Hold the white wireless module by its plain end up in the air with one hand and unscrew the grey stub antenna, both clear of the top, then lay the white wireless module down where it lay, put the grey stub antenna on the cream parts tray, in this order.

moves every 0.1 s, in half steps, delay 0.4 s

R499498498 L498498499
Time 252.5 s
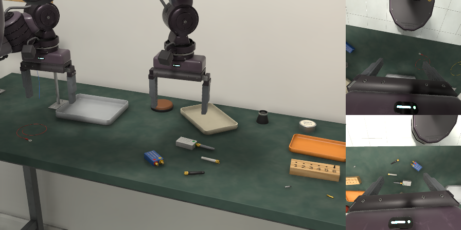C525 R506617516500600500404500527110e518516450 L424622541500600500404500527110e349599502

hold
R501498498
R507498496
R514500494502498499500 L497500497
R519502493502496499500e500508487
R521506492502496499500e499504489
R526506491502494499500e499510489
R526510491502492501500e500518485
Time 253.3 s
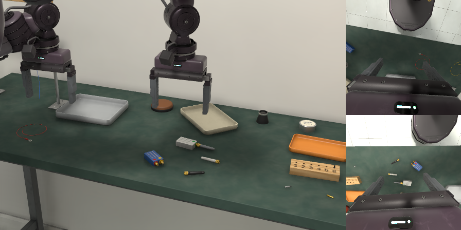C525 R508617516500600500404500527110e518518448 L424622541500600500404500527110e349599502

R526514489504492501500e496524484
R522518488504490501500e496530484
R519522493503486503500
R512528493501482502500e497544489
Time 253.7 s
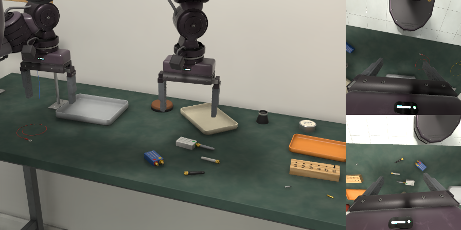C525 R513619515500600502403500522110e517521445 L424622541500600500404500527110e349599502

R507532498501480502500e497548495 Le507508504
R501532504503476505500e498548501
R494536513505470506500e497552510
R485540516503470505500e496558520
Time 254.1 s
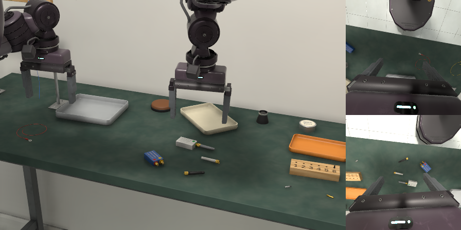C525 R518624513497600504401497513110e517528442 L424622541500600500404500527110e349599502

R482536526503468503500e496552526
R478534533503464503500e496548534
R475530536501462502500e496542541
R473524540502460501500e496534547
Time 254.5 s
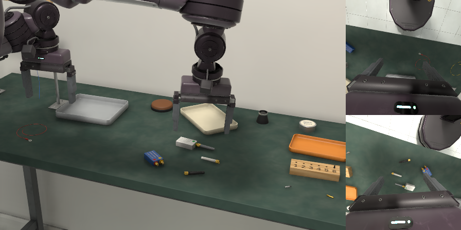C525 R518632515493600505400493493110e516538444 L424622541500600500404500527110e349599502

R475518543502458499500e495528551
R479514544503458497500e495522553
R480510544504458495500e494516555
R482504545502460494500e494510555
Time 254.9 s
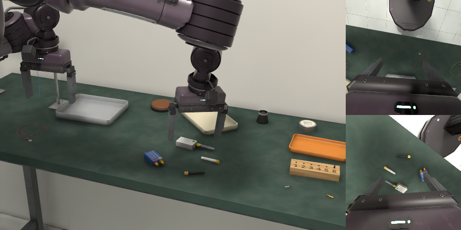C525 R514640523489599504407491465110e516547452 L424622541500600500404500527110e349599502

R487498542500464494500e494506555
R492496539500466492500e494502548
R495492536500468492500e493498544
R497490530500472492500e492498539
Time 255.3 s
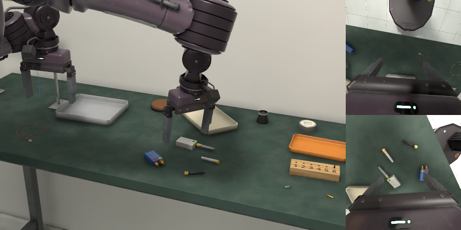C525 R509643533490599502423494437110e515551464 L424622541500600500404500527110e349599502

R498490527500478492500e494494534
R500492521500482494500e495492530
R502492515501486496500
R499492510501490496500 L498498499
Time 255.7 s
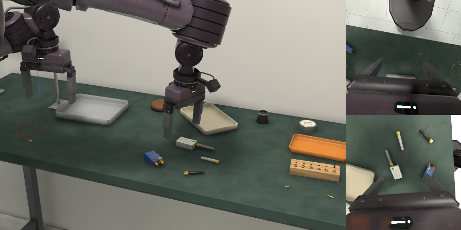C525 R508642542495600500441497419110e513550473 L424622541500600500404500527110e349599502

hold
hold
hold
hold
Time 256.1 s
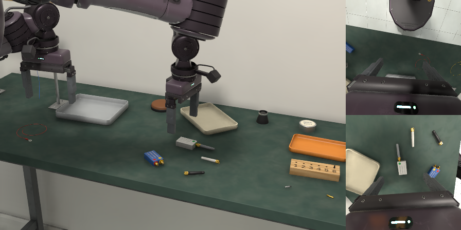C525 R509641547499600500452500412110e513549477 L424622541500600500404500527110e349599502

hold
R496496499
R495496496
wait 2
R498498499
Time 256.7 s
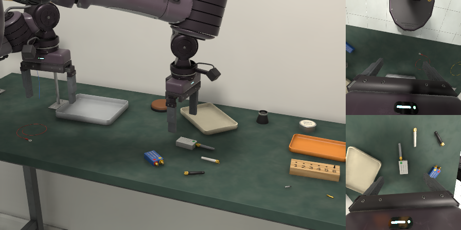C525 R509641547500600500453500412110e513549477 L425622541500600500404500527110e349599502

R498500499500500500460 L498500499502500499460
R496514499500500500460 L502502513509500498460
R497532497500500500460 L508504528520500498460
R499546498 L512504535528502492500
R498550499 L514504538531504486460
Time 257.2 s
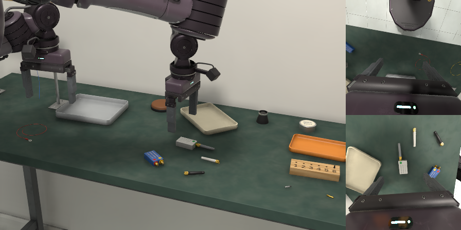C525 R509641547500600500453500412110e513549477 L425622541500600501404500527110e349599502

R496544499500500500460 L512502535532506484460
R497534497500500500465 L512500531530508484460
R497524497 L511498524529510481467
R498514499 L511496520527510481500
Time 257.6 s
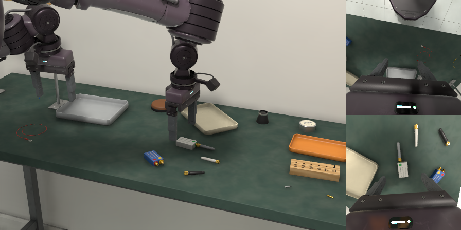C525 R509650547500600500453500412085e511553479 L428623548505598519404500528067e344599508

L505496512519506487500
L501498504
R499498498
hold
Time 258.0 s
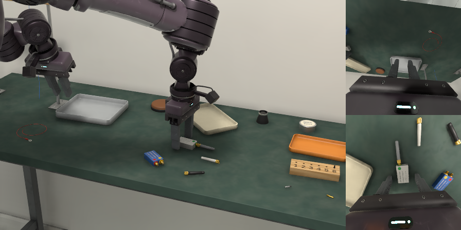C525 R509656547499600500453499412050e509555480 L431623554520590539407505535020e334597515

hold
hold
hold
hold
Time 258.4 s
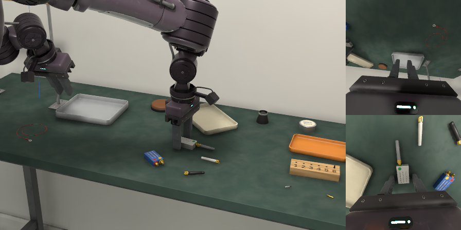C525 R509657547499600500453500412050e509555480 L431623555522588542407506536020e332596516

L497498497
L495496496
hold
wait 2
R497498497500500500460
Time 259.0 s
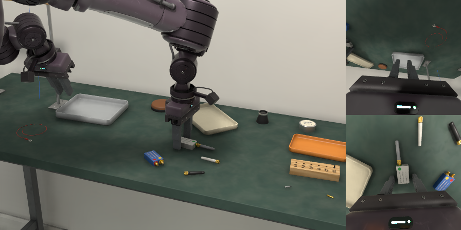C525 R509657547500600500453500412050e509555480 L431623555522588542407506536020e332596516

R497498497500500500460
R498498499501500498460
R498498499
R496498499500500500461
hold
R498494499 L498498499503502497500
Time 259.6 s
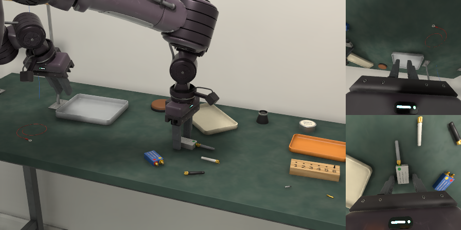C525 R509657547500600500453500412046e509555480 L431623555522588542407506536020e332596516

R498486499 L501498502509504490500
R494474498500504500500 L504496507517508484500
R489464501499512504500 L507492511523510478500
R488460505498520506500 L507490511526510475500
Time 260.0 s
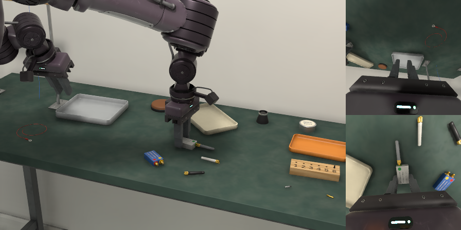C525 R508657547500600500453500412029e509555480 L431623555522588542407506536020e331596516

R484462510498526508500 L507492511526510475500
R480464511498530508500 L510492509526512475500
R478466510498530508500 L508492509526512475500
R476468511499530510500 L506490508526512475500
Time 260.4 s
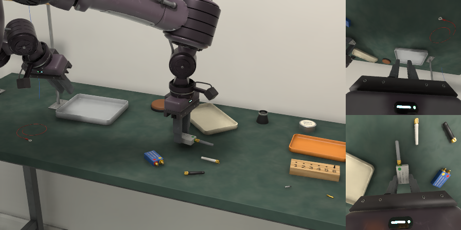C525 R507651547498600499448498415029e510553479 L432622557536577552411513543020e322590526

R473470513499530510500e498492514 L507490506526510475500
R471470514498530508500e499486516 L507488506528510475500
R470472518498530508500e499484518 L506488508528512475500
R468474517499530510500e499486516 L504490507526512475500
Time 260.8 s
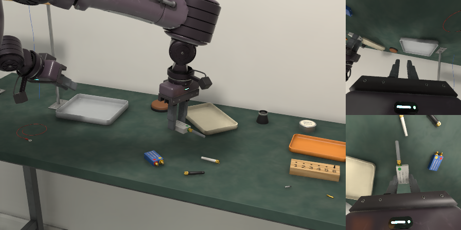C525 R503643550491600499430493429029e510553480 L434620560554557562418519554020e318581537

R468476517499530510500e500486515 L505488506527510473500
R470478518497530510500e497488516 L506488502526510476500
R469476520497530510500e497486518 L504490501520508481500
R467476519500530508500e500484515 L499494502530508498500
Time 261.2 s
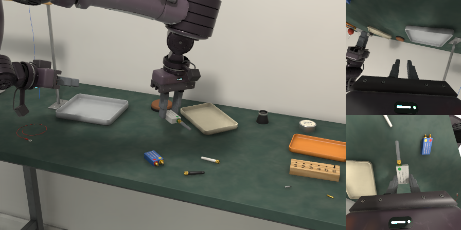C525 R497638554485599501416487447029e511549483 L436618562568531566427522565020e317580537

R467480519500530508500e499488510 L498496499555508533500
R467480519497530510500e497490511 L498496499573506557500
R467480519497530510500e497494511 L499500498579506565500
R467482519500530508500e497500510 L498500499580506566500
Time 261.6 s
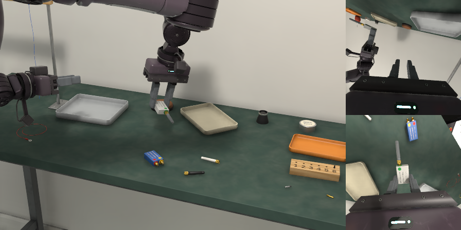C525 R491633558478597503407480469029e511546485 L438616563576508565435519574020e319582537

R466482521500530508500 L498498499579506565500
R466482521499530510500 L497498497579504565500
R465482521499530510500 L497498497580504566500e512492510
R465484521498530508500 L498498499580506566500
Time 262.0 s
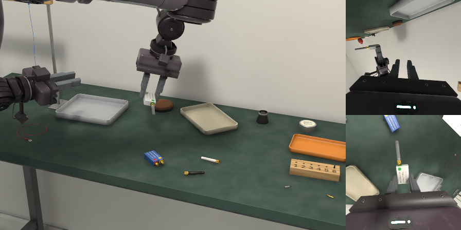C525 R484629563473596508404473491029e511544486 L438616563577506564446452569020e323578542

R466484521498530508500 L498498499579506565500e503496503
R466484521499530510500 L498498499579506565500
R466484521499530510500 L497500497580506566500e499502498
R466486521498530508500 L499498498580506566500e497506497
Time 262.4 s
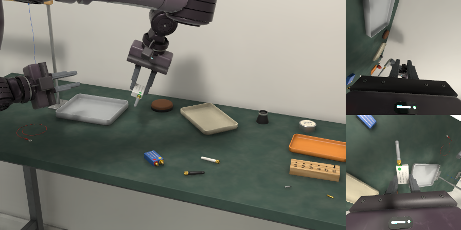C525 R477625568468594514407466514029e510546487 L438616563576506564487404524020e326575545

R466484521498530508500 L497500497579506565500e498502499
R466486521500530508500 L496498499580506566500e499500498
R466486523499530510500 L498498499580506566500
R466488521497530510500 L499498498580506566500e503498503
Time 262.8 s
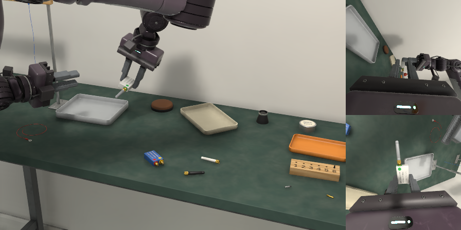C525 R470622573466592520415461536029e509548488 L438616563577506564536414465020e326576544

R468486522500532508500 L499498498580506566500
R471488519500528508500 L496500499579506565500
R480492511498522506500 L498498499579506565500
R488494505499516504500 L498498499566504553500
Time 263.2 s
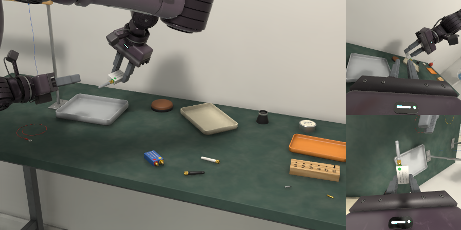C525 R463620579465590527429456555029e507550490 L438616563577506564563476426020e326575544

L499498498534502527500
R498498499
hold
R498498499500500500500
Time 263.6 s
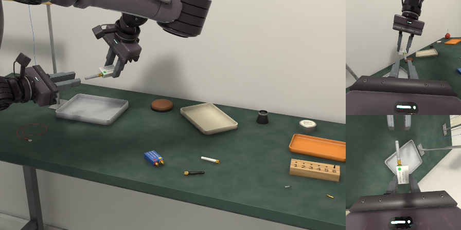C525 R458618582466588532444454568029e506552490 L438616563576506564553551432020e329573547

L503498505500500500497
L516500517
L529500528
L538502532500502500500
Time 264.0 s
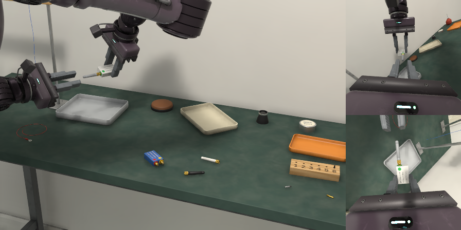C525 R458618583466588533445453569029e506552490 L438616563576506564549560437020e330572547

L538502532
R497498497 L532500526
L522500517
L511500512
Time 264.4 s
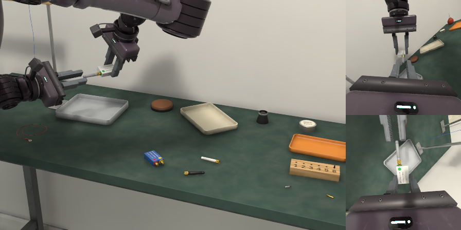C525 R458618583466588533445453569029e506552490 L444617568577506564549560436017e333572548

L505498506
L502498501
hold
hold
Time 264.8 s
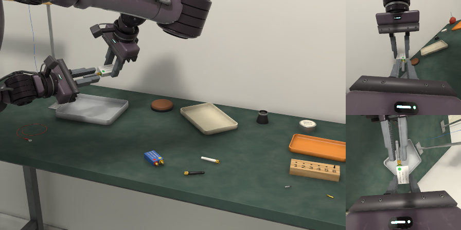C525 R458618583466588533445453569029e506552490 L450617573577506564549560436017e337572548

hold
L497498497500500500483
hold
hold
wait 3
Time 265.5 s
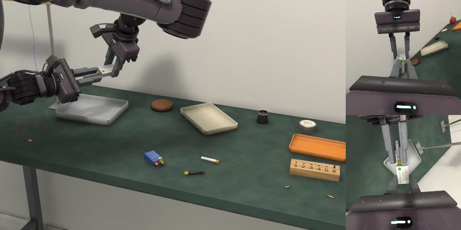C525 R458618583466588533445453569029e506552490 L450617574577506564548560436017e337572548

L496498499484498485500
L496498499450496458500
L499498498425494438500e479524481
L497498497416494431500
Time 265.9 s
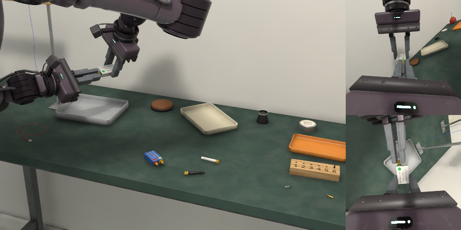C525 R458618583466588533445453569029e506552490 L450617574577506564548560436008e337572548

L497498497416494431500
L499498498416494431500
L499498498416494431500e484526470
L498498499416494431500
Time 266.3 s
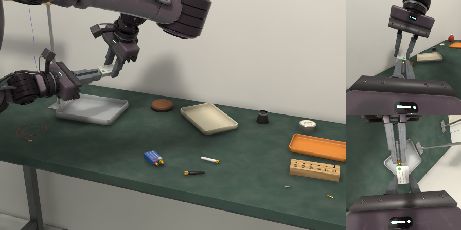C525 R458618582466588533445453569029e506552490 L450617574577506564564500423009e333577544

L499498498416494431500
L497500497416492431500
L497498497416494431500e491524468
L499498498416494431500
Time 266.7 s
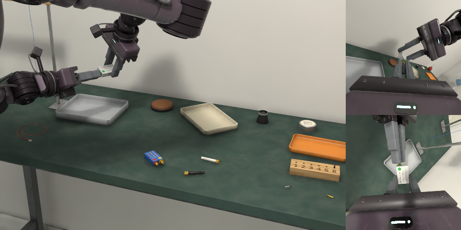C525 R458618583466588533445453569029e506552490 L450617574577506564550433445008e328583537

L498498499416494431500
L499498498416494431500
L499498498416494431500e499520462
L499498498416494431500
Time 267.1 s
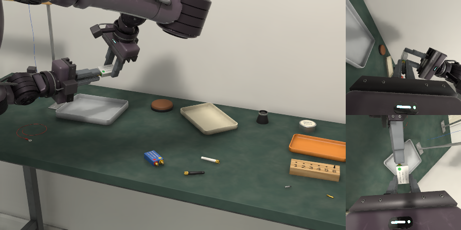C525 R458618582466588533445453569029e506552490 L450617574577506564504400504008e325589529

L498498499416494431500
L496498499416494431500
L499498498416494431500e506518458
L499498498416494431500
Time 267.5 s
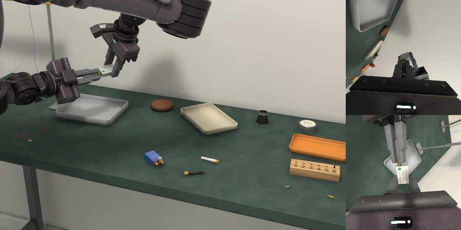C525 R458618583466588533445453569029e506552490 L450617574577506564455434560008e324594519

L498498499418494432500
L498498499416494433500
L499498498416494433500
L498498499416492431500e522508454
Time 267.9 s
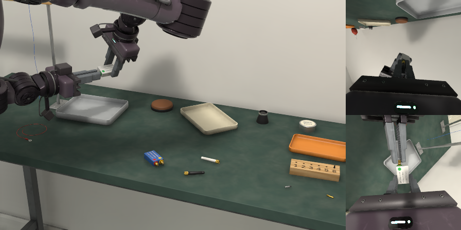C525 R458618582466588533445453569029e506552490 L450617574577505564436511576008e325598509

L498498499416494431500
L496498499416494431500
L497498497416494431500
L497498497418494432500
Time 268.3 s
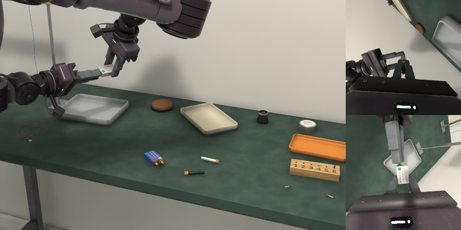C525 R458618582466588533445453569029e506552490 L450617574577506564459581542008e329601497

L497498497418492432500e534500456
L495498496416492431500
L495498496416494431500
L495498496416494431500e538492463
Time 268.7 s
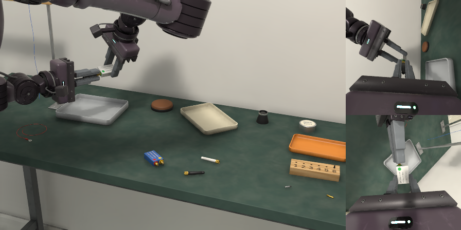C525 R458618582466588533445453569029e506552490 L450617574577506563509598480008e335602485

L495498496433496444500
L495498496467498471500
hold
hold
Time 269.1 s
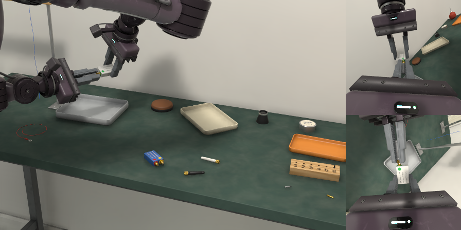C525 R457618582466588533445453569029e506552490 L450617573577506564553550431008e343601476

L499500498502500501510
L499500498502500501509
L498498499
L498498499
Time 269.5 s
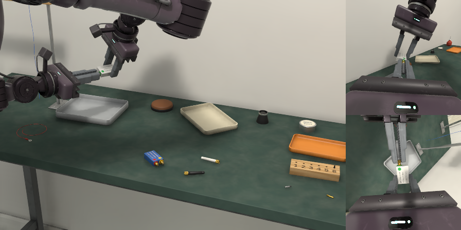C525 R457618582466588532445453569029e506552490 L450617573577506564561521424008e345600473

L498498499
L500500500507500506500
L500500500537502530500e479506529
L498498499567506556500
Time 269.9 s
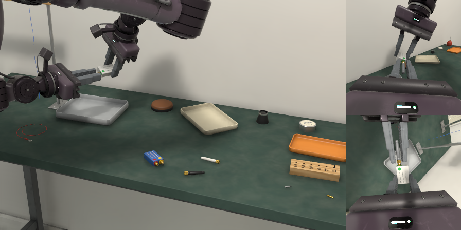C525 R458618583466588533445453569029e506552490 L450617573577505564561522424018e345600474

L496498499580506566500
L496498499584506569500
L498498499584506569500
L499498498584506569500e468502557
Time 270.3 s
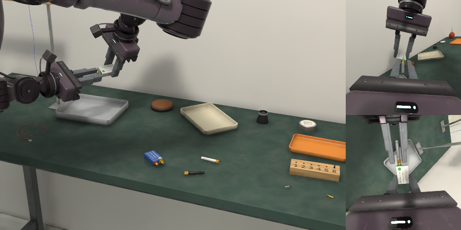C525 R458618583466588533445453569029e506552490 L450617574577506564551554433017e341601479

L499500498584506569500
L496498499584506569500
L496498499584506569500
L499498498584506567500
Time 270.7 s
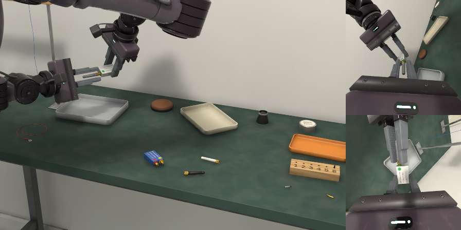C525 R458618582466588533445453569029e506552490 L450617574577506564506599484017e333602489

L499498498584506567500e484486560
L498498499584506569500
L498498501582506568500
L499498498582506568500
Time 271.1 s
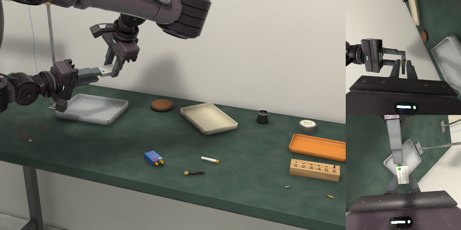C525 R458618583466588533445453569029e506552490 L450617574577505564456578546017e328601500

L497498497584506569500
L496498499584506569500
L498498499584506569500e503478551
L498498499584506569500
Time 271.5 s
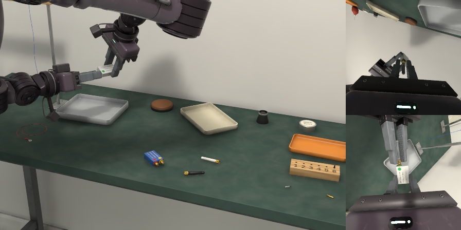C525 R458618583466588533445453569029e506552490 L450617574577506564436506577017e325597512

L499498498584506569500
L499500498584506569500
L498498499584506567500e512474543
L498498499584506567500
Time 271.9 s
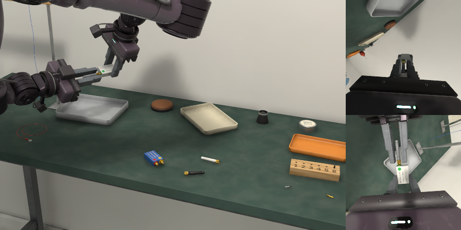C525 R458618583466588533445453569029e506552490 L450617574577506564458429557017e324592523

L498498499584506569500
L499498498582506568500
L497498497584506569500e518470537
L497498497584506569500
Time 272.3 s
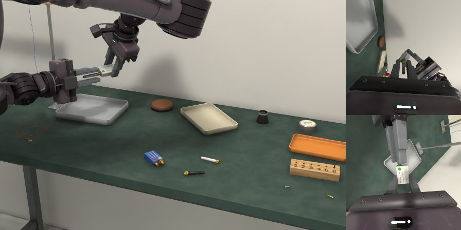C525 R458618583466588533445453569029e506552490 L450617574577505564507400499017e326587531

L498498499584506567500
L499498498584506569500
L499498498584506569500e526468533
L498498499582506568500
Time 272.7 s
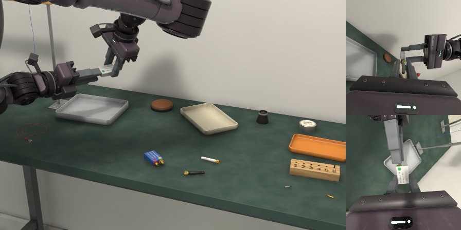C525 R458618583466588533445453569029e506552490 L450617574577506564553437443017e330581539

L498498499582506568500
L499498498577506563500
L498498499549504540500
L498498499517502513500
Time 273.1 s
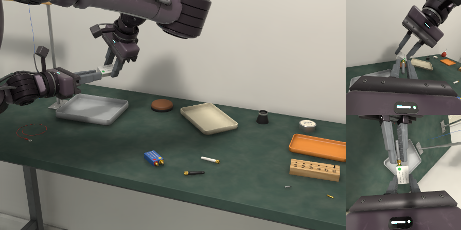C525 R458618583466588533445453569029e506552490 L450617574577506564563515424017e335575546

L497498497
hold
L496498499500500500483
hold
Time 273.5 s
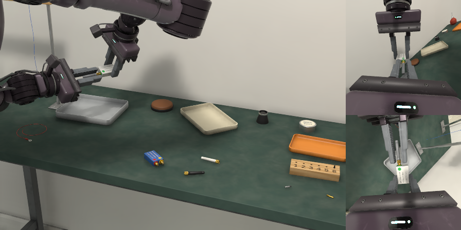C525 R458618583466588533445453569029e506552490 L450617574577506564548560436017e338571549

hold
hold
hold
hold
L499498498493500494500
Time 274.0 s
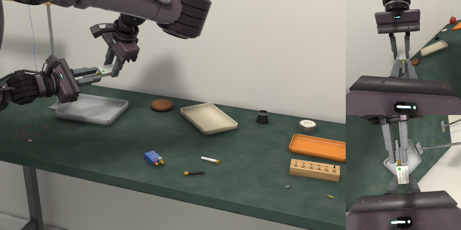C525 R458618583466588533445453569029e506552490 L450617574577506564548560436017e338571549

L499498498464496468500
L499498498433494444500e482524482
L497498497420494434500
L496498499416494431500
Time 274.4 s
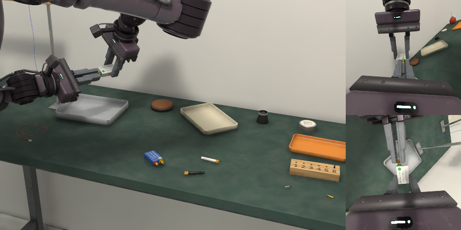C525 R458618583466588533445453569029e506552490 L450617574577506564549558435008e337571549

L496498499416494431500e481528473
L499498498416494431500
L499498498416492431500
L499498498416492431500
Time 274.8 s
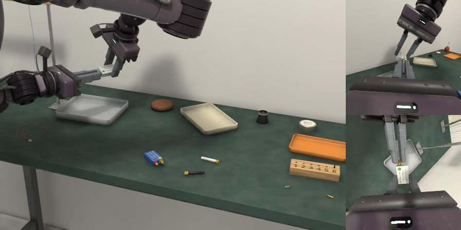C525 R458618583466588533445453569029e506552490 L450617574577506564564487424008e332577543

L498498499416494431500e486524471
L496498499416494431500
L496498499416494431500
L498498499416494431500
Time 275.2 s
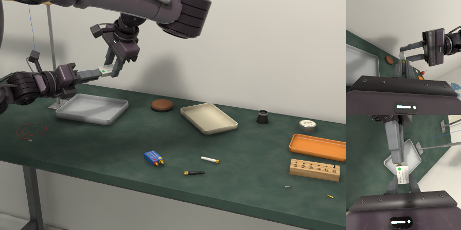C525 R458618583466588533445453569029e506552490 L450617574577506564540418460008e328584536

L499498498416492431500e496522465
L499498498416492431500
L498498499416494431500
L498498499416494431500
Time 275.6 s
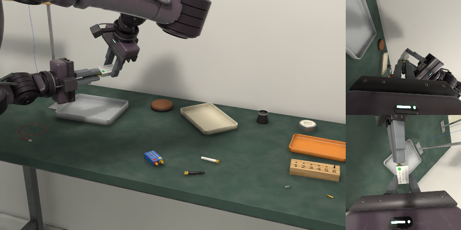C525 R458618583466588533445453569029e506552490 L450617574577506563489403521008e325589528

L498498499416494431500
L499498498418494432500e504518459
L499498498418494432500
L498498499416494431500
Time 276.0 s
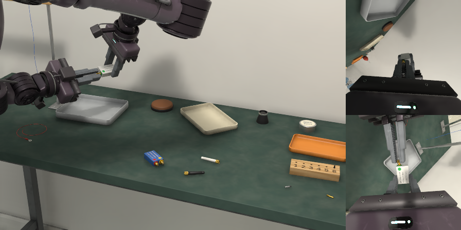C525 R458618583466588533445453569029e506552490 L450617574577506564446453569008e324594519

L498498499416494431500
L498498499416494431500e515512457
L499498498416494431500
L498498499416494431500
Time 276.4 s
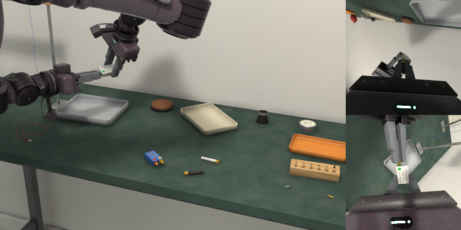C525 R458618583466588533445453569029e506552490 L450617574577506564438533571008e325599508

L499498498416494431500
L497498497416494431500
L497498497416494431500e528502456
L497498497416494431500
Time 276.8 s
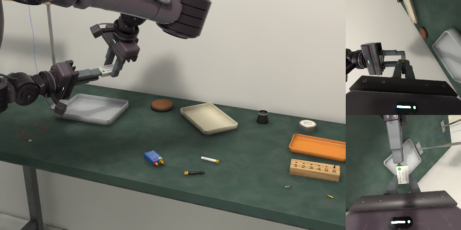C525 R458618583466588533445453569029e506552490 L450617574577506564471592526008e329601497

L497498497418494432500
L495498496418494432500
L495498496416494431500e538494457
L495498496423494435500
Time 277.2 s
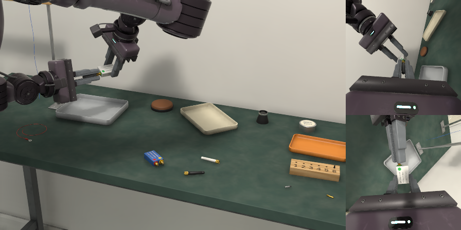C525 R458618582466588533445453569029e506552490 L450617573577506564523590463008e335602486

L495498496453496461500
L497498497483498487500
hold
hold
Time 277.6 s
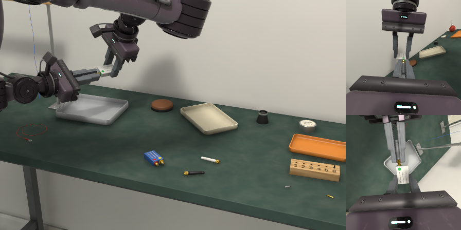C525 R457618582466588533445453569029e506552490 L450617573577506564559531426008e343600475

L497498497502500501510
L499498498502500501509
hold
L500500500
hold
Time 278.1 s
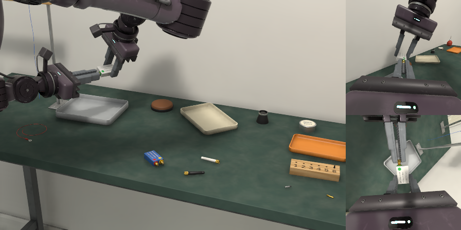C525 R457618582466588532445453569029e506552490 L450617573577506564562521424008e345600474

L498498501507502506500
L498496499537504530500
L497498497569506556500
L494500498582506566500e458510550
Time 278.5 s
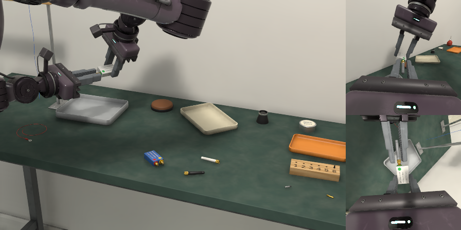C525 R458618583466588533445453569029e506552490 L450617573577506564562522424017e345600474

L494498498584506567500
L497498497584506569500
L497498497584506569500e469498555
L497498497584506569500
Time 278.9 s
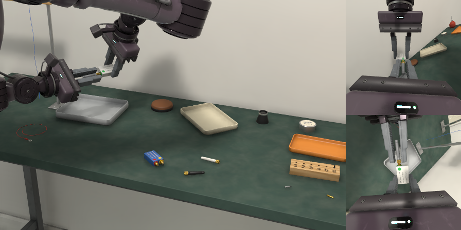C525 R458618582466588533445453569029e506552490 L450617573577506563542571443017e338602481

L497500497584506569500
L497498497582506566500
L495498496584506567500e479490556
L494498498584506569500
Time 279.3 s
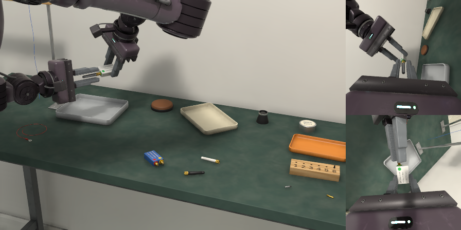C525 R458618583466588533445453569029e506552490 L450617573577506564492600501017e330602492

L496498499584506569500
L497498497584506569500
L497500497582506568500
L497498497582506566500e497482553
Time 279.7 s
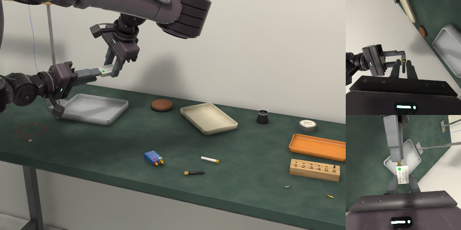C525 R458618583466588533445453569029e506552490 L449617573577506564448563558017e325599504

L497498497584506567500
L497498497584506569500
L497498497584506569500
L497498497584506569500
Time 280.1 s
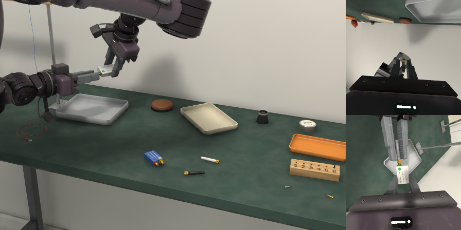C525 R458618582466588533445453569029e506552490 L449617572577506564438485577017e323596514

L497498497584506569500e508476544
L497498497584506569500
L496498499584506567500
L494498498584506567500
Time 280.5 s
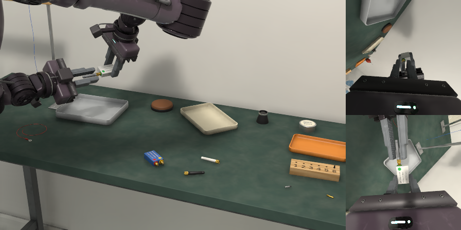C525 R458618583466588533445453569029e506552490 L449617572577506564469416545017e323592523

L495498496584506569500e513472539
L497498497584506569500
L499496498584506567500
L497498497584506569500
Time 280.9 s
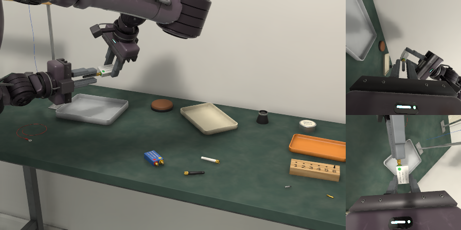C525 R458618583466588533445453569029e506552490 L448617572577506564520403484017e325587532

L497498497584506569500e521470534
L497498497582506568500
L496498499584506569500
L497498497584506569500
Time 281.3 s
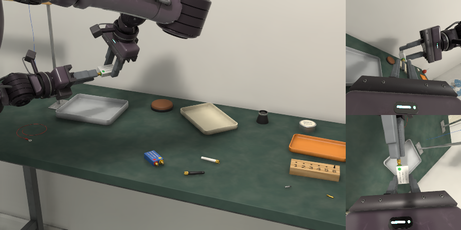C525 R458618583466588533445453569029e506552490 L448617572577506564559455433017e328581539

L497498497577506563500
L497498497547504537500e518480516
L497498497517502513500
hold
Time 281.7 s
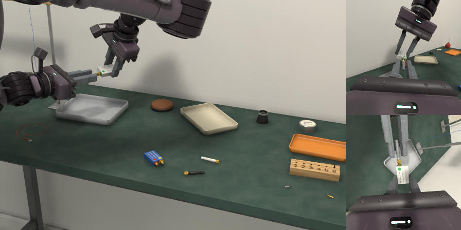C525 R458618583466588533445453569029e506552490 L448617571577506564558535427017e333575546

hold
L498498499499500498483
hold
L499498498500500500500
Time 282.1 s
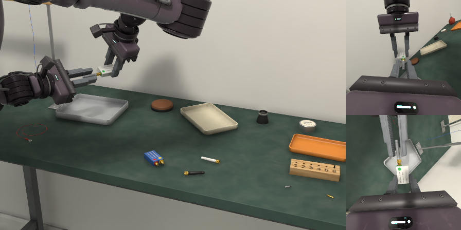C525 R458618583466588533445453569029e506552490 L447617571577506564548560436017e335572548

hold
hold
L496498499
L496498499493500494500
L496498499465498471500
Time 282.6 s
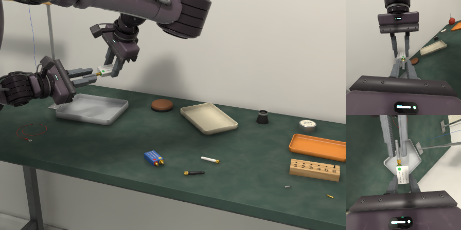C525 R458618583466588533445453569029e506552490 L447617571577506564549560436015e335572548

L497498497433494444500
L497498497418494434500
L497498497416494431500e478526475
L498498499418494432500
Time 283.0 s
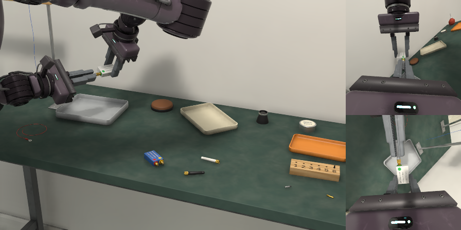C525 R458618583466588533445453569029e506552490 L447617571577506564552553433007e333573547

L498500499416494431500
L497498497416494431500
L497498497416492431500e488524471
L497498497416494431500
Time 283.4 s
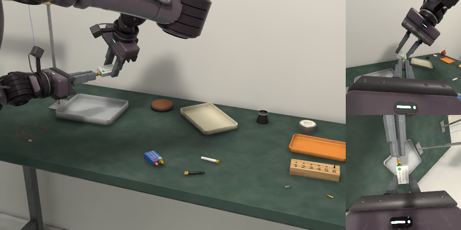C525 R458618582466588533445453569029e506552490 L447617571577506564563477426007e328579541

L498498499416494431500
L498498499416494431500
L497498497416494431500
L497498497416494431500e493520467
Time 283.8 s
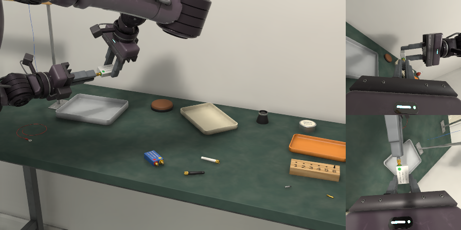C525 R458618582466588533445453569029e506552490 L447617571577506564534412466007e324585534

L499498498416494431500
L499498498416494431500
L499498498416494431500
L498498499416494431500e501516463
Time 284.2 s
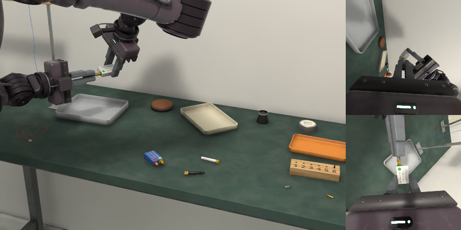C525 R458618582466588533445453569029e506552490 L447617571577505564476410536007e322591525

L498498499416494431500
L498498499416494431500
L497498497416494431500
L497498497416494431500e508514459
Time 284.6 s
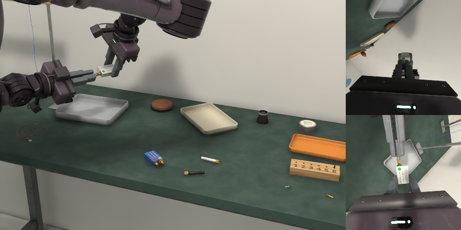C525 R458618583466588533445453569029e506552490 L447617571577505564443462572007e321595516

L499498498416494431500
L498498499416494431500
L498498499418494432500
L497498497418494432500
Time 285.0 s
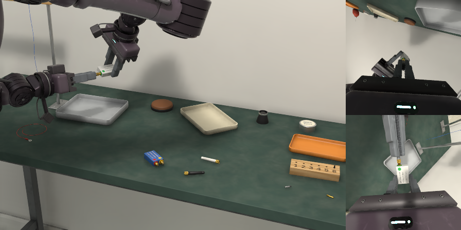C525 R458618583466588533445453569029e506552490 L447617571577506564440543568007e322599505

L497498497416494431500e522506454
L497498497416494431500
L497498497416494431500
L495498496416494431500
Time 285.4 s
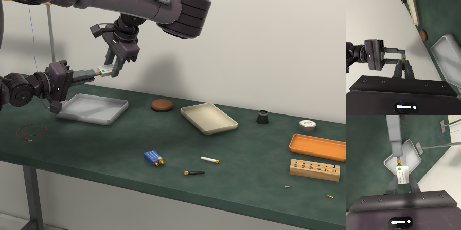C525 R458618583466588533445453569029e506552490 L447617571577506564477596519007e326601494

L495498496416494431500e532498455
L495498496418494432500
L495498496423494435500
L495498496453496461500
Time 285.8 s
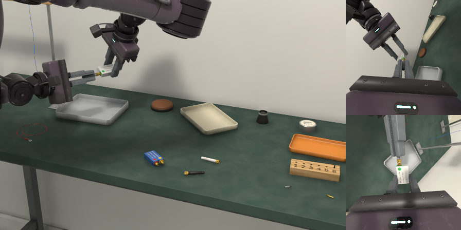C525 R457618582466588533445453569029e506552490 L447617571577506564529585457007e332602482

L495498496485498487500
L495498496499500498500
hold
L497498497502500501510
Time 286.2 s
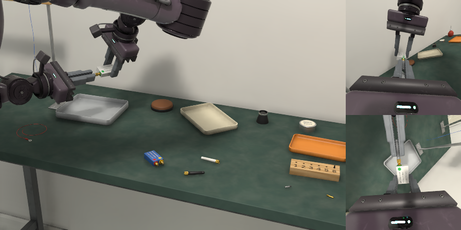C525 R457618582466588533445453569029e506552490 L447617571577506564561526425007e339600474

hold
L499498498
L498498499
L498498499
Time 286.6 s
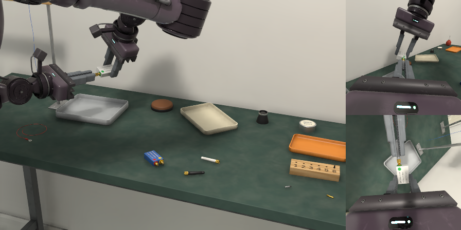C525 R457618582466588532445453569029e506552490 L447617571577506564562521424007e340600473

hold
L500498500507502504500
L498498499537504530500e479506529
L496500499569504556500
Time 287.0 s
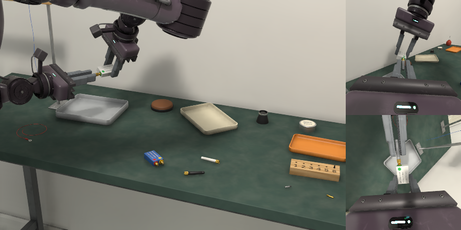C525 R458618583466588533445453569029e506552490 L447617571577506564562522424017e340600474

L497500497580506566500
L497498497582506568500e463504554
L495496496584506569500
L495498496584506569500
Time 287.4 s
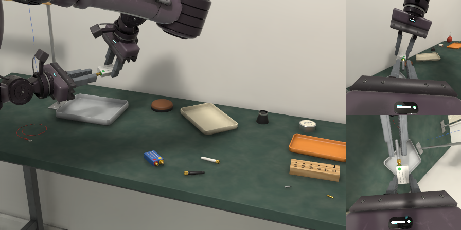C525 R458618583466588533445453569029e506552490 L447617571577506564555546430017e335601478

L497498497584506569500
L496498499584506569500
L496498499584506567500e479490556
L497498497584506569500
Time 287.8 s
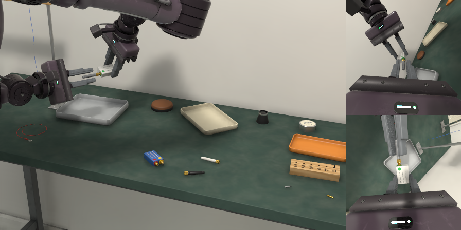C525 R458618583466588533445453569029e506552490 L447617571577506564512596476017e327602489

L497500497584506569500
L497498497584506569500
L497498497584506569500
L497498497584506569500e492484554
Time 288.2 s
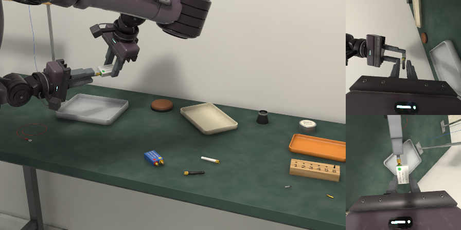C525 R458618583466588533445453569029e506552490 L446616571577505564462584539017e323600500

L497498497582506568500
L494500498582506568500
L497498497584508569500
L497498497584506569500
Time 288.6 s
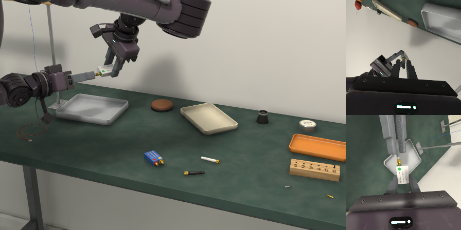C525 R458618583466588533445453569029e506552490 L446617570577506564436515575017e320597511

L497498497584506567500e508478544
L497498497584506567500
L496498499584506569500
L497498497584506569500
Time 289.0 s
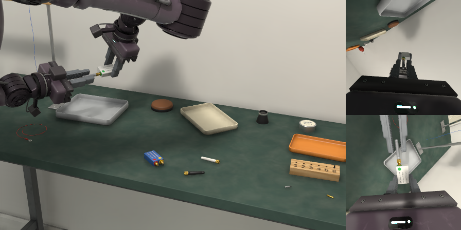C525 R458618583466588533445453569029e506552490 L446616570577506564453437562017e320593520

L497498497584506569500e511476539
L497498497584506569500
L497498497584506569500
L497500497584506569500
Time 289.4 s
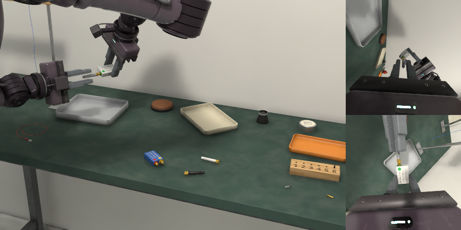C525 R458618583466588533445453569029e506552490 L445617570577506564501400508017e321588529

L497498497584506567500e519474533
L497498497584506567500
L497498497582506568500
L497498497582506568500
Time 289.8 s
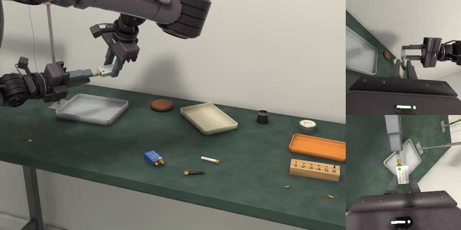C525 R458618583466588533445453569029e506552490 L445617569577506564548429449017e324583536

L497498497584506569500e524470530
L497498497579506563500
L496498499549504540500
hold
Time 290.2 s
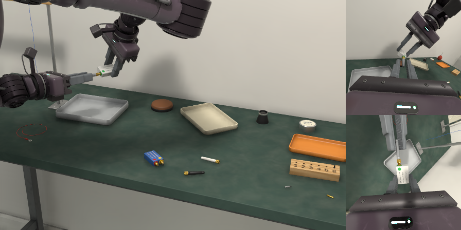C525 R458618583466588533445453569029e506552490 L445617569577506564564504423017e328578543

L497498497
L497498497500500500500
L499498498
hold
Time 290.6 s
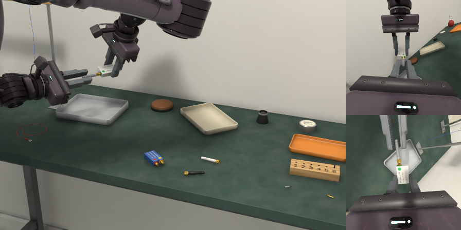C525 R458618583466588533445453569029e506552490 L444617569577506564549559436017e331574546

hold
hold
L496498499501500498483
hold
L499498498500500500500
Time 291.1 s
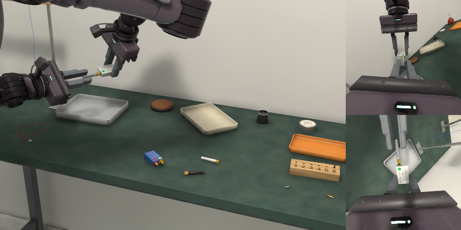C525 R458618583466588533445453569029e506552490 L445617569577506564549560436017e331574546

hold
hold
hold
L496498499480500484500
L496498499447496455500
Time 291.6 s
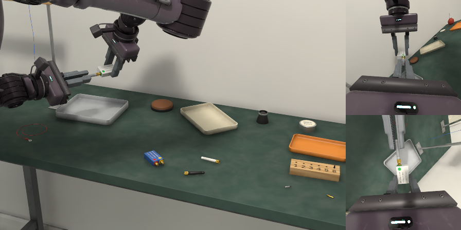C525 R458618583466588533445453569029e506552490 L444617569577506564549560436006e331574546

L499498498425494438500
L499498498418494432500e480522477
L497498497416494431500
L498498499416494431500
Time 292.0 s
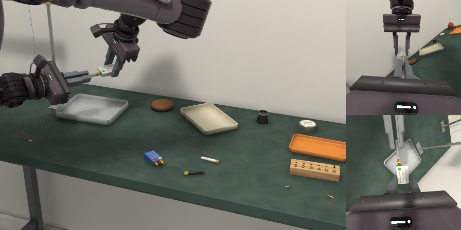C525 R458618583466588533445453569029e506552490 L444617569577506564558538427006e329576544

L498498499416494431500
L498498499416494431500e487520473
L496498499416492431500
L496498499416492431500
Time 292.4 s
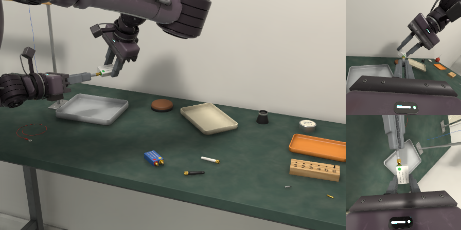C525 R458618583466588533445453569029e506552490 L444616569577506564559457432006e324581538

L498498499416494431500
L498498499416494431500e492520470
L498498499416494431500
L498498499416494431500
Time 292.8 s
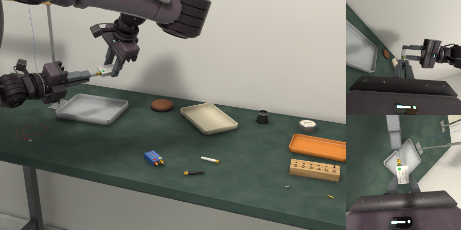C525 R458618583466588533445453569029e506552490 L444616569577506564522404482006e321586531

L498498499416492431500
L499498498416492431500e500518465
L499498498416494431500
L498498499416494431500
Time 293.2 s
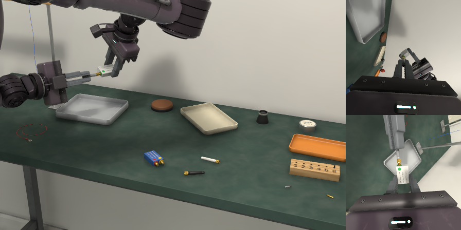C525 R458618583466588533446453569029e506552490 L444616569577505563470415543006e319591523

L498500499416494431500
L498500499416494431500
L499498498416494431500e506512460
L499498498416494431500
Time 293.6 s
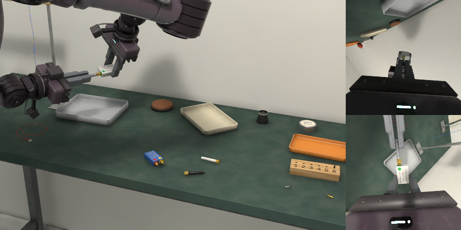C525 R458618583466588533445453569029e506552490 L444616569577505564438482576006e318595514

L498498499416494431500
L498500499416494431500
L499498498418494432500e515510457
L499498498416494431500
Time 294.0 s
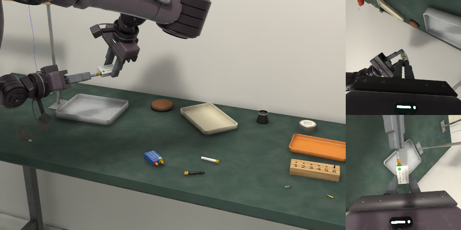C525 R458618582466588533445453569029e506552490 L444616569577505564447561559006e319598504

L497498497416494431500
L497498497418494432500
L497498497416494431500e526502456
L497498497416494431500
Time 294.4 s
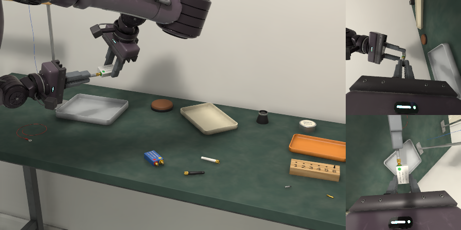C525 R458618582466588533445453569029e506552490 L444616569577506564491600502006e323601493

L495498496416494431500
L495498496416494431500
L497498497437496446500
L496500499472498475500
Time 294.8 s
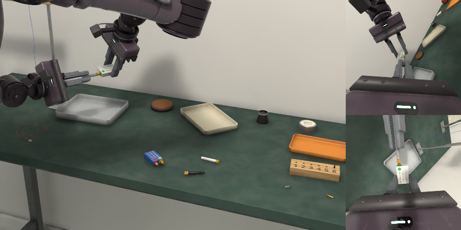C525 R458618582466588533445453569029e506552490 L444616569577506564541573444006e328601482

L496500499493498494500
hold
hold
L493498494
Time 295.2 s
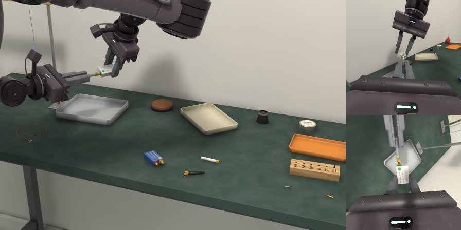C525 R458618582466588533445453569029e506552490 L444616568577505563561523424006e334601474

R499498498 L487498488502502501500
R507500492501492498500 L486498477508506502500
R513504485502482494500 L488500469514510502500
R523506480502472492500 L498506466520516504500
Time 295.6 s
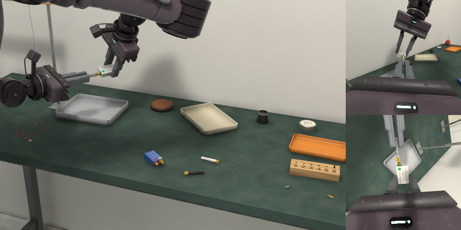C525 R458618583466588533445453569029e506552490 L443617567577506564561522424006e334600473

R531510474501468490500 L510506466524520503500
R536512471501466490500 L517508470526522504500
R534512471503464490500 L521510473526522504500
R534512471503466489500 L523510473526522504500
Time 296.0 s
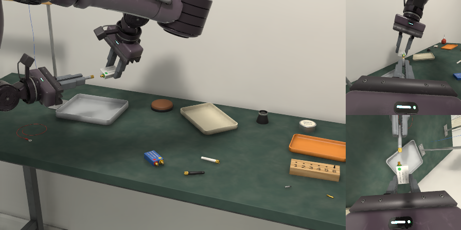C525 R461619580465589530435454561029e507551489 L442617562581501558555531422006e328600473

R531512472502466488500 L525508474526522504500
R531512472501466490500 L524508476526522504500
R533514472501466490500 L526510476526522504500
R533514472501464490500 L527510479525520506500
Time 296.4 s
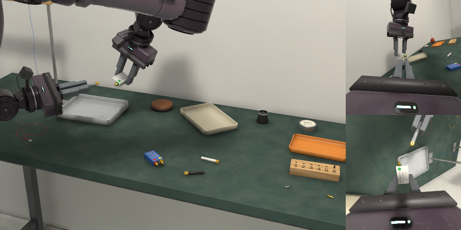C525 R469622574466591522418459540029e509549487 L447619556590494543541548422006e325601482

R533514472502464488500 L527510479525520506500
R533514472503466489500 L527510479526522504500
R533516472503466490500 L525510480526522504500
R533516472501466490500 L527510481526522504500
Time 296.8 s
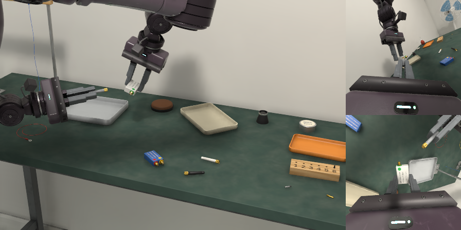C525 R477626568468594514407466516029e510547487 L453622551596490527527564428006e326601492

R533516472502466488500 L527512481526520504500
R533518474503466489500 L527512481525520506500
R533520474503466490500 L527512481525522506500
R531520474501466490500 L526512483526522504500
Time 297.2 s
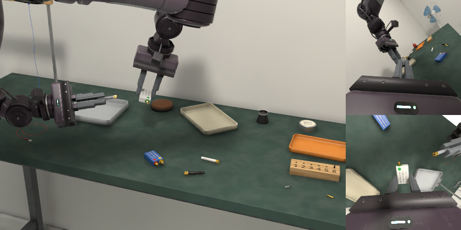C525 R485629562472596508404473490029e511545486 L460625547599489508514578439006e330600504

R531520474502464488500 L526512483526522504500
R530522476503464489500 L524510482527520506500
R530524478503466490500 L522510484525520506500
R530526476501466490500 L516508488522518504500
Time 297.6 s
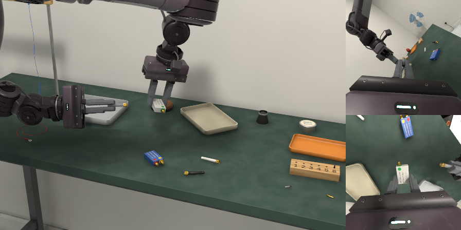C525 R493634557479598503409481464029e511545485 L466628543599493491502589455006e336596516

R528526477503466489500 L509504492518514503500
R525530480503466489500 L502502494
R522532482501466490500 L497500497502502501500
R519532485502466488500
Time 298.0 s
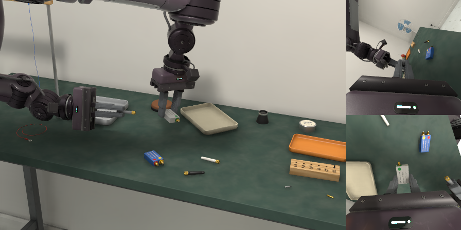C525 R500640552486599500421489440029e512545483 L472630540597499475494596473006e344591525

R517532486503466489500e498502506
R514532489503470490500
R510528495502478494500
R504524495501488496500
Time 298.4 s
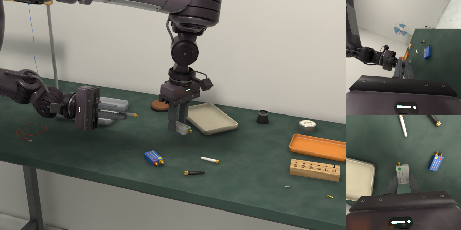C525 R506648548495600499439496421029e512546483 L472631539596501472492597477006e345590527

R499518496
R499510498
R499504498
R498502499
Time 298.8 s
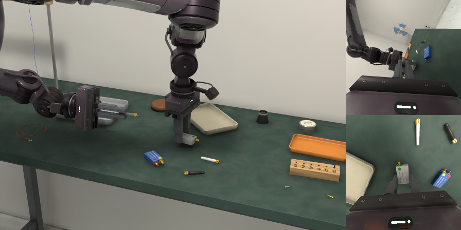C525 R509655547500600499453499412029e511547483 L472631539596501472492597477006e345590527

hold
hold
R497498497500500500513
hold
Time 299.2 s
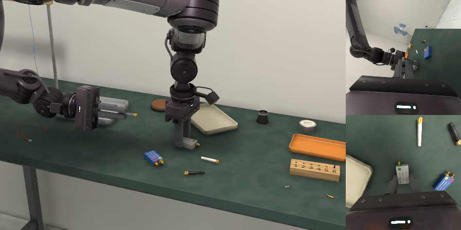C525 R509657547500600500453500412029e511548484 L472631539596501472492597477006e345590527

hold
hold
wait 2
R498494499
R496476499
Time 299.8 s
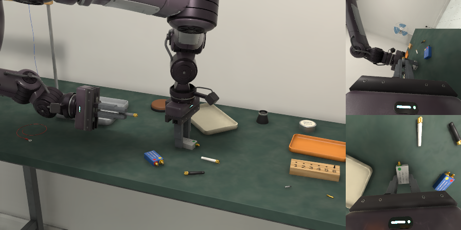C525 R509657547500600500453500412040e511548484 L472631539596501472492597477006e345590527

R493456496501500502500
R482434490502496509500
R471418487504494516500
R459414484506492523500
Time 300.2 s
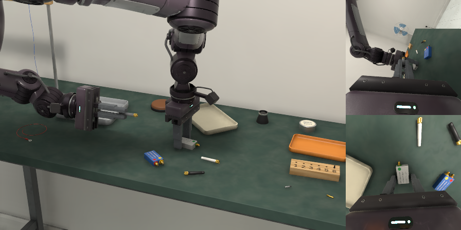C525 R508655547500600500453500412042e511547483 L472631540596501472492597477006e345590527

R450418479508490530500
R442424476507488531500 L498498499
R435430474507488531500
R426446476507488531500
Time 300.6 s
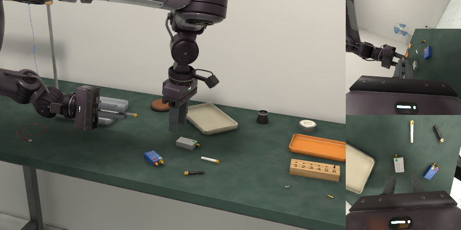C525 R503639544489599503457497410042e515541475 L472631539596501472492597477006e345590527

R423464477507490531500
R439488486507492527500
R462508495504492520500
R482510499502496513500e500500513
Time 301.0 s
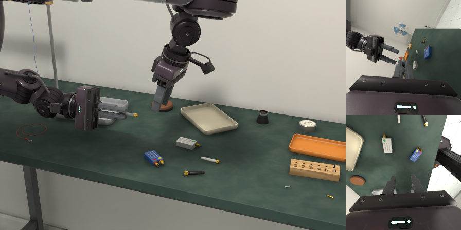C525 R489624539466594506466494406042e518536464 L472631540596501472492597477006e345590527

Re500494506
hold
hold
hold
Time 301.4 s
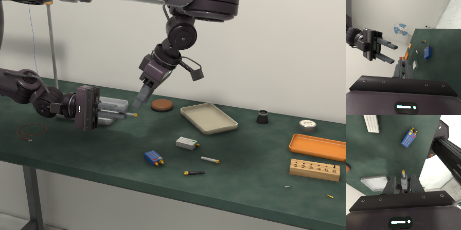C525 R480624537451587507472492404042e518536463 L472631540596501472492597477006e345590527

hold
R491512502501498498482
R484524504
R480530502498500499500
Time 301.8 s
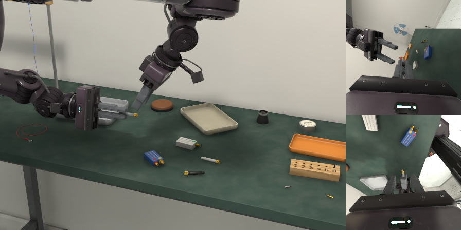C525 R480624537451587508472492404042e518536462 L472631539596501472492597477006e345590527

R481528501
R486520498501500498500
R492510498
R494502498
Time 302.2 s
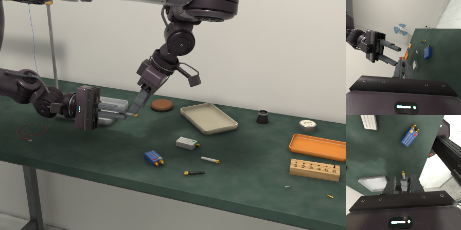C525 R478628538451587507473492404027e518538465 L472631540596501472492597477006e345590527

hold
hold
hold
R498498499500500500476
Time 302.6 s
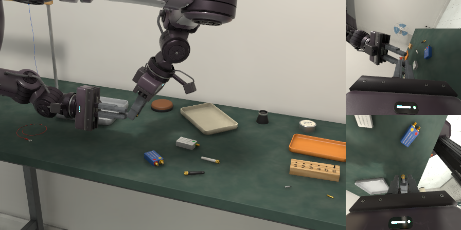C525 R476632538452587507472492404024e517539466 L472631539596501472492597477006e345590527

hold
hold
hold
hold
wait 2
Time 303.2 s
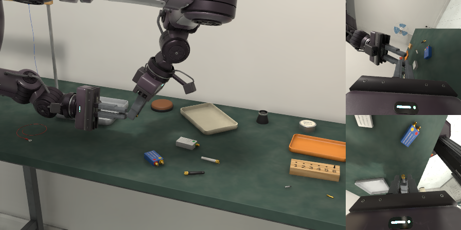C525 R476632538452587507472492404009e517539466 L472631540596501472492597477006e345590527

hold
L497498497500500500520
hold
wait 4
R502498499 L484496504501500498500
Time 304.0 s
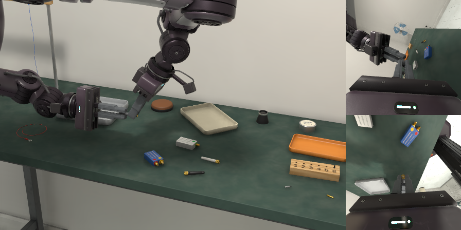C525 R476632538452587507473492404008e517539466 L472631539596501472492597477016e345590527

R511500497 L459496511
R527500502500504500500 L450498512
R546500514501514498500 L460496509
R562500529502522499500 L476496503
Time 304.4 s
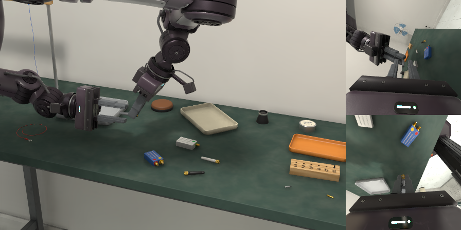C525 R477632538452587507472492404008e517539466 L471631540596501472492597477026e344590527

R571504542502528499500 L490498499
R572506553501532496500
R568506558501534496500
R566506559503534497500
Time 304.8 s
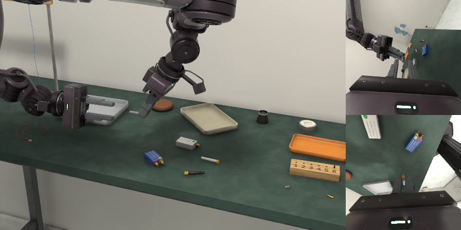C525 R487632542453587512463493407008e517539465 L463630542596501472492597477026e336591527

R566510559503532497500
R565512561503532497500
R563516563503534497500
R561520562501534496500
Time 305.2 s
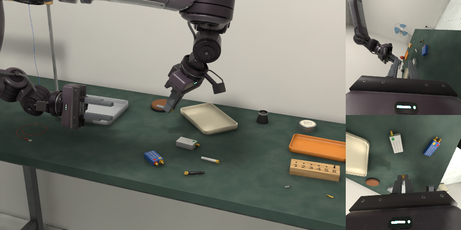C525 R503634555459588524441494419008e516541470 L463631542596501472492597477026e336591527

R559526560501534496500
R552530555504534495500
R543538544504532495500
R529536530503530497500
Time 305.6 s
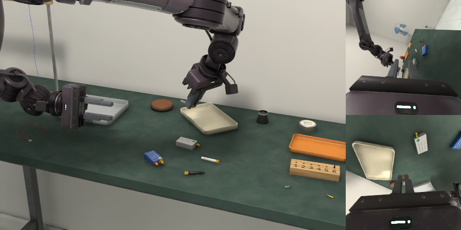C525 R517638569467588534423496436008e512546481 L463631542596501472492597477026e336591527

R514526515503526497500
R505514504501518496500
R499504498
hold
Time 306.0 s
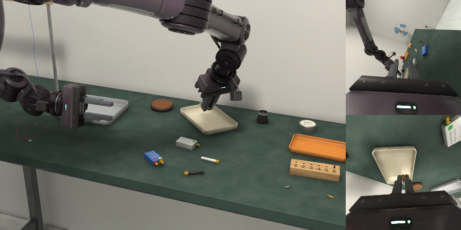C525 R527646579479588542410499457008e506552491 L463631542596501472492597477026e336591527

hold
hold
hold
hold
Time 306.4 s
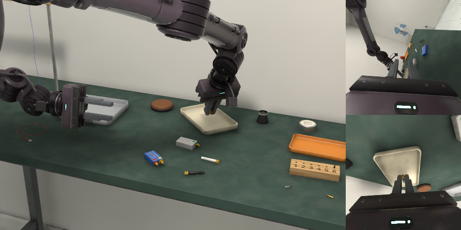C525 R529649580483588544407500464008e506553489 L463631542596501472492597477026e336591527

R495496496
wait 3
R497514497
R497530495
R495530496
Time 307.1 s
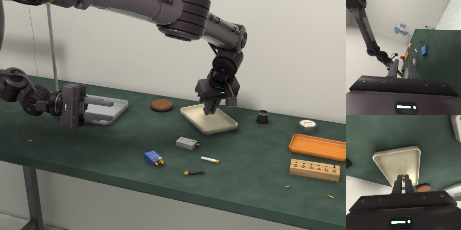C525 R528648580483588544407500464008e506553489 L463630542596501472492597477026e336591527

R497518497500500500500
hold
R497498497
hold
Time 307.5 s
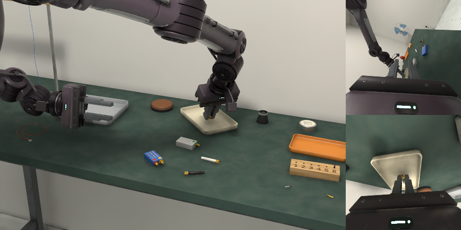C525 R528654580483588544407500464008e504556492 L463631542596501472492597477026e336591527

hold
R495498496500500500514
hold
hold
hold
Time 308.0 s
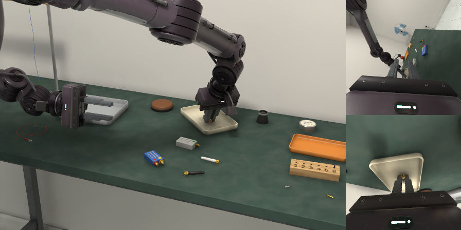C525 R528655580483588544407500464008e503556493 L463630542596501472492597477026e336591527

R497494497
R497478495
R498460493
R502440486
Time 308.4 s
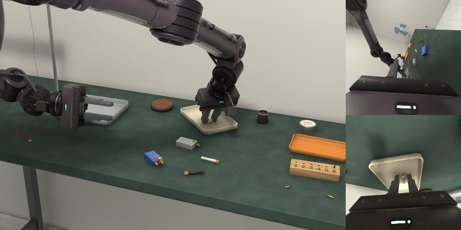C525 R528655580483588544407500464022e503557493 L463630542596501472492597477026e336591527

R503428482e530462463
R504424478e529460467
R502430478
R501448484
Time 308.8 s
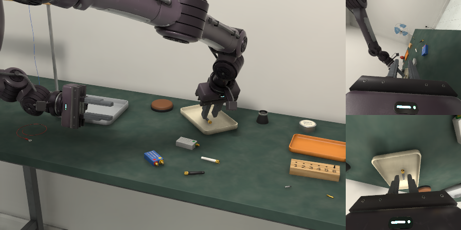C525 R529647579483588544407500464022e507553487 L463631542596501472492597477026e336591527

R501468490
R500484494
hold
R496496499
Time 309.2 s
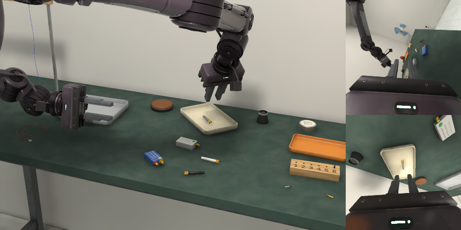C525 R530632574483588544407500464022e513545479 L463630542596501472492597477026e336591527

hold
hold
hold
hold
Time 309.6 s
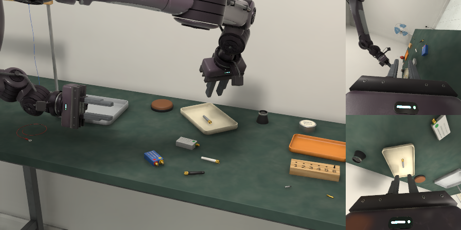C525 R530631574483588544407500464022e514544478 L463630542596501472492597477026e336591527

hold
hold
hold
R497498497
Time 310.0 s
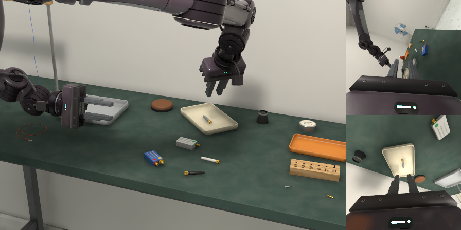C525 R530631574483588544407500464022e514544478 L463630542596501472492597477026e336591527

hold
hold
hold
hold
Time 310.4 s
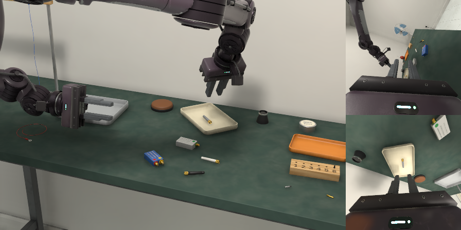C525 R530631574483588544407500464022e514544478 L463630542596501472492597477026e336591527

done
